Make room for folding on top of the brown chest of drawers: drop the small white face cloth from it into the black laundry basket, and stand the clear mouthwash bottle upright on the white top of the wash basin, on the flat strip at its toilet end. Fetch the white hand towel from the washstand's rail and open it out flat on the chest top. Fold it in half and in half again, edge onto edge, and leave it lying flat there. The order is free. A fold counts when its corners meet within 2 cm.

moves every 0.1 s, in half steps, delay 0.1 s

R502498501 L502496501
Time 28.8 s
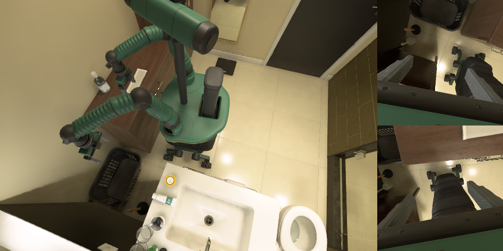C566 R398732418500600500520500598110e469651448 L376727312500600500520500598110e445652348

B502505496
B507517486
B512532474
B516541466
B517542466
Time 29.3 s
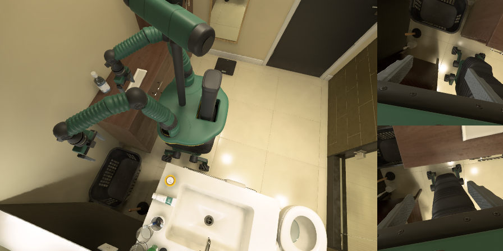C566 R395732417500600499526501597110e467651443 L367726313500600499526501597110e438652344

B514534473
B507519484
hold
hold
hold
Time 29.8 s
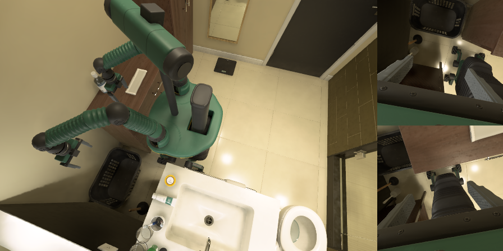C566 R386733408501600501532499595110e462651432 L351728306501600501532499595110e426652336

hold
hold
hold
hold
hold
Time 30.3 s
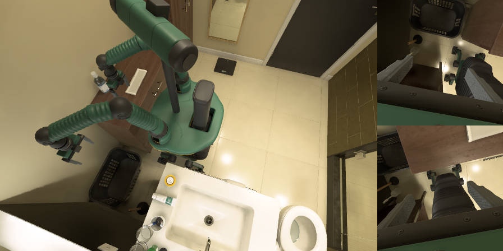C566 R387733411500600500532500595110e462651432 L352727309501600500532500595110e426652336

hold
hold
R496508534501500504497 L495508548506512509500 B500500500
R487518558502500510500 L485522588514522515500
R484524572503500512497 L482526609517526519500
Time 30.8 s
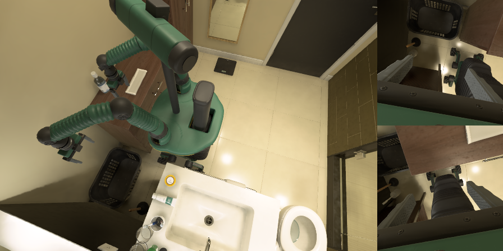C566 R386734414499600501532500595107e462651432 L351729314497600503537498593110e427652337

R486522571503500514495 L484526610519528520500
R486522573505500513500 L484526608519528520500
R486522571505500513500 L484526608519528520500
R482522572505500511500 L482524609519528520500
R482522572505500511495 L482526609519528520500
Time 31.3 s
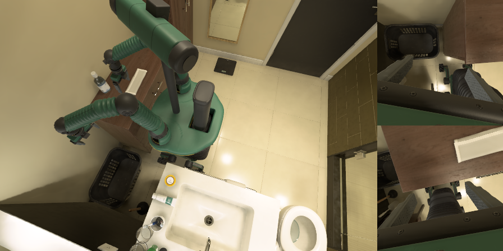C566 R382741432488599504532500595102e465650435 L347737342483596521559492580110e432650340

R484522572505500511500 L483526611519528520500
R486522571503500514500 L484524610520528522500
R486522573503500514500 L486524608520528522500
R486522571505500513495 L486524610519528520500
R484522572505502513500 L484524610519528520500
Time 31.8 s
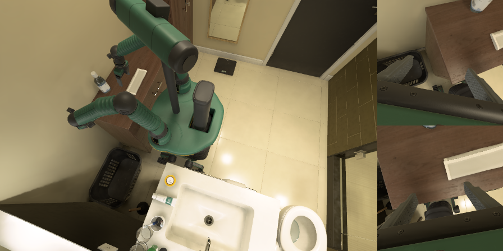C566 R377747451478597507532501595092e464650438 L342744370475587542579493561110e431651342

R484522572505502511500 L484524608519528520500
R484520572505500511500 L486524608520528522500
R487520567505500511500 L489522601517526521500
R493512543 L493512565511516514500
R500502516501500504497
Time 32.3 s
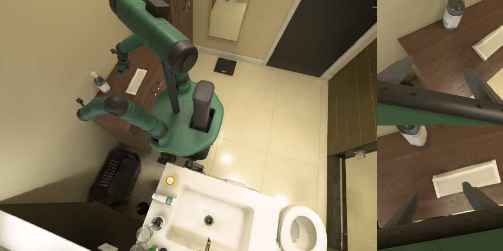C566 R373753468469594511532500595092e461651441 L338751396474576560591500540110e420654342

R502496501500500502497
hold
hold
hold
hold
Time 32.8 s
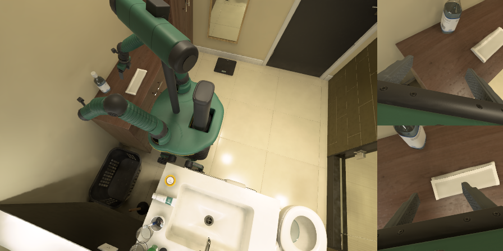C566 R373753469468594511532500595089e460651441 L338751397473574561592500539110e419655342

hold
L504496501
R504494499 L504494501
R504494499 L504494501
hold
hold
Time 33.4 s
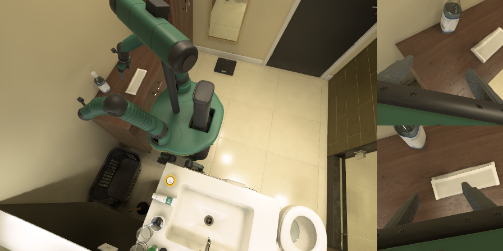C566 R373753469468594511532500595089e460651441 L338751398473574561592500540110e419654342

hold
R504520516499500496500 L491514541505498503496
R507542529499498494496 L480532583512496506492
R505556540496498493500 L475544604513496505500
R506558542496498491496 L473544607514494507496
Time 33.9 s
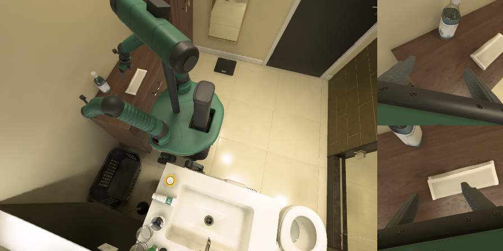C566 R373759473470595510532500595085e457652443 L336755408471571564591500541102e414657343

R505556540498498490500 L475542606514494507500
R507552537498498490497 L477540604514494507496
R509552537498498492500 L476540602514494509500
R507552537498500492500 L478544600516494509500
R507554537498500490500 L481554597518490508500e469550614
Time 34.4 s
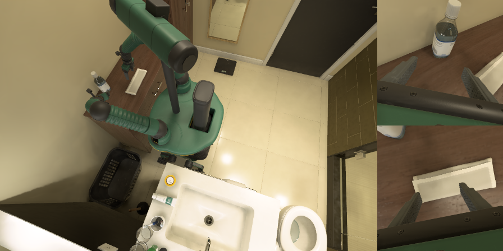C566 R374774483478597507530500595080e445658450 L329767435464561571589500545094e395671344

R507554539498498490495 L480560589521484512500e492550650
R507554539498498492500 L482564574522478517500e503562653
R509548537498498492500 L485564553523476519497e507574636
R507528521 L491540525516482515500e506554587
R503508505 L497514505e505526538
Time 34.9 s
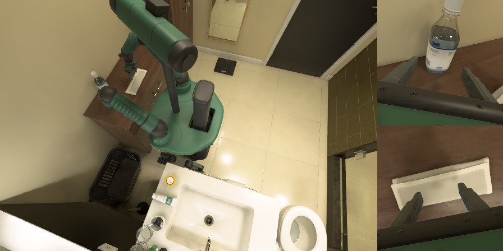C566 R376788493487599504529500596075e435667458 L324784454449543574582499557091e391685375

hold
hold
hold
hold
hold
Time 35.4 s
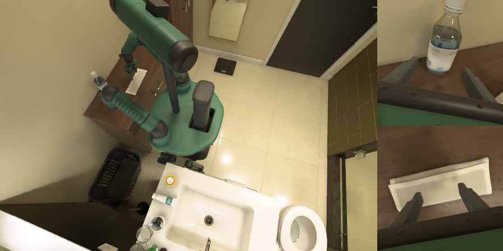C566 R376788493487599504529500596075e434668459 L324784454446541574581500559091e392688380

hold
hold
L501496496
R500496498
hold
hold
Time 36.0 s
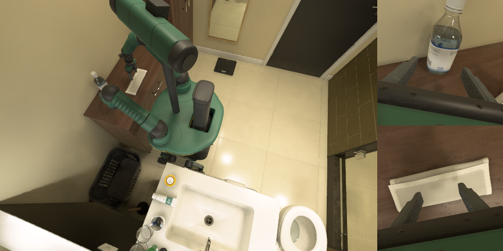C566 R375788493487599504529500596075e434668459 L324784454446541574581500559091e392688380

hold
R503518495 L482508527e503526530
R505538495 L461518554e510550559
R505552495 L456522568e513560565
R503550497 L461516560e515556554
R503536495 L466508549e511550540
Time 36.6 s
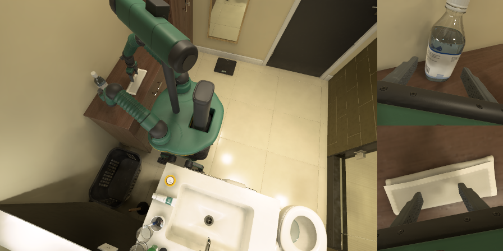C566 R376795492487599504529500596075e431671461 L318788463447541574581500559091e393696388

R503522495500500500500 L471504542
R503516495 L472502539
R501518498 L473504535500500502493
R501518498 L483502522
R501518498
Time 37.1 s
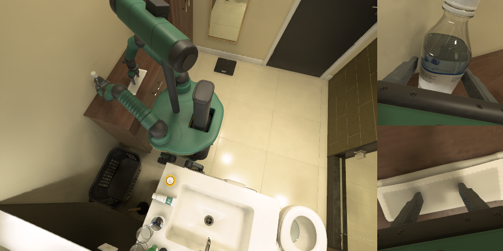C566 R376803492487599504529500596075e428675463 L309790475446541574581500559089e394707394

L500494500500498500493
hold
L501494498500500500493
R501502498
L501496498502500500493
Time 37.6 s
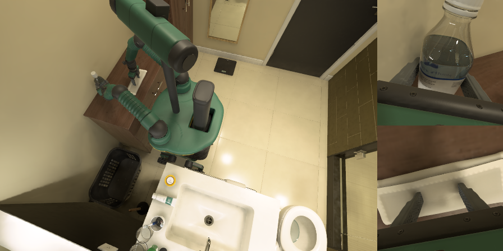C566 R376805492487599504529500596075e427676463 L308791476446541574581500559075e393709395

hold
L501496498500500500493
hold
hold
hold
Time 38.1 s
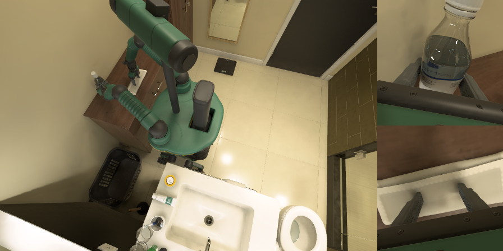C566 R376805492487599504529500596075e427676463 L308791476446541574581500559069e393709395

L501496498500500500493
R501502498500500500490
R501502498500500500490
R501500498500500500490
R501500498500500500490 L502496500502500500493
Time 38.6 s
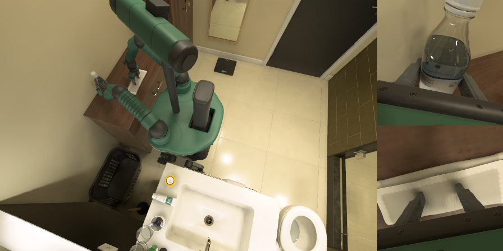C566 R376805492487599504529500596065e427677463 L308791476446541573581500559067e393708395

R501502498
hold
R501502498500500500490
R501502498500500500490
R501502498500500500490
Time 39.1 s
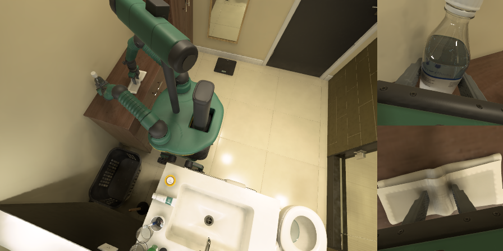C566 R376805492486599504529500596046e427676463 L308790476446541574581500559066e393708395

hold
hold
R503502497500500500497
hold
hold
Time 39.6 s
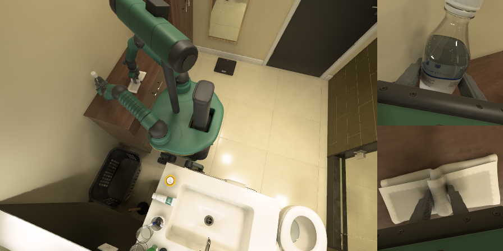C566 R376805492486599504529500596034e427676463 L308790476446541574581500559066e394709395

R501502498500500498490
R501502498500500498490
R501502498500500500490
hold
hold
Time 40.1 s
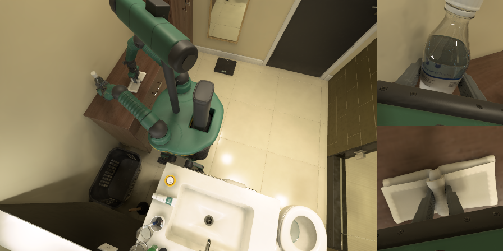C566 R376806492487599504529500596023e427677463 L308790476446541574581500559066e394709395

hold
R501502498500500500491
R501502498500500500491
R503502497500500498493
R503502497500500498493
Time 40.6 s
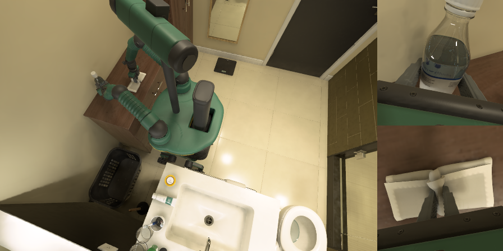C566 R376805492486599504529500596014e427676463 L308790476446541574581500559066e393709395

R503504497500500500493
hold
hold
hold
hold
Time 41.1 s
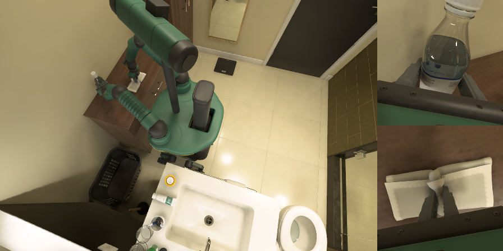C566 R376805492486599504529500596013e427676463 L308790476446541574581500559066e393709395

Re498506511 L501498498500500500492
Re508506527
Re515508540
Re519510545
Re519512547
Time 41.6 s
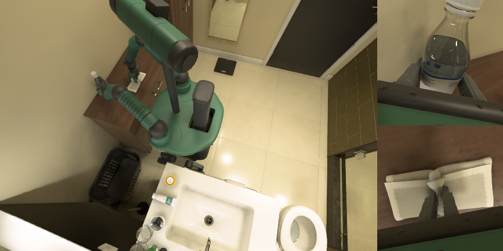C566 R376805492486599504529500596013e430676468 L308790476446541574581500559065e393709395

Re521514546
Re521518548
Re524520550
Re525524554
Re527530555
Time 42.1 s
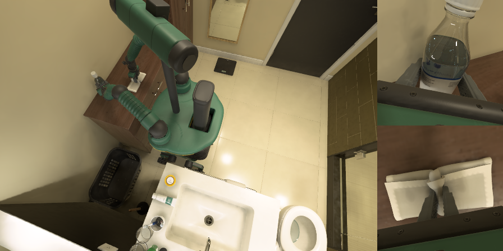C566 R376805492486599504529500596013e436678479 L308790476446541574581500559065e393709395

Re530536559
Re530542561
Re533550562
Re535560564
Re537570563
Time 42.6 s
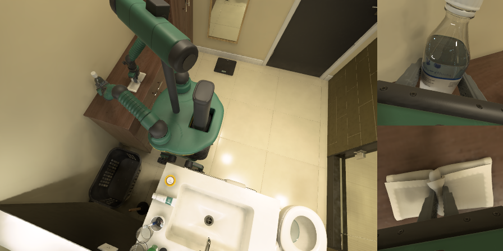C566 R376805492486599504529500596013e444686493 L308790476446541574581500559065e393709395

Re536580559
Re535592555
R502478500e531566538 L503478497
R502436500e526512515 L506444492
R501398496e521466495 L508408482
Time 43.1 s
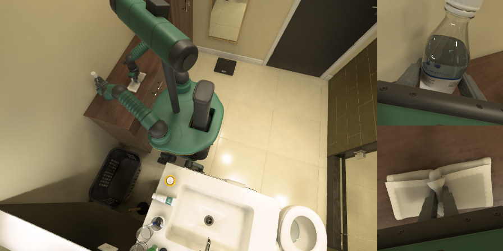C566 R376804492486599504529500596013e454704507 L309790476446541573581500559065e394708395

R503380487e515450486 L512392464502498501500
R500384473500496500500e509454484 L516400443502496501500
R492392457500492502500e499456480 L513414423502492501500e536422479
R486406440500488502500e490460476 L511428407502488501500
R482422420501484504500e480466474 L512432403502488501500
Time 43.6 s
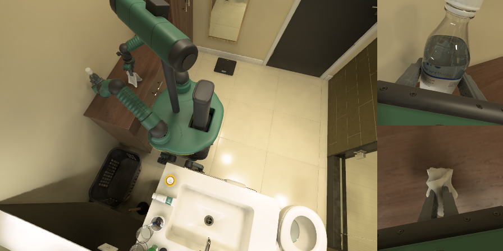C566 R375778488486599504527500596013e459692503 L311770465444541571579500562065e400687389

R480432406501482506500e471472474 L511432399500488502500
R479440400501482506500e467478473 L511434397500488502500
R479446398501478506500e463482472 L511436397502486501500
R474456395499476506500e458488471 L511436395502486501500
R471468392500474508500e454492468 L511436397500488502500
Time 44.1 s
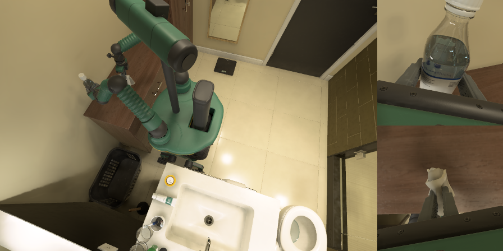C566 R369761465481598502512500599013e453684496 L314755439436541565571500570065e409669379

R468482390500472510500e449498467 L513436396500488502500
R466492389503468512500e445504468 L513436396502488501500
R464500389501468512500e443510466 L513434396502486501500
R464504389501468512500e442514462 L513436396500486500500
R464506389501468512500e443516458 L513436396500488500500
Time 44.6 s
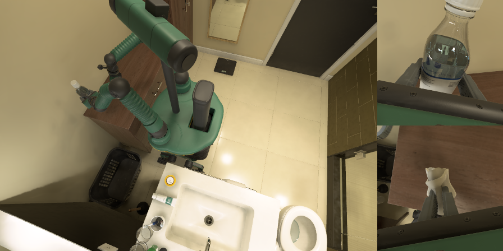C566 R360757437474596498488499599013e439683487 L317741413429541557563500578065e420657364

R466506389501466514500e444516453 L513436396500488502500
R465508391501466514500e444520453 L513436396503486503500
R465512391501468514500e445524449 L513436396502486501500
R463518394501468514500e447528447 L513436396500488502500
R464524396499468515500e449534446 L513436396500486502500
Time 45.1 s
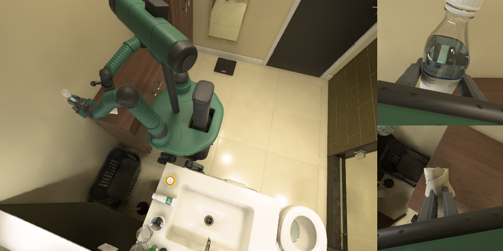C566 R350760409466593491461495592013e425687474 L320728387423541549553500585065e434650349

R464530397499470515500e452536445 L513434396500486502500
R465536401499470515500e454542443 L513434398500486502500
R463540404499470515500e458546442 L515434398500486502500
R464548408499472515500e460552444 L515434398500486502500
R465554412497472515500 L515434398500488502500
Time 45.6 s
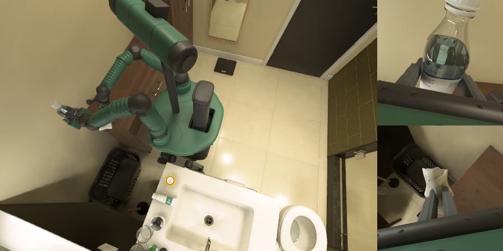C566 R340769382459589482440489579013e412697459 L323714361418541539543500590065e449649338

R464560414497474515500 L515434398500488502500
R465564420497476515500 L515436398500486502500
R466568424497476515500e476572442 L515434398500486502500
R466570426497476515500 L515434398499486502500
R466572426497478513500 L516434400499486502500
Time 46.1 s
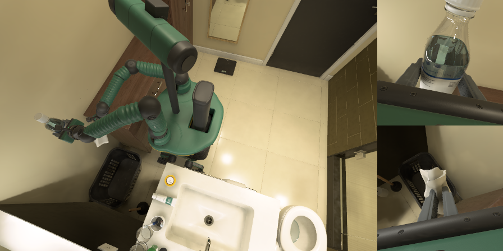C566 R330786360455584471426482565012e405711443 L326700334414542530533499594065e457649335

R467572428497478513500 L517434397501486504500
R467574428495478515500 L517434397500486502500
R466572426495478515500 L517434397500486502500
R473556445497482513500e517580424 L514446421499488502500
R486528476500490508500e513552458 L509468459
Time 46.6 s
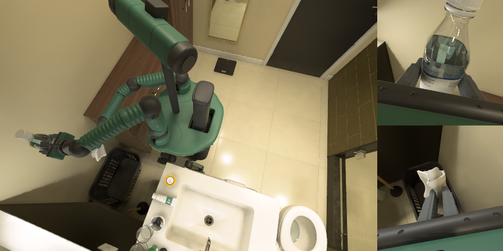C566 R321805339453579460417476550012e404731423 L329686308411542520522499598065e457649336

L506484492
hold
hold
R505496505
hold
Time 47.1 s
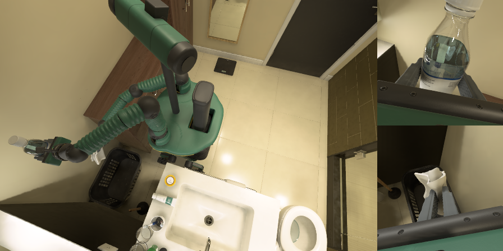C566 R319809336452577458416474547012e406737419 L330683302410541517519500598065e456649336

L507492503
L507492504
hold
R505494503500498502500 L507492504
hold
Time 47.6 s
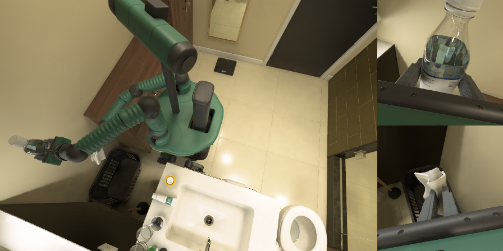C566 R319810336452577458416474547012e406737419 L330683303410541517519500598065e456649336

hold
hold
hold
hold
hold
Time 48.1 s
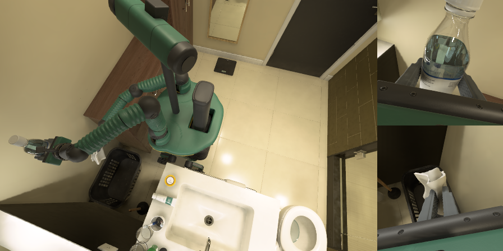C566 R319809336452577458416474547012e406737419 L330683303410541517519500598065e456649336

hold
R504496501500498500540
R504496501500498500540
R504496501500500502540
R505494503500500502529
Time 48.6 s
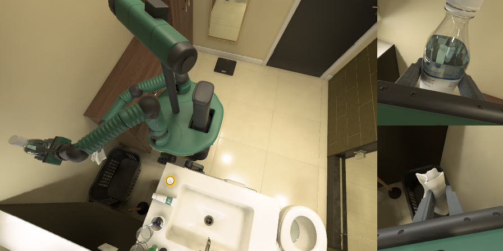C566 R319810336453577457416474547031e406737419 L330683303410541517519500598065e456649336

hold
hold
R513488513501494506500
R530480534506484517500
R545474553508476527505
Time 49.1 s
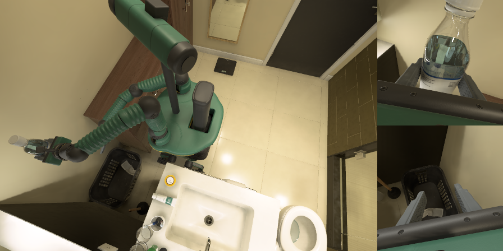C566 R320809336452576457415472546060e405736421 L330683303410541517519500598065e456649336

R553474562509472529500e492458609
R557474559508472527500
R554474555508472527500
R554474555509470529504
R554474555509470529500
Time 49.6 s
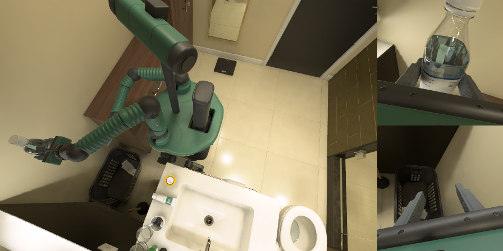C566 R331803350444567451417449523065e404727448 L330683303410541517519500598065e456649336

R554472555509472529503
R551472554509472529500
R553472553509472529500e536512584
R554474555509472529500e545526588
R554474555507472529504e553532588
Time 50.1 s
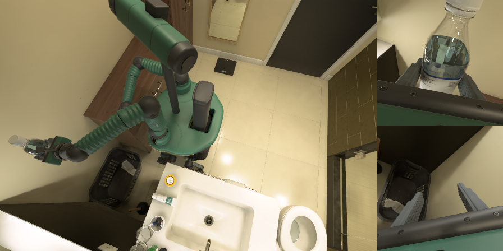C566 R344797364442557442431428499072e411727471 L330683303410541517519500598065e456649336

R551472554507470529500e561532586
R552472556509470529500e563524576
R554472555509472529500e566512571
R554474555509472529505e569504566
R553474553509472529500e572502561
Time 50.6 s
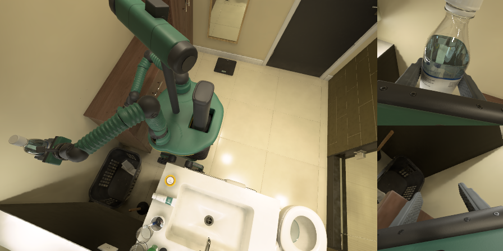C566 R358791378445548432454414478076e426733492 L330683303410541517519500598065e456649336

R554474555507472529500e569490552
R554474555507472529500e569476548
R554474555509470529504e567462540
R554474555509470529500
R543478545505478523500
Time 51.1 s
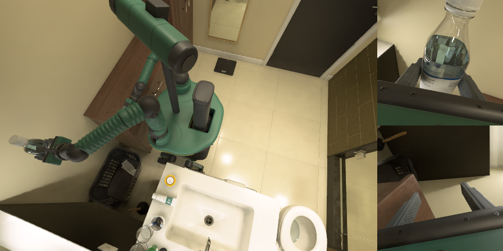C566 R371786392452540422484409463085e445730506 L330683303410541517519500598065e456649336

R524488523503488512500
R508494506
hold
hold
hold
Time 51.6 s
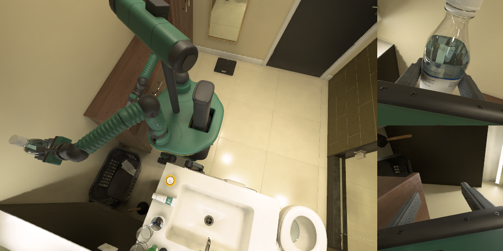C566 R377783398456537419497409459085e451724509 L330683303410541517519500598065e456648336

hold
R503496503
hold
hold
hold
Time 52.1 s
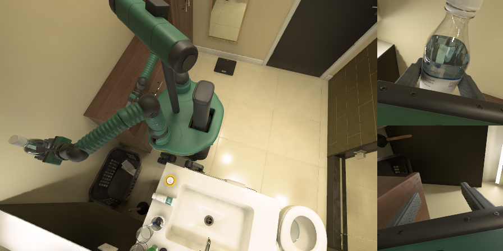C566 R377783398456537418497409459085e451723509 L330683303410541517519500598065e456648336

B499499503
B495497511
B489494523
R507494503500500502500 L511490502500500502500 B483490535
B479487546
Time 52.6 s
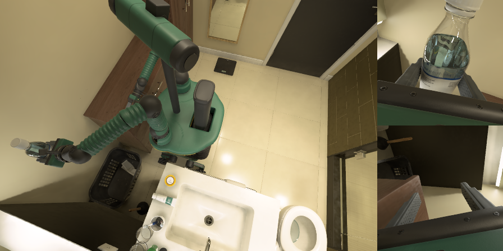C566 R378783395459538417498409459085e449723508 L334683298410541514516500599065e460648336

R509494504 B475484556
B471482565
B468480571
B466479574
B465478576
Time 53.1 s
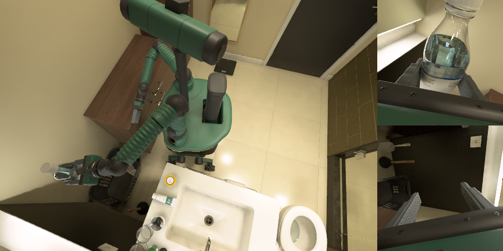C566 R395783377478538410508409460085e439723504 L374683273409541494494500600065e488648337

B466478577
B467478575
B468479570
B471481564
B475484557
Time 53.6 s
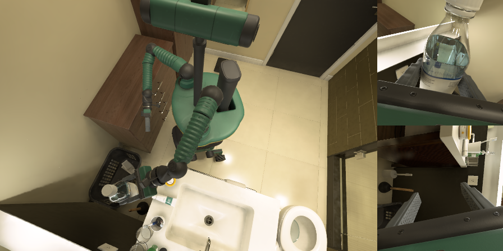C566 R421783361504538407519409464085e429723495 L430683255414541469466500594065e521648348

B479487547
B484491536
B489494524
B495497512
B498500506
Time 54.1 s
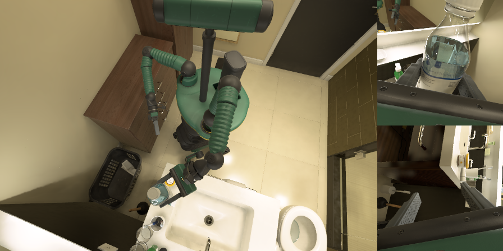C566 R438783355518537409525409467085e423723488 L464682253420541455451500587065e538648358

B497504511
B493507521
B489509532
B486512542
B484515551
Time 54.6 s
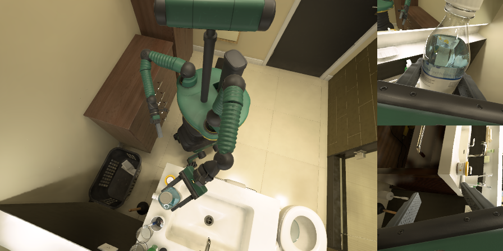C566 R445783349525537411526409469085e422723480 L477682248424541450445500584065e546648359

B481517559
B478518566
B476519572
B475520576
B475521578
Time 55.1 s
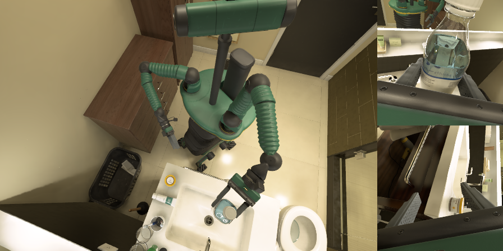C566 R475783328544537419533409476085e423723451 L530683237437541434428500569065e571648361

B474522579
B474522579
B474521578
B476520575
B478519569
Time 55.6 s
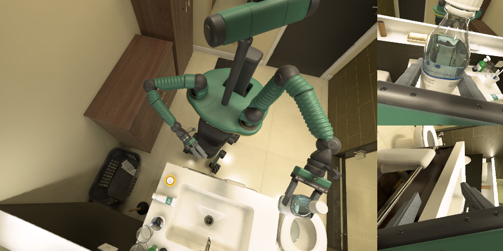C566 R521783313566538435539409487085e434723415 L600683242459541418411500545065e601648372

B480518563
B481516556
B484513548
B488511539
B491508529
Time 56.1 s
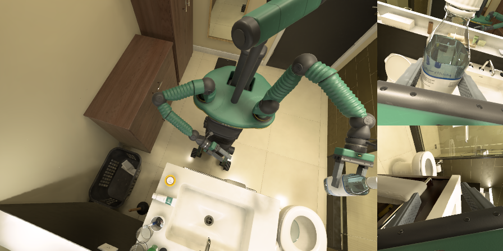C566 R557783311579538452541409496085e449723390 L650683260478541411403500523065e622648387

B494505519
hold
hold
hold
hold
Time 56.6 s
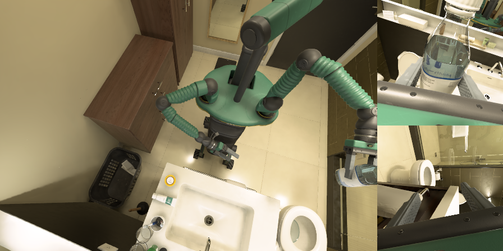C566 R566783312582538457541409498085e454723385 L662683267484541410402500517065e627648392

hold
hold
R501498504 L501496506
R499504502e500506500 L497500505e500506500
R497512503e500514500 L497508505e500516500
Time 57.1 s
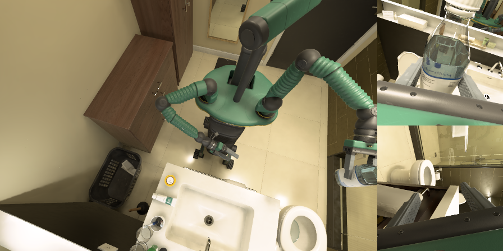C566 R566783312582538457541409498085e454724384 L662683267484541410402500517065e627648392

R499520502e500524500 L497516505e500526500
R499528502e500532500 L499524504e500534500
R499536502e500540500 L499532504e500540500
R499544504e500546500 L499540504e500544500
R499550504e500552498 L497548505e500544498
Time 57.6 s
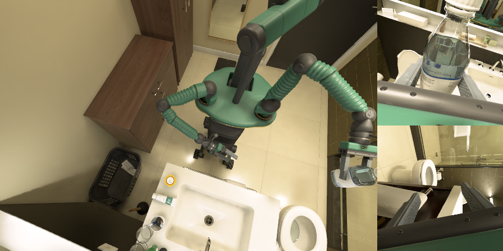C566 R566790312582538457541409498085e454731384 L662689267484541410402500517065e627655392

R499552502e501552498 L497548505e500544498
R499544502e501548498 L499542504e500544500
R499538502e500542500 L499536504e500544500
R499538502e500542500 L499534506e500544500
R499540502e500544498 L499536506e500544500
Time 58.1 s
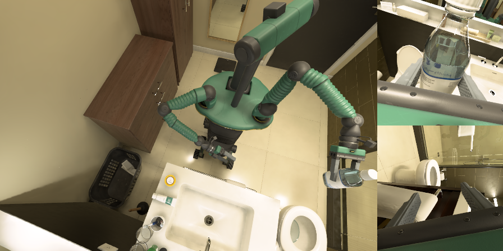C566 R566803312582537457541409498085e454743384 L661703267484541410402500517065e627667392

R499542502e500544498 L499538504e500544500
R499540502e500542498 L497536505e500544500
R499540502e500544498 L497536505e500544500
R501538504e500542500 L499534504e500544500
R499542504e500544498 L499538504e500544498
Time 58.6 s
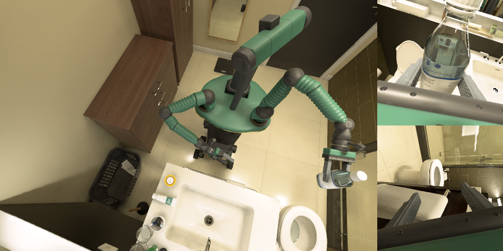C566 R566814312582537457541409498085e454755384 L661714267484541410402500517065e627678392

R499540502e500542498 L499538504e500544500
R499542502e500544500 L499540504e500544500
R499540502e500544500 L499536504e500544500
R500542502e500544500 L499536504e500544500
R500538502e500542498 L497534505e500544500
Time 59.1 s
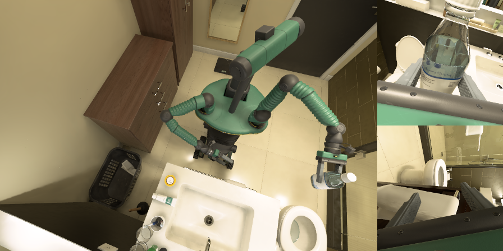C566 R566826312582538457541409498085e454766384 L662726267484541410402500517065e627689392

R499540502e500542500 L499536504e500544500
R499540502e500544500 L499538504e500544500
R499542502e500544500 L499538504e500544500
R499540502e500542500 L499536504e500544500
R499540502e500544500 L499536504e500544500
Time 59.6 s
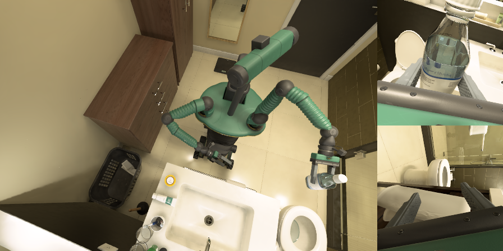C566 R566837312582537457541409498085e454778384 L661737267484541410402500517065e627701392

R500538502e500542500 L499536504e500544500
R500540502e500544498 L497538505e500544500
R499542502e500544500 L499538504e500544500
R499542502e500544500 L499536504e500544500
R499540502e500542500 L499534504e500544500
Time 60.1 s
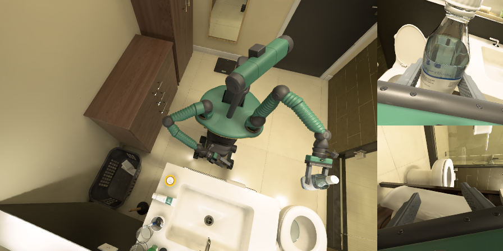C566 R566849312582538457541409498085e454789384 L661748267484541410402500517065e627712392

R500534502e500538500 L499532504e500544500
R500526502e500532500 L499526504e500544500
R499518502e500522500 L499516504e500532500
R499510504 L499506504e500518500
hold
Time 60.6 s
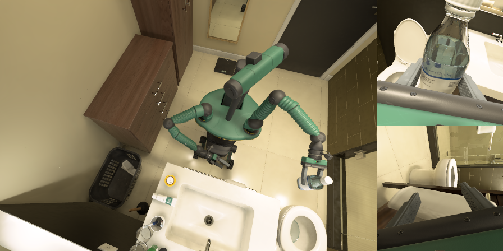C566 R566857312582538457541409498085e454798384 L661757267484541410402500517065e627723392

hold
hold
hold
hold
hold
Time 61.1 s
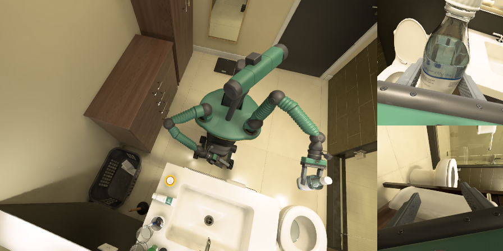C566 R566858312582538457541409498085e454799385 L661758267484541410402500517065e627724392

Re503496497
Re504488493 Le500500500
Re506484490
Re506484490
Re507478488
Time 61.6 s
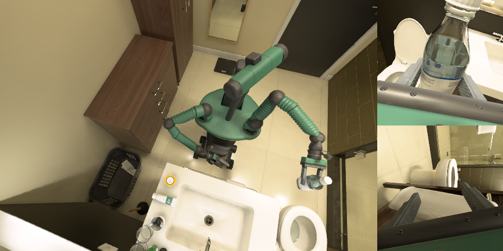C566 R566858312582538457541409498085e454797384 L661758267484541410402500517065e627724392

Re512470483
Re517456478
R500498502e529438467
Re545420455
Re560412449
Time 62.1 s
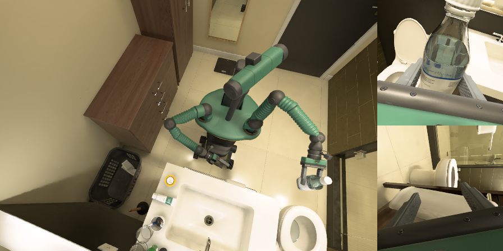C566 R566858312582537457541409498085e458787379 L661758267484541410402500517065e627724392

R496502501492498502500e548440460 L482494492500504500500
R492508500478492503500e521492477 L454496470500508500500
R488516501466488504500 L429494451498512500500
R488518501462486505500 L419494445498514499500
R488518503464486504500 L420494447498514500500
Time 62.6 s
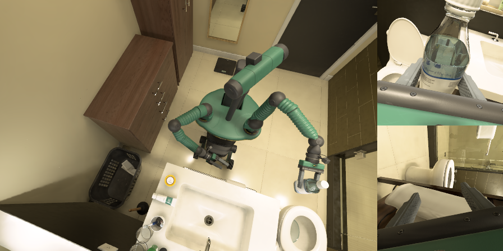C566 R565860312584533456542410513085e466778370 L654758261480541411403500522065e626723388

R488518503464488504500 L424494448498512500500
R491518504462488505500 L424496448500512500500
R488518503462488505500 L422494446500512500500
R488518503464486504500 L422494446498514500500
R488520501464486504500 L424494448498514499500
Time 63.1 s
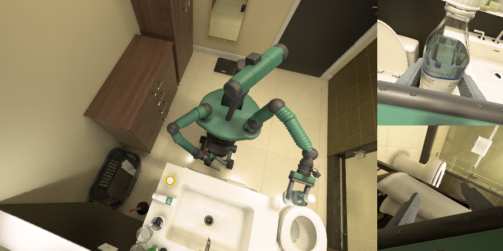C566 R562866312587522457543422546085e463789370 L634759246469541414406499534065e623724376

R489522498462488505500 L424494448498514500500
R489526496462488505500 L424494448498512500500
R490530492464488504500 L426496445498512500500
R489536488464488504500 L430500444498512500500
R490544482462490505500 L438506447498510500500
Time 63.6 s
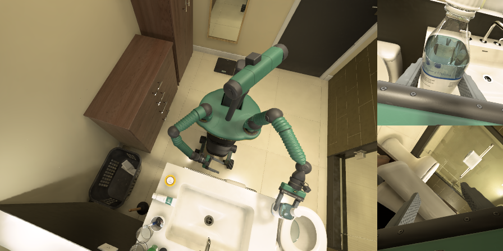C566 R559873311592513462538444573085e464800368 L614759231459541419411500545065e617727361

R490554474462490505500 L454512453498506500500
R489566463462492505500 L470518460498504500500
R489578451466496504500 L481524463
R489586443470498503500 L486528464
R490586441472498502500 L488528466
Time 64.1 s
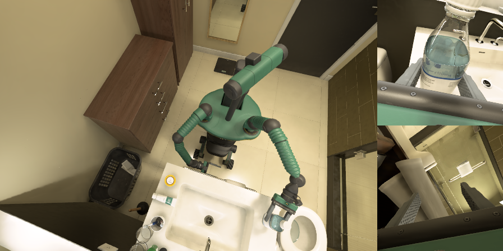C566 R556889302594504467533473590085e472820362 L602765218454541421413500550065e614733348

R493570452476500502500 L492522473
R496536474486502501500 L497508488
hold
R500494498 L500490508
hold
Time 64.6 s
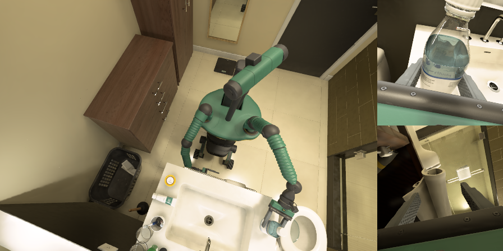C566 R555904293595500468531488594085e487839359 L600771211454541421413500550065e613736342

hold
hold
hold
R500496500
hold
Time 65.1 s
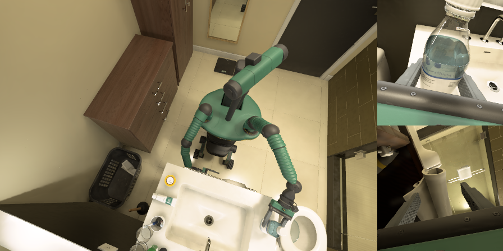C566 R555903293595500468532488594085e486839360 L600771212454541421413500550065e613736342

hold
hold
L499494504
L499498504
L499504504
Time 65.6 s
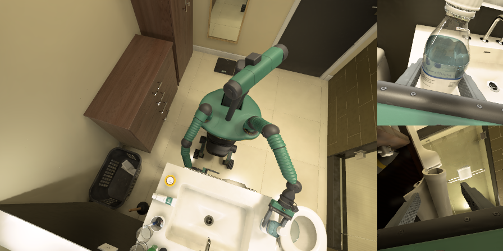C566 R555903292595500468532488594085e486839359 L600771212454541421413500550065e613736342

L501506504
L501504504
L501504504
L499494504
hold
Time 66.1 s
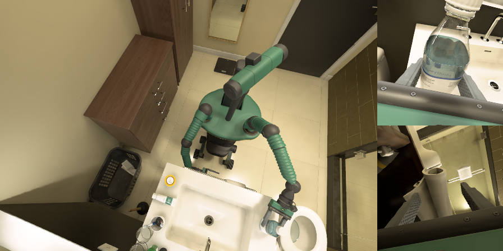C566 R555903292595500467532488594085e486839359 L600773212454540421413500550065e613737342

hold
hold
hold
hold
L500496502500500500540
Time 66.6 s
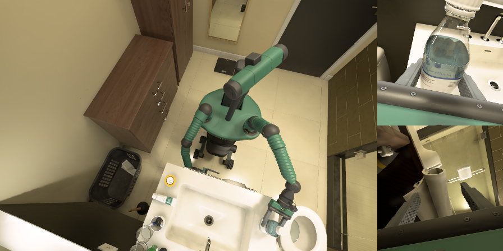C566 R555903292595500468532488594085e486839359 L600773212454541421413500550065e613737342

L500496502500500500540
L501496504500500500540
L499498502500500500526
hold
hold
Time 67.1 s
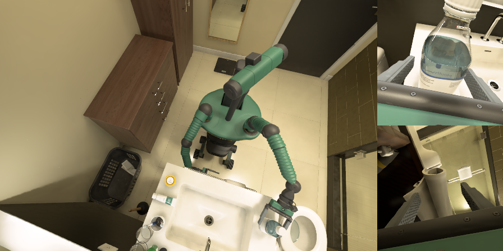C566 R555903292595500468532488594085e486839359 L600773212454541421413500550105e613737342

L501496504
hold
R504496501 L504494509
R521496495 L521486538
R540494489 L541476571
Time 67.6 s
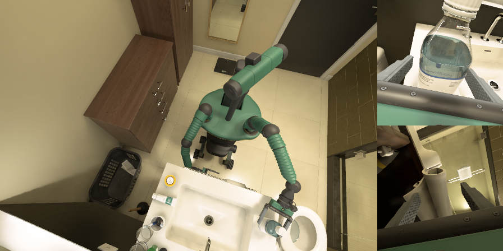C566 R555903292595500467532488594085e486839359 L601773212454541421413500550110e613736342

R550494486 L554468592
R548494487 L557470594504502499500
R542496486 L560476589507504496500
R538496487 L565482586509506494500
R539498489e529500485 L573486586511508493500
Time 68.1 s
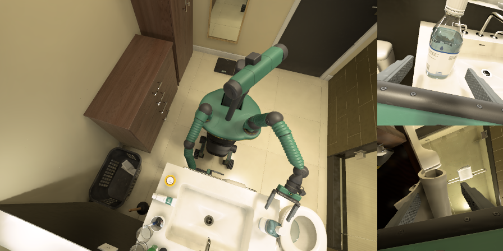C566 R566903289595500468532488594085e492840356 L613767232454542422414500550110e619727359

R537498489 L577486583514508491500
R536496488 L576488581516508490500
R536496488 L576490581516510490500
R537496489e534500486 L577494583516510490500
R537498489 L578502580518510488500
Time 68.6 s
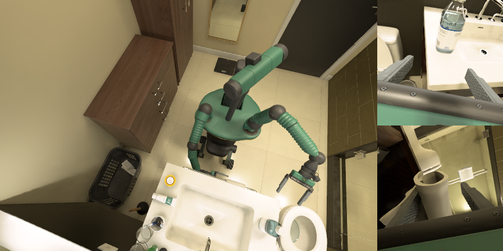C566 R576903286595500468532488594085e499840353 L633764253453554430417501556110e623725367

R536496488 L576516579519512485500
R533498490500500500492e533502492 L573534577521514483500
R519498494e525498492 L570554572523516482500
R508496498500500500492 L564568565522516480500
R500496500500500500492 L559580558524516478500
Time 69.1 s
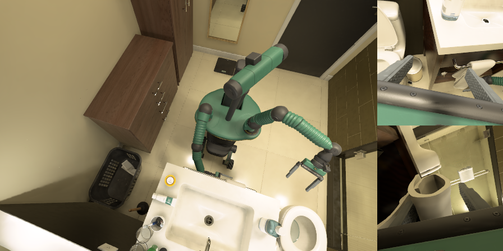C566 R584903283595500468532488594077e508841350 L652771272454570445424501565110e627726365

L551588554524516478500
R499496502500500500492 L549590552523516476500e506512462
L549590550521516477500
R500496500500500500492 L548588548521516477500
L548584546522514479500
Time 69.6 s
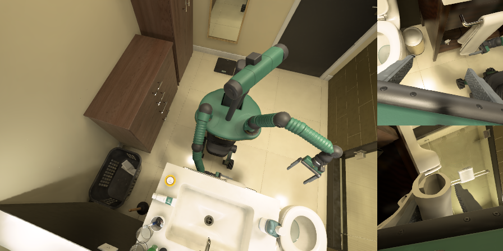C566 R584903283595500468532488594061e508840350 L666794286463586466434501575110e629729357

R500496502498500500492 L530552530515510486500
L511518514
R499496502500500500492
L499494502
R498496500500500500492
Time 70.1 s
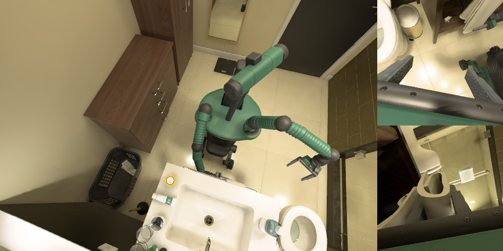C566 R584903283595500468532488594037e508840350 L673806292470593478440499580110e631731352

hold
R500496502500500498492
L498496500
R500498502500500500492 L498498499
hold
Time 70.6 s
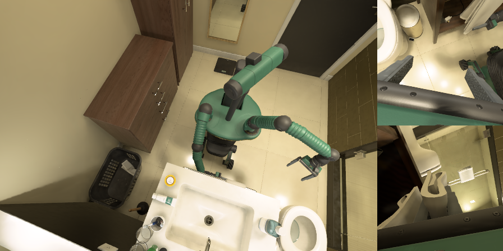C566 R584903283595500468532488594021e508841350 L673806292470593478440500580110e631731352

R498496500500500500494
hold
R499496502500500500497
hold
R500496502498500500497
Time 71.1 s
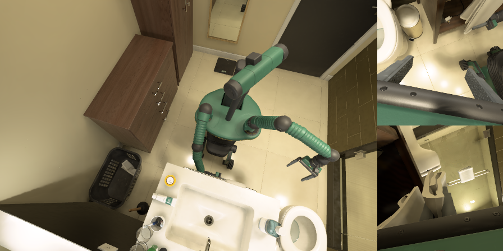C566 R584903283595500468532488594009e508840350 L673806291470593478440499580110e631731352

hold
R500496502500500500497
R498498500
hold
hold
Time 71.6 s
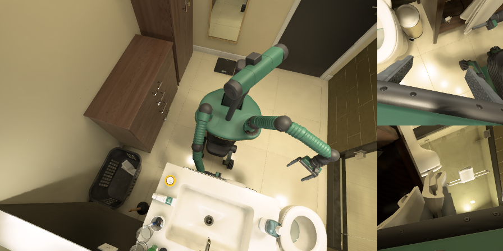C566 R584903283595500468532488594009e508840350 L673806291470593478440500580110e631731352

hold
hold
L499496502
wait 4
R507470523513504493500
R514444544528508487500
R515428556533510484500
R515428558535508484500
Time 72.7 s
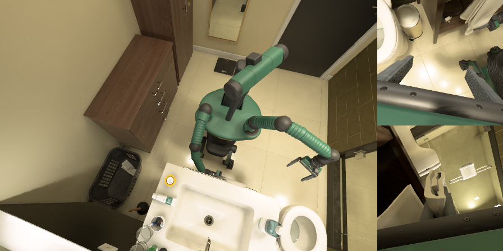C566 R586898286594499465534478591008e501833349 L673806291470593478440499580110e631731352

R517430558535508484500e435450513
R517430556535508484500
R517430554535508484500
R516428550535508482500
R514428542534508480500
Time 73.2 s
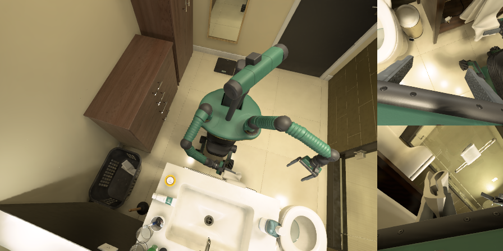C566 R590881300590499456536447577008e484821352 L673806291470593478440499580110e631731352

R512426532532510478500
R509424521530512477500
R507424513527514475500
R505422503525516474500e478504520
R503420495524516472500e482510519
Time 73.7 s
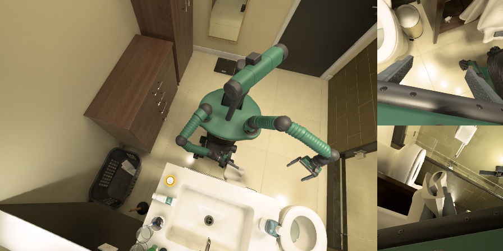C566 R593862307584496447531422555008e476816357 L673806291470593478440499580110e631731352

R502420491524516472500
R502422489522518472500e501490496
R502422489522518472500e516470480
R502422489522518472500e526454469
R500424490522518472500e533444466
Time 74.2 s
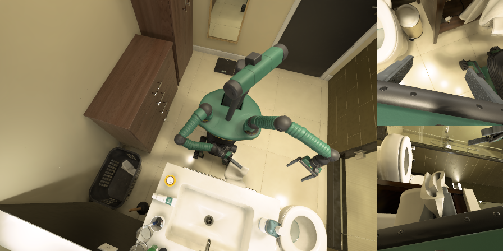C566 R594843305573489433517407533008e475813357 L673806291470593478440500580110e631731352

R500424490524518472500e536446469
R502422489524520472500e538444469
R500424492522520472500e545436471
R500424492522518472500e544434477
R500426490522518472500e538450485
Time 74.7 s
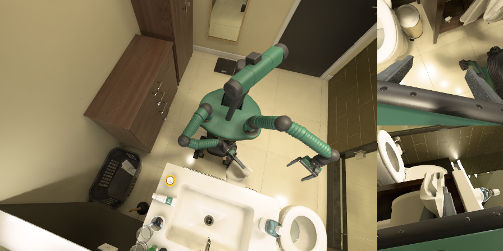C566 R594824302559489420497401512008e484798349 L673806291470593478440500580110e631731352

R500424490522518472500e526472490
R498424492522518472500e521490491
R498422492522518472500e518498490
R498420492522518470500
R494416491519518469500
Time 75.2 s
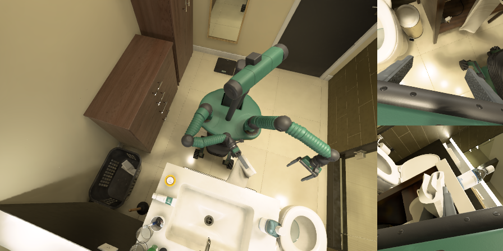C566 R594805299543494410474404494008e490790347 L673806291470593478440500580110e631731352

R491412490517516467500e524494490
R490406490512514464500e522498491
R487402489510514463500e522496491
R485398487508514463500e522492491
R483394488506512462500e525490492
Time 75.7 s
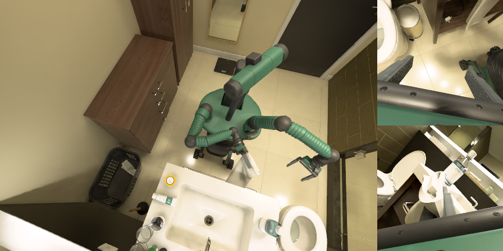C566 R592783296529497404446417486008e496788344 L673806291470593478440500580110e631731352

R481394488503512460500e527484494
R481396488504512462500e529482493
R481396488504512462500e536478494
R481396488506512462500
R481396488506512462500e530448507
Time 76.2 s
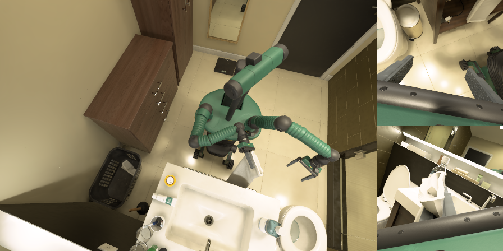C566 R588756292518494402421440489008e503783343 L673806291470593478440500580110e630731352

R481396488504514462500e530436514
R479396490504514462500e525430521
R481396490504512462500e525426527
R481396490504512462500e524426531
R481396490503512460500e527426537
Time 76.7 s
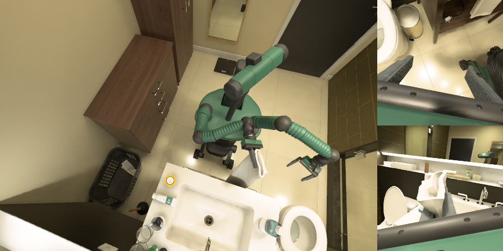C566 R583731288505496400405470497008e510767347 L673806291470593478440500580110e630731352

R481398490503512460500
R481404490504510464500
R487438495503506477500
R494474501
R497494503
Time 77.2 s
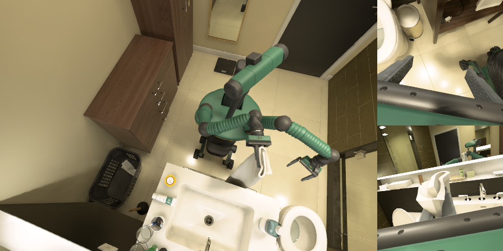C566 R579708284495501400400499505008e519753354 L673806291470593478440500580110e630731352

hold
hold
R499496504
hold
R499496506
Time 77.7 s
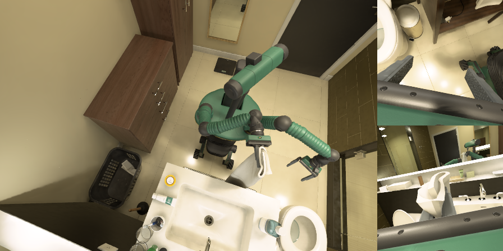C566 R579708284495500400400500505008e519753354 L673806291470593478440500580110e630731352

hold
hold
hold
hold
hold
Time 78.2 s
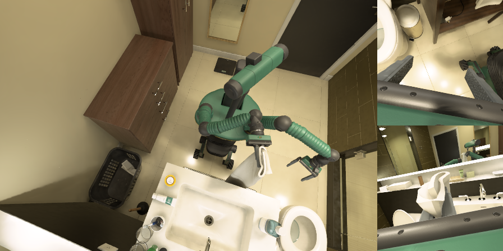C566 R579708285495500400400500505008e519753354 L673806291470593478440499580110e630731352

R497494503 L499492502
R497486503e503490497 L499484502e500490498
R499476504e503480497 L499474502e499478496
R499466504e501470498 L499468502e499470496
R499460504e502464500 L499462504e501464498
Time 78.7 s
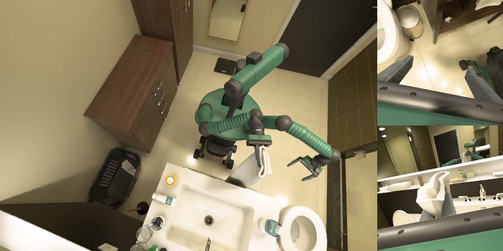C566 R579705285495500400400500505008e519751354 L673803291470593478440500580110e630729352

R497452503e502456501 L499452502e501460498
R499446504e505452503 L499444502e500456500
R497442505e507450503 L499442502e500456500
R499444504e505452503 L499444504e502456500
R497450503e502456500 L499450502e501458498
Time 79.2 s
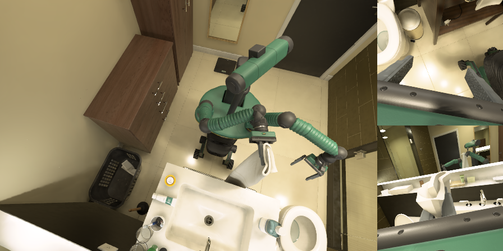C566 R579693285495500400400500505008e520739355 L673792291470593478440500580110e630718353

R497454503e502458500 L499454502e501458496
R497454503e502458500 L499454502e501458496
R499456504e502458500 L499456502e501458496
R499454504e502458500 L499454502e501458498
R499456504e502458500 L499454502e501458498
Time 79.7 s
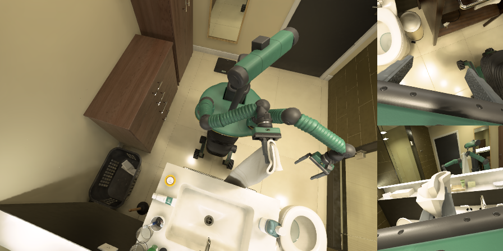C566 R579682285495500400400500505008e520728355 L673780291470593478440500580110e630707353

R497452503e504458499 L499452502e500458498
R497454503e502458500 L499454502e499458496
R497454505e502458500 L499454502e501458496
R499454504e502456500 L499452502e501458498
R499454504e504458499 L499454504e501458498
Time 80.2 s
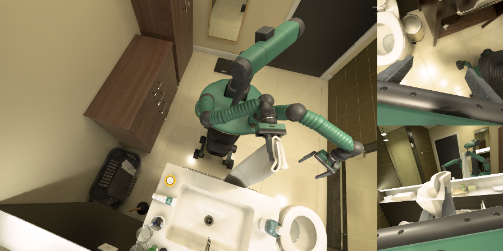C566 R579671285495500400400500505008e520717355 L673769291470593478440500580110e630696352

R499452504e504456499 L499452504e500458498
R497454505e502458500 L499454502e500458498
R497452503e502456500 L499452502e501458498
R497452503e502456500 L499452502e501458498
R499454504e502458500 L499454502e501458496
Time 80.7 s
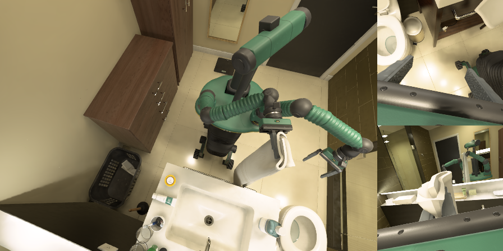C566 R579659285495500400400500505008e520706355 L673757291470593478440500580110e630684353

R499456504e501458498 L499456502e499458496
R497452503e502456500 L499454502e500458498
R497450503e504456499 L499450502e500458498
R497452505e504456499 L499450504e500458498
R499454504e502458500 L499454504e501458498
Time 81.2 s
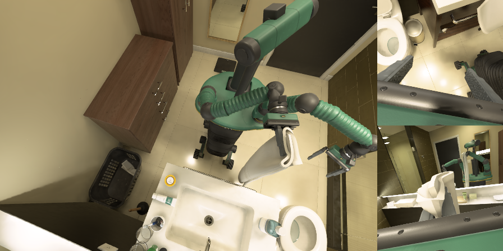C566 R579648284495500400400500505008e520694355 L673746291470593478440500580110e630673352

R499454504e502458500 L499454504e501458498
R499454504e502458500 L499454502e500458498
R497456505e501458498 L497456503e499458496
R497462505e499462496 L497462503e501458496
R497470505e499468494 L499470502e501464496
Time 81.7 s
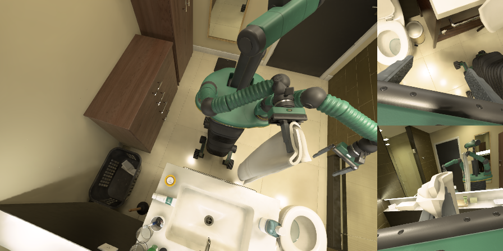C566 R579637285495500400400500505008e520683355 L673735291470593478440500580110e630662352

R497478505e501480496 L499478502e501478496
R499486502e502490500
Re504498501
hold
L499494504
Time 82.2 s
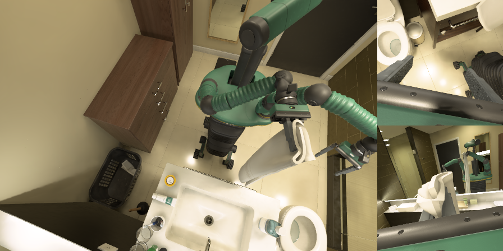C566 R579633284495500400400500505008e519678354 L673731291470593478440499580110e630656352

hold
hold
hold
R497496505
B501499496
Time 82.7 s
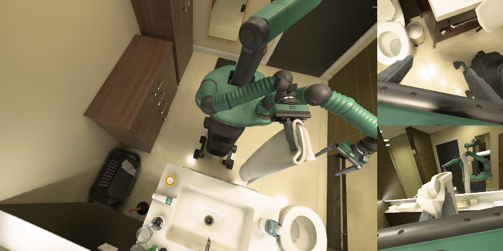C566 R579633285495500400400500505008e519678354 L673731291470593478440499580110e630656352

B503496487
B506492477
B509488467
B511485457
B513482447
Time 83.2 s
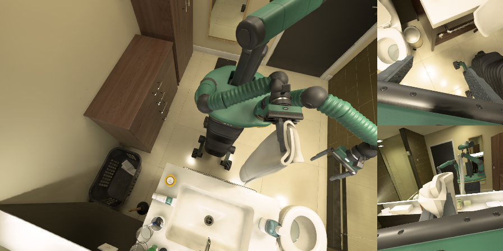C566 R569633284488500401401499512008e511678357 L662731284468593480445499584110e622656348

B515480440
B516477433
B517475428
B518474424
B519474422
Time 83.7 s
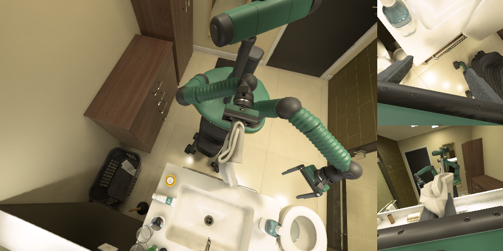C566 R524633286466500406406500534008e486678370 L615731264464593488466499594110e592656336

B519473421
B519473421
B518473423
B517475426
B517476431
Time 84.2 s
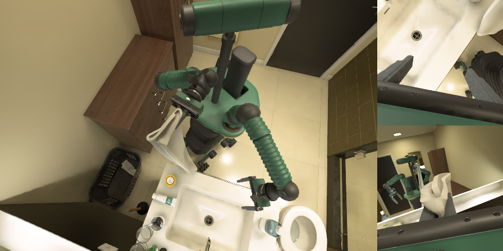C566 R470633303440500420420500560008e460678395 L551731256463593499495499600110e551656331

B515479438
B513481446
B511485454
B510488463
R506496501500504500500 B507491472
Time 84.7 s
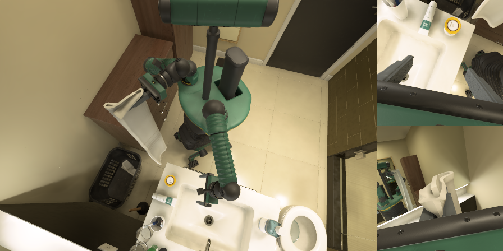C566 R435633327424500435435500576008e445678418 L503731263463593507517500598110e520656335

B504494483
B502498493
B504502492
R506496501 B508505482
B514507470
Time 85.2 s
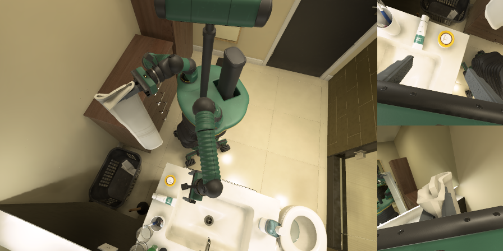C566 R427633335419500442442500581008e443678424 L491731266464593509524500597110e511657337

R492500500500500500500 B519509459
R490500502 B524511448
B529513439
B532515432
B534515427
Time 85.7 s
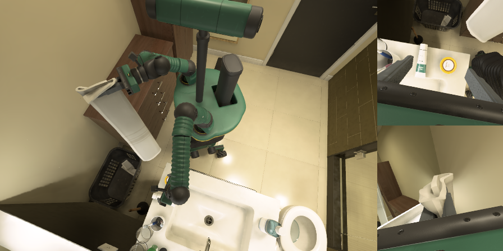C566 R405633343410500456456500590008e436678430 L457731265466593515540499592110e489657332

B535516424
B536516423
B535516425
B534514428
B531513434
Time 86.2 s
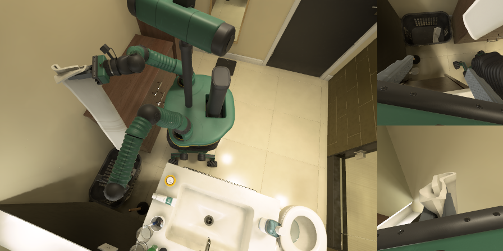C566 R373633366402500482482500598008e427678441 L401731276472593525564499577110e451656332

B527512441
B523511450
B518509460
B513507472
B507504485
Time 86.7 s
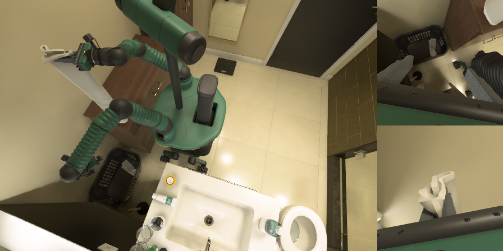C566 R354633389400500503503500600008e423678451 L363731296478593530579499562110e424656340

hold
hold
hold
hold
hold
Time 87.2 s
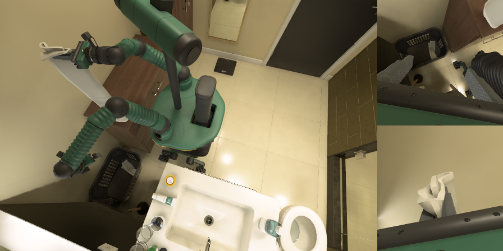C566 R353633392400500506506500600008e422678452 L359731298478593530580500560110e420656341

hold
hold
hold
hold
hold
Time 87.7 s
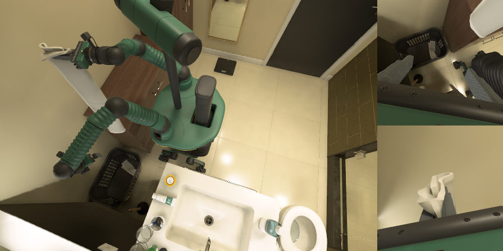C566 R352633392400500506506500600008e422678451 L359731298478593530580499560110e420656340

hold
hold
hold
hold
R465500525500508500500
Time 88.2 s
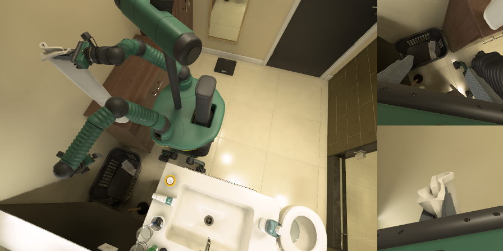C566 R352633392400500506506500600008e422678451 L359731298478593530580499560110e420656340

R423506549500514500500
R407516567498518500500e486522509
R417524575498516500500e481528517
R449542582496514501500e482538545
R485558588493510504500e486544573
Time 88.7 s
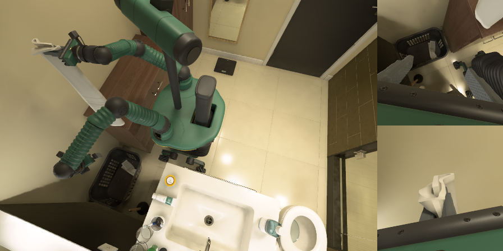C566 R335636403401500516516501599008e420682454 L358731298478593530580499560110e420656341

R514568589491508504500e492554588
R527570590490506502500e500554588
R530574587490506502500e505556585
R532574583490506502500e511560582
R530574583492506500500e516562576
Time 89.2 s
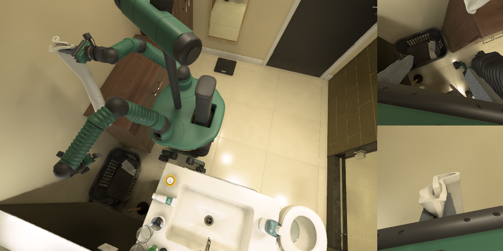C566 R336654425402499521521508597008e419695476 L359731299478593530580499560110e420656341

R530574583492506500500e521564573
R530574583490506500500e527568572
R530574583488506503500e535570570
R530574585490506502500e542572566
R530574585490506500500e547580563
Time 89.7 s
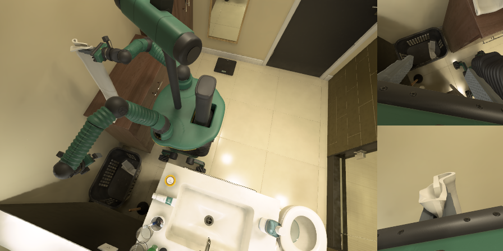C566 R343674446403499525524516596008e426712496 L359731298478593530580499560110e420656340

R530576583490506500500e554582555 Le498502499
R530574583490506502500e564582553
R530574583490506502500e573584549
R530574583490506502500e576588538
R530574583490506502500e585592530
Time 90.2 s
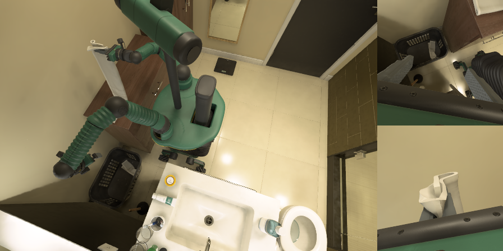C566 R350694468404499529528523593008e442734511 L359731298478593530580499560110e420656340

R530574583488506503500e591592520
R530572585486504503500e598592508
R530572585486504503500e602592497
R530572583484504504500e601588483
R532572583481506505500e596584472
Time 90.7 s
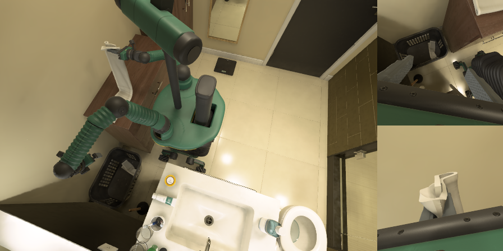C566 R358714489405499532530533589008e466758515 L359731299478593530580499560110e420657340

R532572585479506505500e594578462
R530572585479504507500e590570453
R530572585479504507500e583560450
R530572583479504505500e573548450
R530570583479504505500e563536455
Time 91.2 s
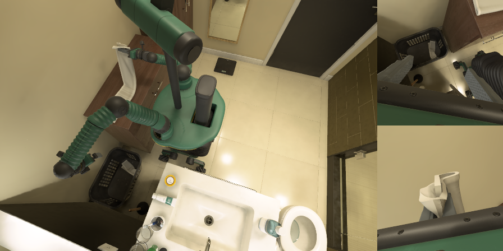C566 R365733511407500536531549581008e491777504 L359731299478593530580500560110e419657340

R532570585479504507500e558526458
R532572585479506507500e558508474
R530572585479506505500
R530572585481504505500
R530572585479504507500
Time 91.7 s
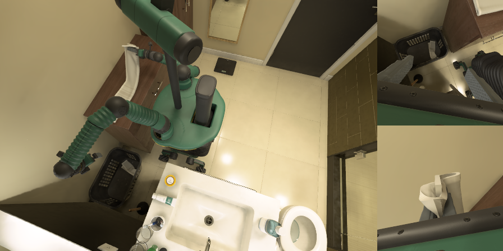C566 R372752533408502539531564570008e506782495 L359731299478593530580500560110e419657340

R532572583479504507500
R532572583479504505500
R532572583479504505500
R530570585479506507500
R530570583479506507500
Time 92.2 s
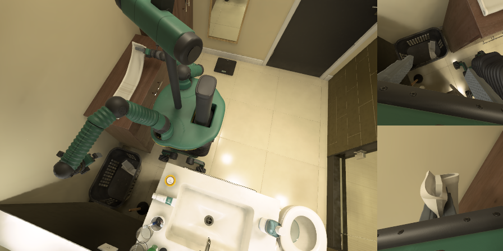C566 R380772555409504541529577556008e513778496 L359731299478593530580500560110e419657340

R528568578481504506500
R520542549488502503500
R508514519494502501500
hold
hold
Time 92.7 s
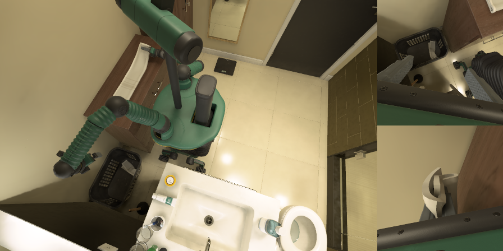C566 R385785570410505543527585546008e513773501 L359731299478593530580500560110e419657340

hold
R502496500
hold
R500496498
hold
hold
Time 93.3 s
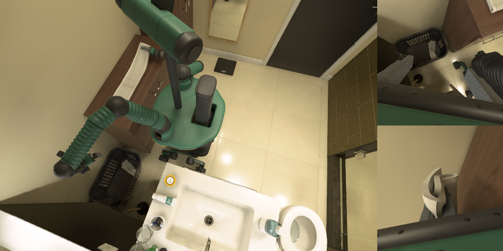C566 R385785570410505544527585546008e513773500 L359731299478593530580500560110e419657340

hold
hold
R502496500500500500537
hold
hold
hold
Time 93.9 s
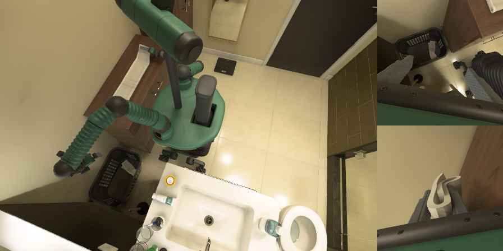C566 R385785570410505544527585546040e513773500 L359731299478593530580500560110e419657340

hold
hold
R507496513500500500515 L499502504500502500497
R516492542 L490512519496506501500
R521490563502498500510 L482520531495510503497
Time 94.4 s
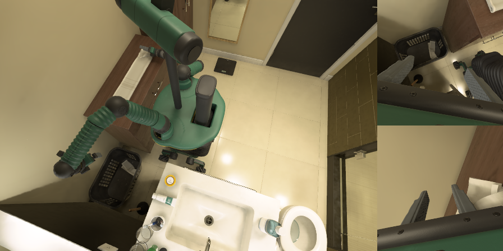C566 R385785572410505544527585546056e513772501 L358732299478593530581500559107e419657340

R518488568503494497500 L480522537495512503500
R501484541509490494493e483420551 L482522537495512503497
R471482490516482488500e479432542 L481524535495512503500
R449484448521476485494 L481524533495512503496
R441486432523472482500 L479524532494512501500
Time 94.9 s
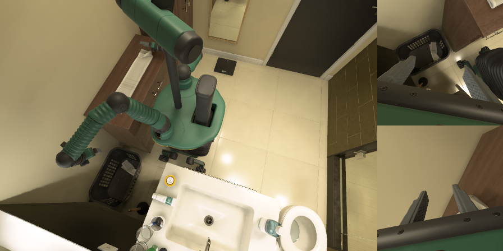C566 R384782580407508535527579555046e510755513 L353738309479594528587505550097e420656344

R443486429523472482500 L481522531494512501497
R446486428523470482500 L481524533495512503500
R452486427523470484500 L481524533495512503497
R459486427523470484500 L481522533495512503500
R461488429523470484500 L479522534495512503500
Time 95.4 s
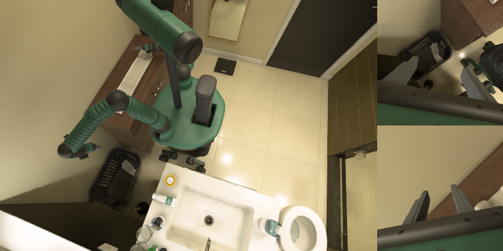C566 R370780562402517513521562576046e502742519 L347745318480595525591509540091e419656347

R463488430523470484500 L479524534495512503500
R468488432523470484500 L481524533495512503494
R474490432524470486500 L481524535495512503500
R479490435524470486500 L481522533495510503497
R483490436523470484500 L481522533495510503500
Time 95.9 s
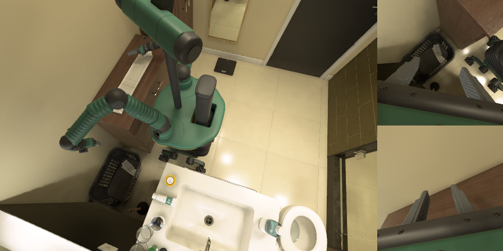C566 R361778545405529492505542590046e493726523 L342752328480595522595513529082e417657351

R486492438523470484500 L479522534494512501497
R488494441524470486500 L479524534494512501500
R491494445524470486500 L479524534495512503497
R494496448523470484500 L481522535495512503500
R497498451523472484500 L481522533495512503496
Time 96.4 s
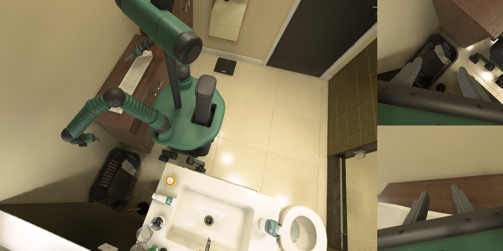C566 R357777530414545475484523596046e482712522 L336758337480596519597516518076e414659354

R500500455525472486500 L479522534495512503500e480512521
R503500458525470486500 L479522534495512503497e481514523
R506502462525470486500 L481522533495512503500
R506504466525472484500 L481524535495512503500
R508504472525472484500 L479522534495512503500
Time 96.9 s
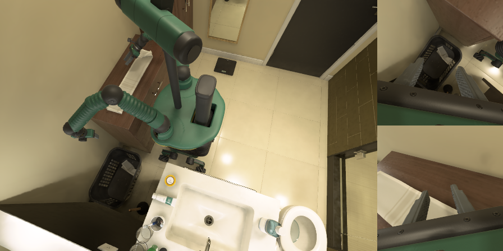C566 R357778520429562467462505592046e471700517 L331765347480597517598519507069e410662359

R509502475525472486500 L479522534495512503495
R510504479525472486500 L481524533495512503500
R510506483527474485500 L481522533495512503497
R511506487527474485500 L481522533495512503500
R510504491527474485500 L481522535495512503496
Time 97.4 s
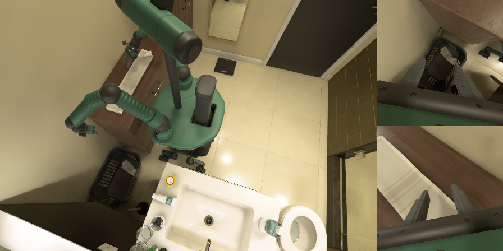C566 R359780515446578468440491580046e462691511 L325771356480597514598521495061e405666363

R510506498527474485500 L479522534495512503500
R509508502530476487500 L479522534495510503497
R509506504530476487500 L479524536497510503500
R508506506530476487500 L479522536495512503497
R505506511532478486500 L479522534495512503500
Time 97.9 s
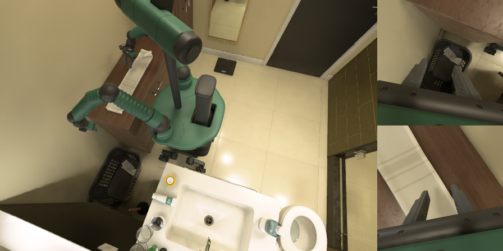C566 R362783515462590479423482561046e453685504 L319778365479597511596523484051e401671368

R503508514532478488500 L481522533495512503497
R502506518532480488500 L479522536495512503500
R501508520532480488500 L479522536495512503497
R499506521535480490500 L481522533495512503500
R498504517529484491500 L484518526497510503500
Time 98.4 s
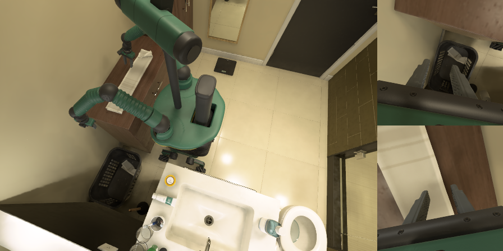C566 R362786520474597499411477539046e445682497 L314784375478597508593524472045e397677373

R500498508515492494500 L493508514e493516516
R502496501506498499500
R504496499
hold
hold
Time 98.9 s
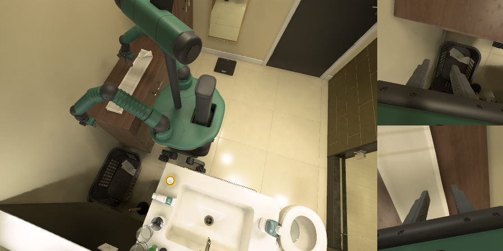C566 R361786522477597508408476531046e441681493 L312786378477597508592524469045e395680376

hold
L500498498
R501498496 L501498496
hold
hold
L501498498
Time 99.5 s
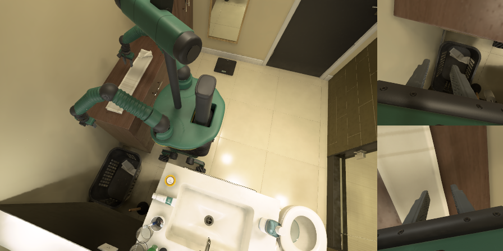C566 R361787522477597508408476531046e441681492 L312787377477597508592524469045e395680376

hold
hold
B500495500
B500483500
B501469499
B501457499
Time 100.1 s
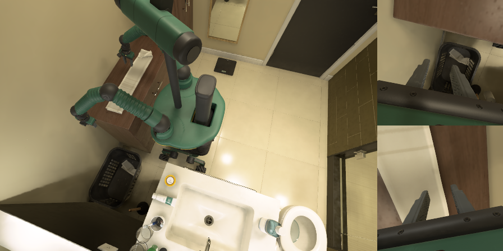C566 R362786524477597509408476531046e442681495 L313787379478597509592524469045e396680378

B502447499
B502441499
R503500505 B502439499
B501440498
B501444498
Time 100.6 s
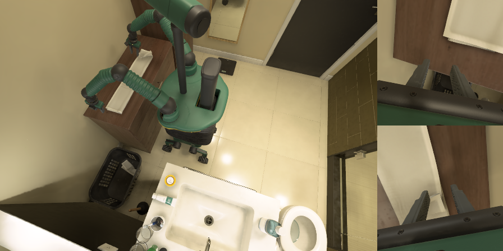C566 R372787556477597508408476532046e451681523 L322786412477597508592524468045e404680407

B501452499
B501462499
B501473499
B500486500
hold
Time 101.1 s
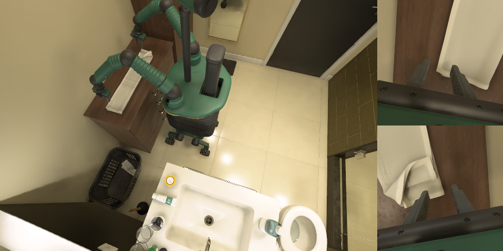C566 R379787578477597507408476532046e458681546 L328786434477597508592524468045e411680429

hold
hold
hold
hold
hold
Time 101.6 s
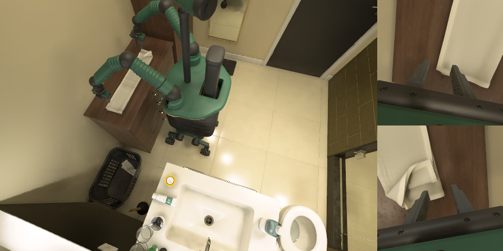C566 R378786576477597508408476532046e458681546 L328787432477597509592524468045e411680430

hold
hold
hold
R497506451499500496500
R492518405498500492500
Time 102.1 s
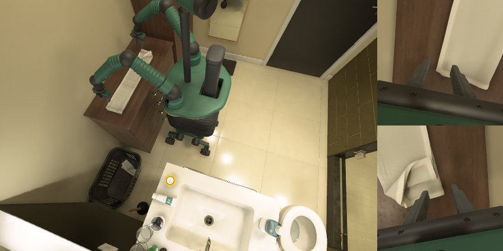C566 R379787576477597508408476532046e458681547 L328787433477597508592524468045e411680430

R487522382497498488500
R487524384495498489500
R492536403496500491500
R499546433499500494500
R505546478499500496500
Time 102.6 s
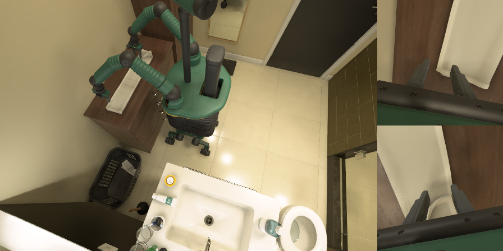C566 R376795550486599505406485532046e450681537 L328787432477597508592524468045e411680430

R512540518
R520522549
R524504560
R523494564
R523492562
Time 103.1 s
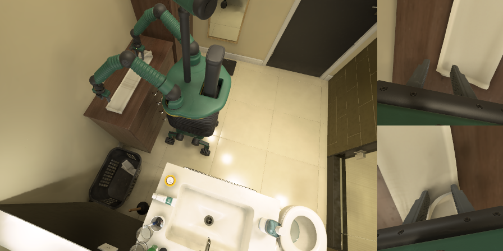C566 R379802557487599505406486532046e448685540 L328787433477597508592524468045e411680430

R523490564
R524486566
R526480570500500500497
R524472570
R510452561503500505500
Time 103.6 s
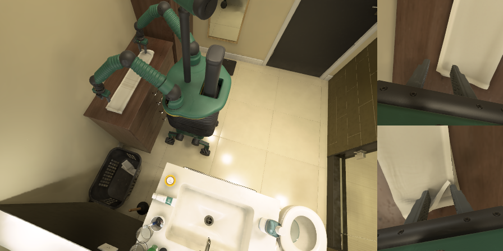C566 R385799575487599504406486532043e454687548 L328787433477597508592524468045e411680430

R489434542505500511500
R470434493505500513500
R460448450505500513500
R469470448504500509503
R488486476501500504500
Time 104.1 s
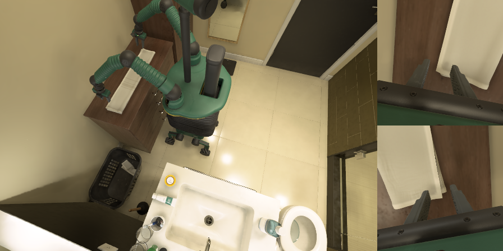C566 R380786576478597508408476531043e459681547 L328787433477597508592524468045e411680430

hold
hold
hold
hold
hold
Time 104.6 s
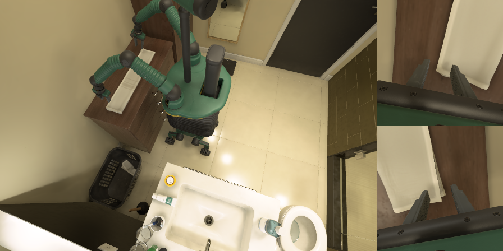C566 R379786575477597508408476531046e459680546 L328787433477597508592524468045e411680430

R501530506499500496500 L495530497498500492496
R499560513498500492500 L491562496494500485493
R495572515498500490500 L488574494494498483500
R494564512 L489564496495498487500
R501550506500500498500 L497550497
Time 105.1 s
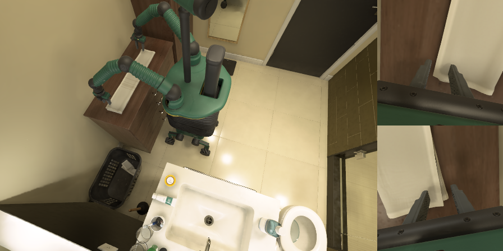C566 R378797578482598506407481532046e454688549 L326799432487599505594514468038e405690431

R506534499500500500497 L503536497
R506516499 L505518497
R505504497502500500493 L503506497500500502496
R507498496 L505502497500500500500
R509496496500500500490 L507500496500500500492
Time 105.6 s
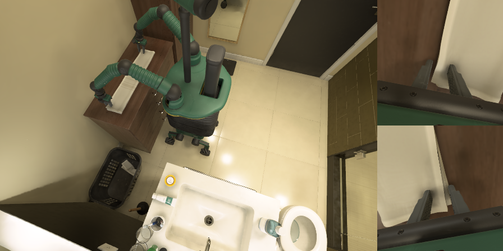C566 R379804578483598506407482532036e451693550 L326805432488599504594513468034e401697431

R513498495 L509498496
R513496493500500500490 L511496495500500500492
R513496495 L513494495
R513496495500500500492 L511492495500500500491
R513496495500500500492 L513492495500502500491
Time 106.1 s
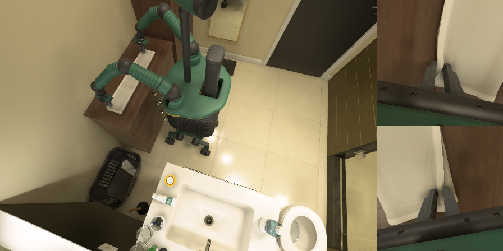C566 R382804577483598506407482532009e453691550 L328805431489599504594512468011e402695431

R513496495500500500495 L515494494
L511496495500500500495
hold
R501498498
hold
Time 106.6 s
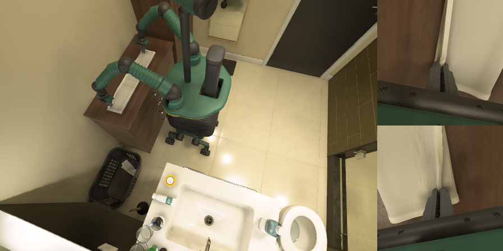C566 R384804576483598506407482532004e454689550 L330804430489599504594512468004e403692431

hold
R501496498
R507472496 L509474496500500502500
R515430494500500502500 L522432491501500506500e531446501
R525394492501500504500 L534398486504500507500e551420497
R532382488 L542386484504500507500e559418490
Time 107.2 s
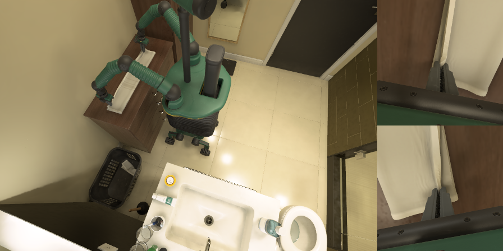C566 R384799576482598506407481532004e457685549 L332799430487599504594514468004e407687431

R534384486500500502500 L541386482501500506500e563424488
R534388486 L541390482501500504500e564430485
R538390487 L543392484e566438483
R542390486500500498500 L547394483500500500500e567444480
R547392483 L551394480e567450478
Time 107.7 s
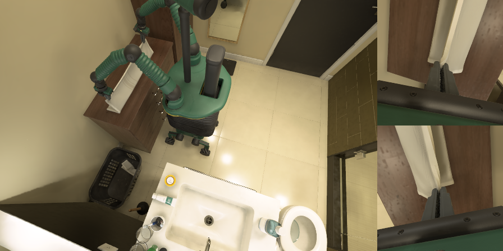C566 R393770573480598507407479532004e471667541 L342771426481598507593520468004e424666427

R551392482497500497500 L553394480500500498500e566454476
R555394479 L553394480499500496500
R553394482499500496500 L553396480
R553396482499500496500 L553394480499500496500
R553394480 L555394479499500496500
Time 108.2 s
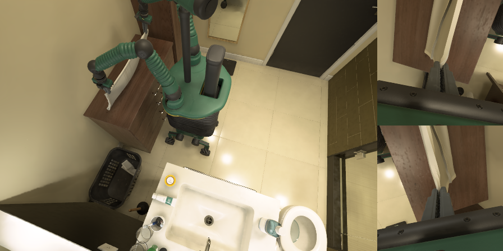C566 R406743569482598507407481532004e484655527 L355744422482598507593520468004e442654419

R557394479497500497500 L557394479499500496500
R559396478 L559398478497500497500
R563400479499500496500 L562400477497500497500
R567404478499500496500 L566402476499500494500
R574410475497500497500 L574408473
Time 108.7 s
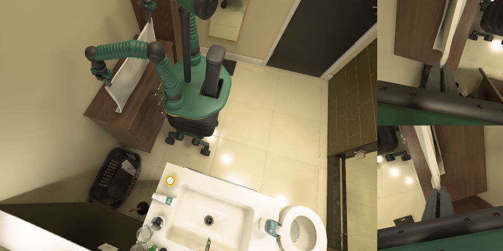C566 R420718564484599506407483532004e492649511 L369718417483598506593518468004e459649407

R582416471497500497500 L580416471499500496500
R580442471 L580440471499500496500
R568480476 L572474473
R546524485497500497500 L549518482
R518562496 L519558494
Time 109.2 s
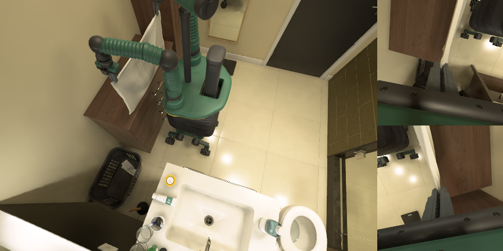C566 R438702557485599506407484532004e497648494 L388702410485599506593516468004e473649395

R487584507500500498500e494500501 L489582507498500499500
R463588517502500501500 L464586514498500500500
R444582523503500505500 L445582521501500504500
R426574527504500507500 L428574525502500508500
R417568530504500509500 L418568529502500510500
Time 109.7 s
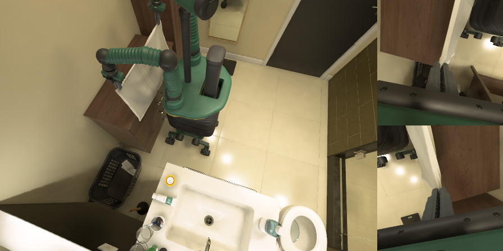C566 R434722559486599505406485532004e496648497 L384722411486599505594515468004e471649397

R413566532504500509500 L413566530503500512500
R411566533505500511500 L411566531503500512500
R411566531505500511500 L412566529503500512500
R412566529505500511500 L412566529503500512500
R414566528504500509500 L412566529505498511500e419536558
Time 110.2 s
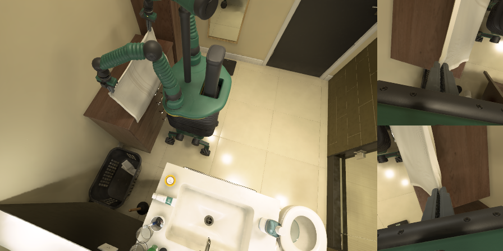C566 R412740567479598507407478531004e489652520 L362740419480598507592522468004e451651414

R415566530505502511500 L412566529505500511500
R413566530505502511500 L412566529503500512500
R415568530505500511500 L414568526503500512500
R414568528505500511500 L414570528505500511500
R417570530505500511500 L414570528505500511500
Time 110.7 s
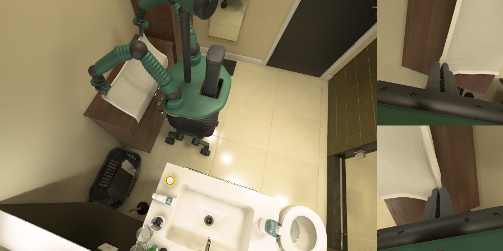C566 R390759574473596509409471531004e474664538 L340759427473596509591529469004e430662425

R417570530505502513500 L414570528505500513500
R417570530507502513500 L414570528505500513500
R417570530507500513500 L416570528505500513500e433578513
R417570530505500511500 L416572528505500513500
R417572530505502511500 L415572530503500514500
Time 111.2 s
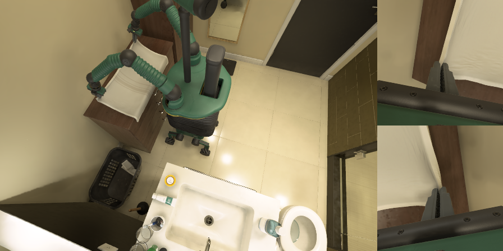C566 R368778581465593512412463530004e458681547 L318778434465593512588537470004e412679429

R418570529505502513500 L417570530503500514500
R424568528507500513500 L422568526505500511500
R436562525507500511500 L434562524505500511500
R447556520 L447556518504500509500
R466540514503502505500 L464540514
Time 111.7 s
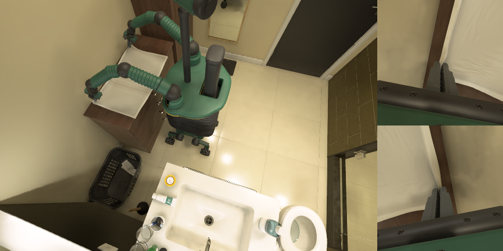C566 R348798588458589514415455528004e444706549 L298798441458590514585544471004e398703429

R485516506 L483516506
R499496502503500503518 L496496501501500504518
R502488500 L502488500
R504474499500500502526 L504472499500500502525
R507450496500500500500 L508448498
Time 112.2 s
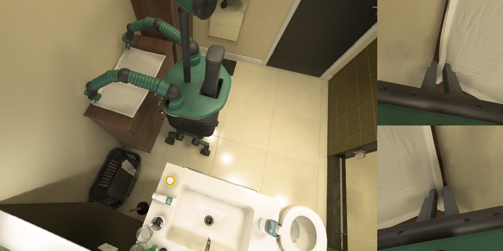C566 R343803590456588516416453528022e441715548 L293803443455588515584547472022e396711428

R528434489499500496500 L529436491499500496503
R561438478496500491500 L561440480498500490500
R587450470494500485500 L587452470494500485500e533422511
R603464464494500481500 L603464464494500481500e540426511
R608474463493500479503 L608472463493500479500e539434509
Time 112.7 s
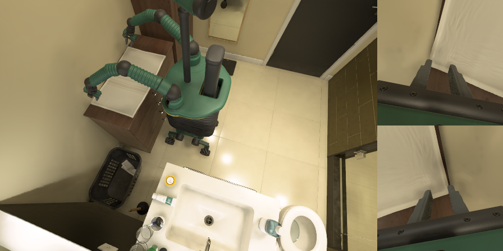C566 R353790587460591514414458529034e447698549 L303790439460591514586542471036e402695430

R610478462493500479500 L610478462493500479500e540438505
R612482462494500481500 L610482460493500479500e542444503
R612486460494500481500 L612488462494500481500e541450499
R612494462492500481500 L612494460494500483500e538456497
R612500462492500483500 L612502460496500482500e536460496
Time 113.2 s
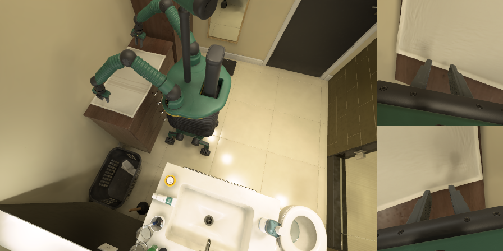C566 R381785578475596510409473531037e460678546 L330785430475596508591526469036e414677430

R613508464494500485500 L612508460496500482500
R610512462495500487500 L610514460494500485500
R610516462495498487500 L608518461495500487500
R608520463495498487500 L608520461495500487500
R609522465495500487500 L608522461497500486500e524480490
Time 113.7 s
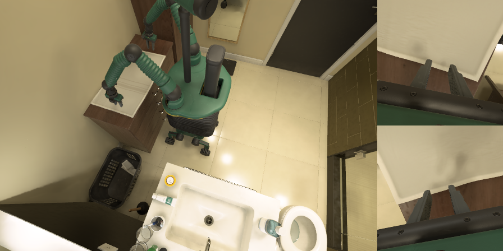C566 R409788568487599505406486532037e472667542 L358788420487599505594514468036e424666427

R607522465495500489500 L606522461497500488500e522482489
R584516472498500490500 L583518468496500491500
R545506483499500494500 L545508481
hold
hold
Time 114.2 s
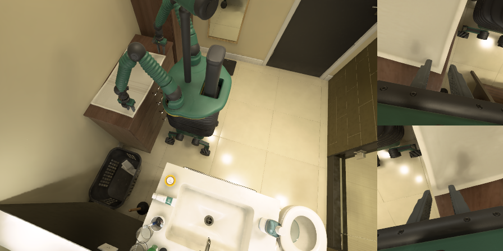C566 R431793561494600503406494532037e478663538 L380793412494600502595506468036e429662424

hold
hold
hold
R502496500
R502496501 L502496500
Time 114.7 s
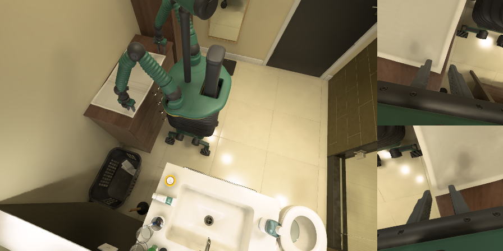C566 R431793561495600502405494532037e478663539 L380793412495600501595505468036e429662424

hold
hold
hold
R507524488 L505528495502500500500
R513550478 L506554492
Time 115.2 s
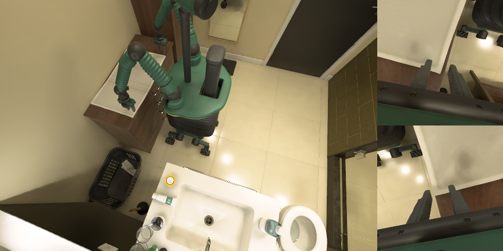C566 R431793562495600502405494532037e478663539 L380793412495600502595506468036e429662424

R512554479 L504558493
R507544486 L503544495
R505536495500500500500 L503534497
R503528497500500500497 L504526499
R500516500 L498514500
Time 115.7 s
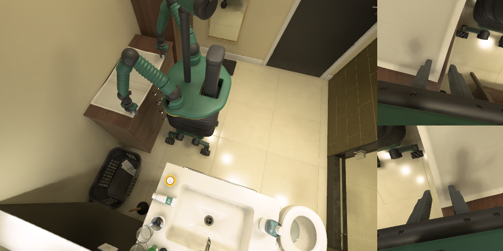C566 R433806558495600502405495532036e471668542 L381806411495600502595505468036e419668422

R494504501500500500488 L494504501500500500486
R490498502 L490500502
R490498502500500500490 L489498505500500500474
R487498505500500500490 L489498505
R489498505500500500494 L490498502500500500495
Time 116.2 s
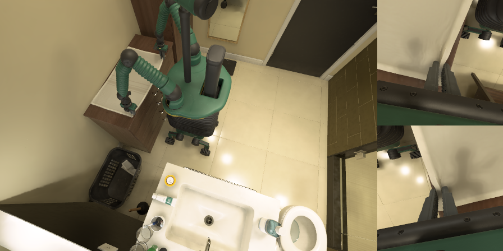C566 R431807559495600502405495532012e469670543 L379807412495600502595505468008e417670422

R490498502500500500494 L490498502
R494498501 L492500502
R496498501
hold
hold
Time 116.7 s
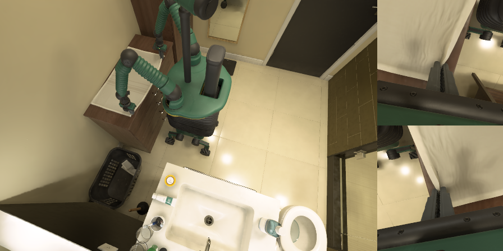C566 R429807560495600502405495532005e468671544 L377807413495600502595505468004e417671423

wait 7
R498454500 L500456498e530478514
R494410501 L499412496e559456517
R497386503 L501386496
R499386502 L503384495
R497386503 L499386496
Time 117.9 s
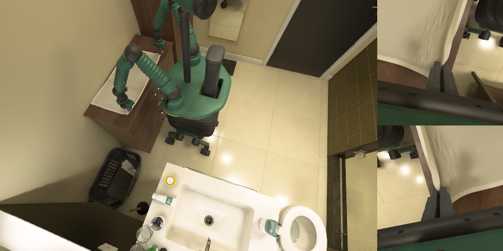C566 R428793560495600502405495532005e476664539 L376793413495600502595506468004e427664425

R493388504500500502500 L495388497498500500500
R492388502 L496390499
R494386501500500502500 L496388499500500502500
R494386501 L496386499
R490392502500500502500 L490392500500500502500
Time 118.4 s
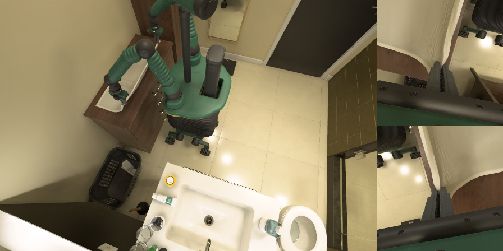C566 R426765561493600503406493532005e487654525 L375765413493600502594507468004e445653419

R473416508500500502500 L471418507500500502500
R452450515500500502500 L452452513e477510524
R439506520 L439504520500500502500e447524545
R436552523500500502500 L436550523
R438576523e455542570 L438574523
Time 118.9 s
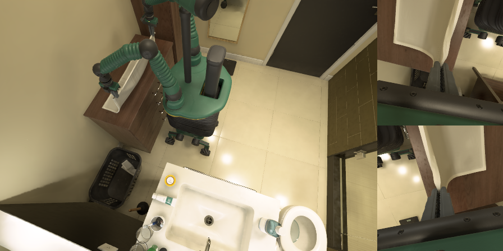C566 R417749564492600503406491532005e486654525 L367750415492600503594508468004e445654420

R441576522 L441578520
R443574519 L442576517
R440574518 L440576516501500504500
R440576518 L440578516
R439576520501500504500 L439578518
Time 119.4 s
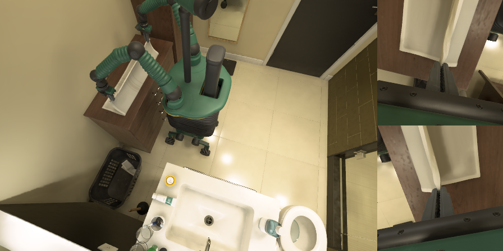C566 R401770570492600503406491532005e472667541 L351770421492600503594508468004e425666429

R441576520 L439578518501500504500
R445570519503500503500 L444572517e443568513
R465544510 L465544510e465546508
R489514505 L488514503e486520503
L501496498e496504501
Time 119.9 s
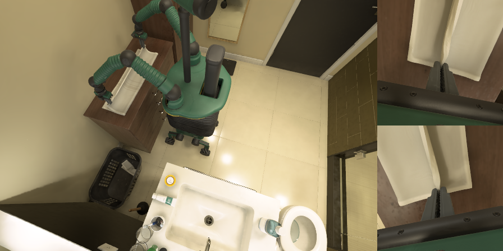C566 R387788574491600503406490532005e458682548 L336789426491600503594509467004e411682432

hold
hold
hold
hold
hold
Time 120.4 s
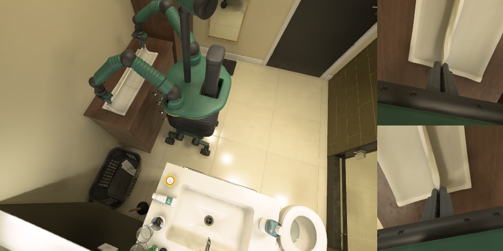C566 R387788575490599503406490532005e458682548 L336788426490599503594510468004e411682432

hold
R501496498
hold
R492504502500500502500 L492504502500500502500
R472524513501500504500 L467524510503500503500
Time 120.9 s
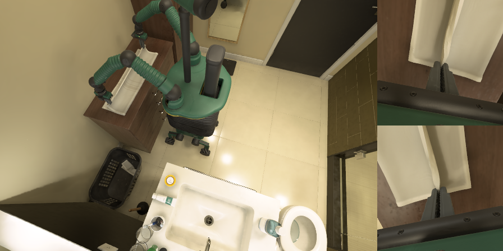C566 R387788574490599503406489532005e458682548 L336788426490599503594510468004e411681432

R450542522503500505500 L444544517503500505500
R438554527504502507500 L435554519504498507500
R442550526504502507500 L437552521502498510500
R457540520 L452540515
R472528513 L469528509
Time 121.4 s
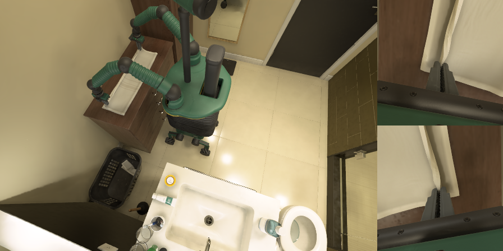C566 R375799580486599505407485532005e450696550 L324799431487599505594514468004e403695432

R487512505 L484512502
R496500501500500502518 L494502499502500501518
R498494500 L496496499
R497486503500500502530 L496486499500500500532
R492460502500504500500 L494458501500500500500
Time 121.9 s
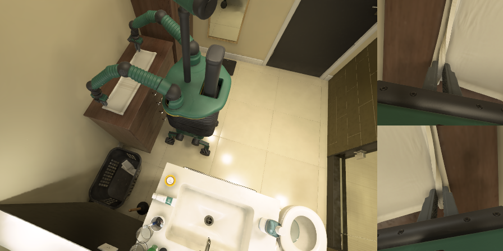C566 R371803582485599505407484532020e447702550 L319803432485599506594516469019e400701431

R496440501498510500506 L499432496504498499520e509476496
R506444499495522503500 L523422476511494495500e517452484
R516462498493534504500 L549426456517488492517
R522476499492538502500 L567432441522484489500
R522482497490538502500 L573440436525484486515
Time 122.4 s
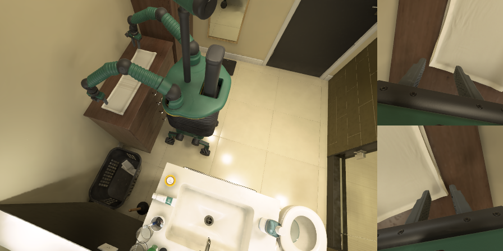C566 R370793582484599504413484546041e449697549 L322789428487599511595515474067e403691428

R520486497491538504500 L575442433527484485500
R520490497491538504503 L577442433527482485515
R522490499490538502500 L577440433525482486500
R524490498490538502500 L577440433525482486514e525466449
R522490499490538502500 L575440435527484485500
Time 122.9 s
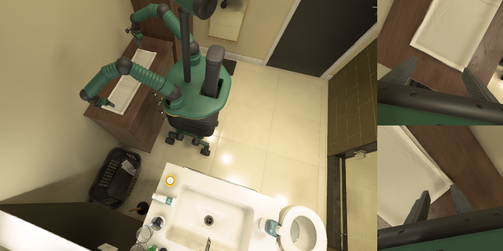C566 R376790582482598502434487574044e452691549 L340774412495595532599509492096e411674412

R522492499491538504500 L567446443524486486500
R521490501493538504500 L541466466514492491500
R523492501492538502500
R521492501490536502500 L504498499
R520494499490536502503
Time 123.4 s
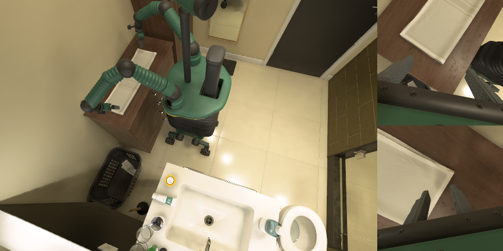C566 R381788582480598501464492593044e456686549 L353764401498589546600501502110e416669404

R523492501491538504500
R524490498491538504500
R523488501491538504500
R523490501490538502500
R522492499490538502500
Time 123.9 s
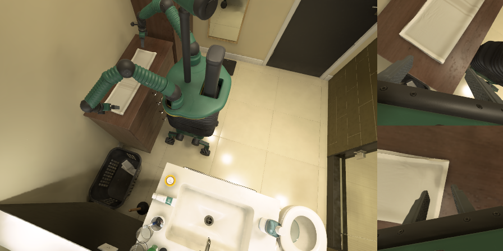C566 R386787582477597500497499600047e460680547 L353764401499589546600500502110e416669404

R522492499490536502500 L502498500
R521490501491536504500
R518492500493534504500
R512494499496520501500
R506496499
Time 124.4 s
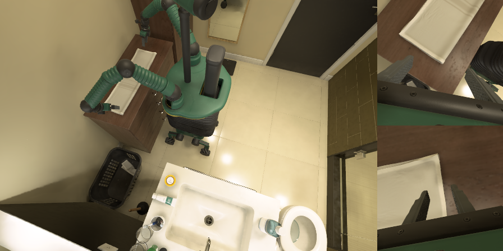C566 R391786583474597500530508595047e463676545 L353764401499589546600500502110e416669404

hold
hold
R501534494499500506500
R502568489501500512500
R502580489501500514500
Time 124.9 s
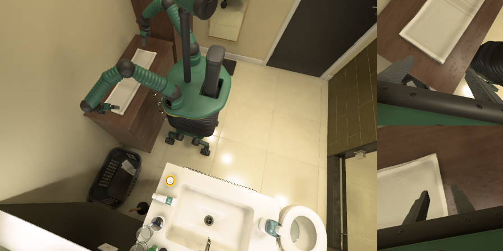C566 R391788582473596500532509594047e463676546 L353764401499589546600500502110e416669404

R500570492501500512500
R501556496
R501542498
R499520494
R499506488500500500482
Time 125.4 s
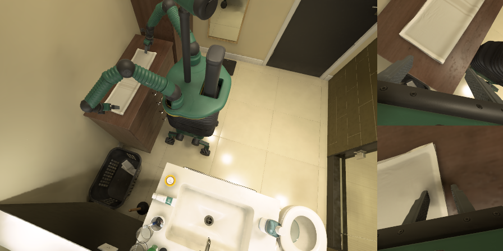C566 R391805581466594501532511594047e462685553 L353764401499589546600500502110e416669404

R498498484
R495500481500500500466
R496500482
R496500484502500500492
R497502486500500500494
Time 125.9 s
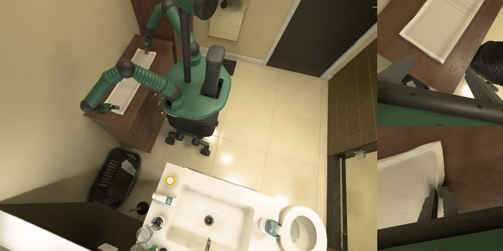C566 R390806577466594501532511594013e461684551 L353764401499589546600500502110e416669404

R500502490500500500495
R501504494
hold
hold
R501460498500500498500
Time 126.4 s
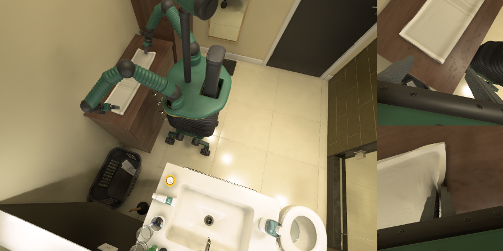C566 R389806575465594502532510594007e460683550 L353764401499589546600500502110e416669404

R502414500501500498500
R501386504503500497500
R505382503503500497500
R503380503504500499500
R503382505504500499500
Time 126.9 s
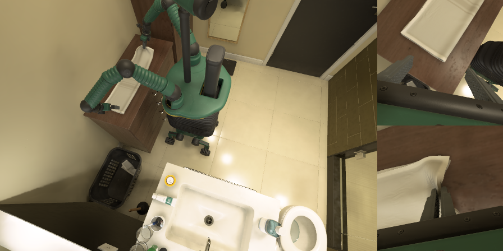C566 R389786576467594503532508594007e464672542 L353764401499589546600500502110e416669404

R501382506504500499500
R503382505504500499500
R503382505
R503384505504500499500
R504384507504500501500
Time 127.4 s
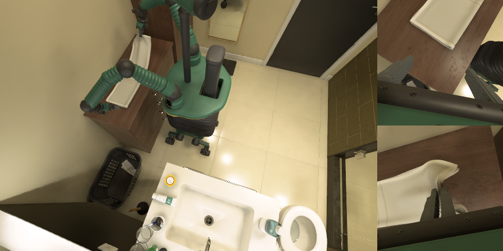C566 R390757577467594507532505595007e472661532 L353764401499589546600500502110e416669404

R504384507
R503384505502500501500
R502390500504500501500
R493420471506500501500
R482456440506500501500
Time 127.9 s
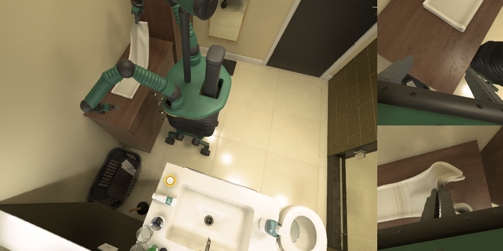C566 R390728578466594510532502595007e476657525 L353764401499589546600500502110e416669404

R473502420
R472538414504500499500
R473558412504500499500
R473562412504500499500
R473560412504500499500
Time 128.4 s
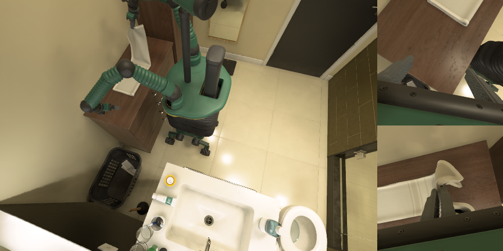C566 R383730559467593514532498595007e477654517 L353764401499589546600500502110e416669404

R473560412504500501500
R473560412504500501500
R475558411504498499500
R475558411504498499500e462514488
R474560414504500501500
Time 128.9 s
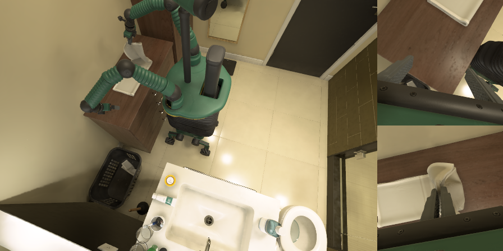C566 R376746536467593517532494595007e471655512 L353764401499589546600500502110e416669404

R474560414504500501500
R474560414504500501500
R474558414
R474558414504500501500
R474558414
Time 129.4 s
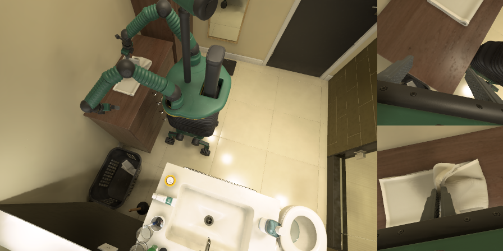C566 R368763513467592520532491594007e459661505 L353764401499589546600500502110e416669404

R473558412504500499500
R474558414504500499500
R475556420504500501500
R486534448
hold
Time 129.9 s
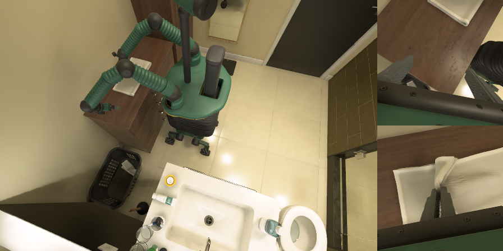C566 R360779491468592524532487594007e445672492 L353764401499589546600500502110e416669404

hold
hold
hold
hold
hold
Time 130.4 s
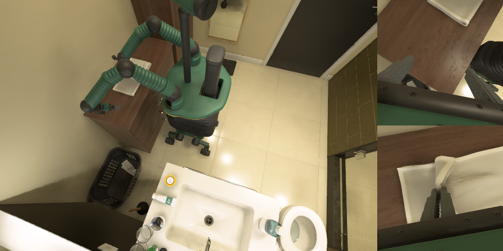C566 R360780489468592524532487594007e444673491 L353764401499589546600500502110e416669404

R500498502
hold
hold
hold
hold
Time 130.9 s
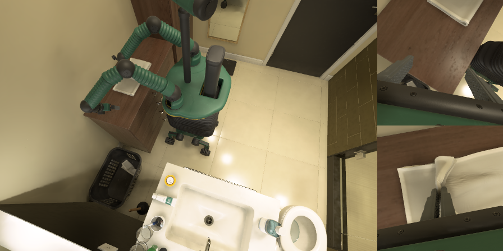C566 R359780489468592524532487594007e444673491 L353764401499589546600500502110e416669404

hold
hold
hold
hold
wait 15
Re493504514
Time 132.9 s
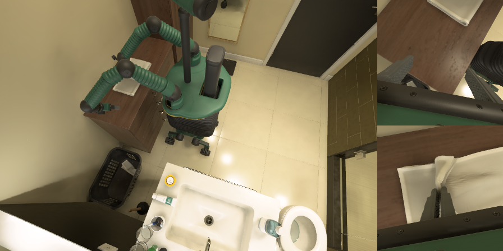C566 R359780489468592524532487594007e444673491 L353764401499589546600500502110e416669404

Re491506523
R501502496502500500500
R493520469504502501500e476530485
R485538442504504501500
R479548429506506501500e457564457
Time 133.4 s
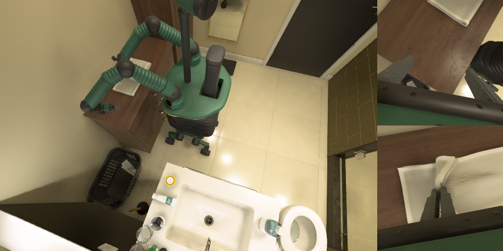C566 R359782486468591525533486593007e441676492 L353764401499589546600500502110e416669404

R480548433506506501500e457570467
R485546446505504503500e463566482
R489544461e469560491
R494540473500502502500e477550491
R498534482e482542494
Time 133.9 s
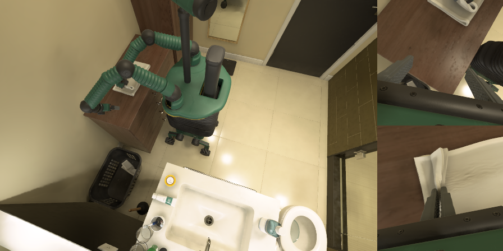C566 R354795471469590530537482591007e432691485 L353764400499589546600500502110e416669404

R500520490
R501504498498500500524
R501490494
R500476490499498502531
R499452488491494504500
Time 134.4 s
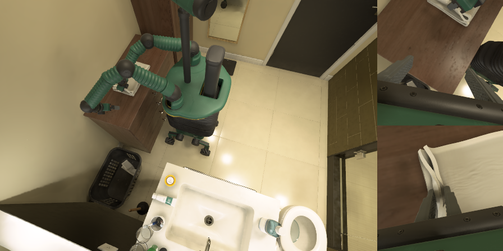C566 R353800468469590530537483591026e430697485 L353764401499589546600500502110e416669404

R503428493483492506520
R514416509481492505500
R528414524484494502520
R542416542487496497500
R553418553488498494520
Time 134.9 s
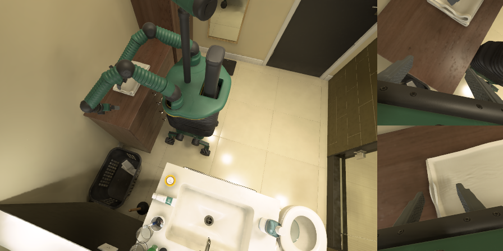C566 R355783468464592517532495594075e437681493 L353764401499589546600500502110e416669404

R557418559488500494500
R559418558488502494519e563444561
R559418558490502492500e566450556
R553430553490500492500
R532458532
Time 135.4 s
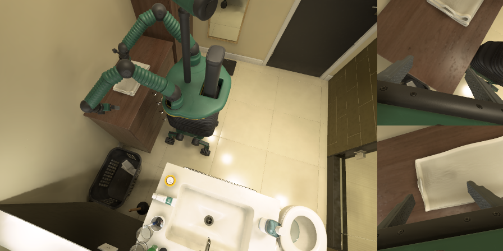C566 R368763482467594508532503595110e454664508 L353764401499589546600500502110e416669404

R513484511
hold
hold
hold
hold
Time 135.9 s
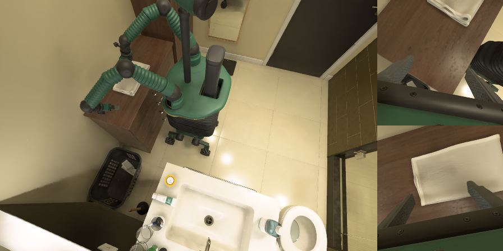C566 R372758485469595505532505595110e459661511 L353764401499589546600500502110e416669404

hold
hold
hold
hold
hold
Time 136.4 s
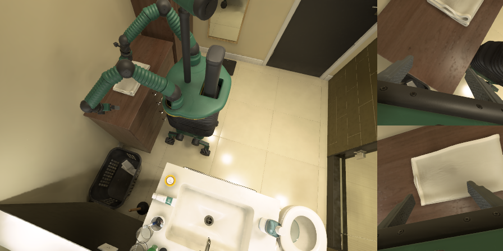C566 R372758485469595505532505595110e459661511 L353764401499589546600500502110e416669404

hold
hold
hold
hold
hold
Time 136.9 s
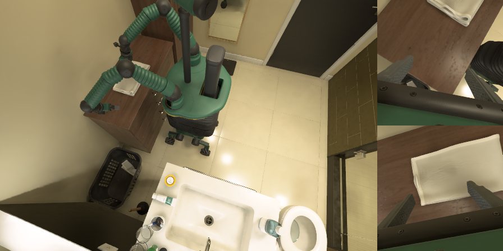C566 R372758485469595505532505595110e459661511 L353764401499589546600500502110e416669404

done
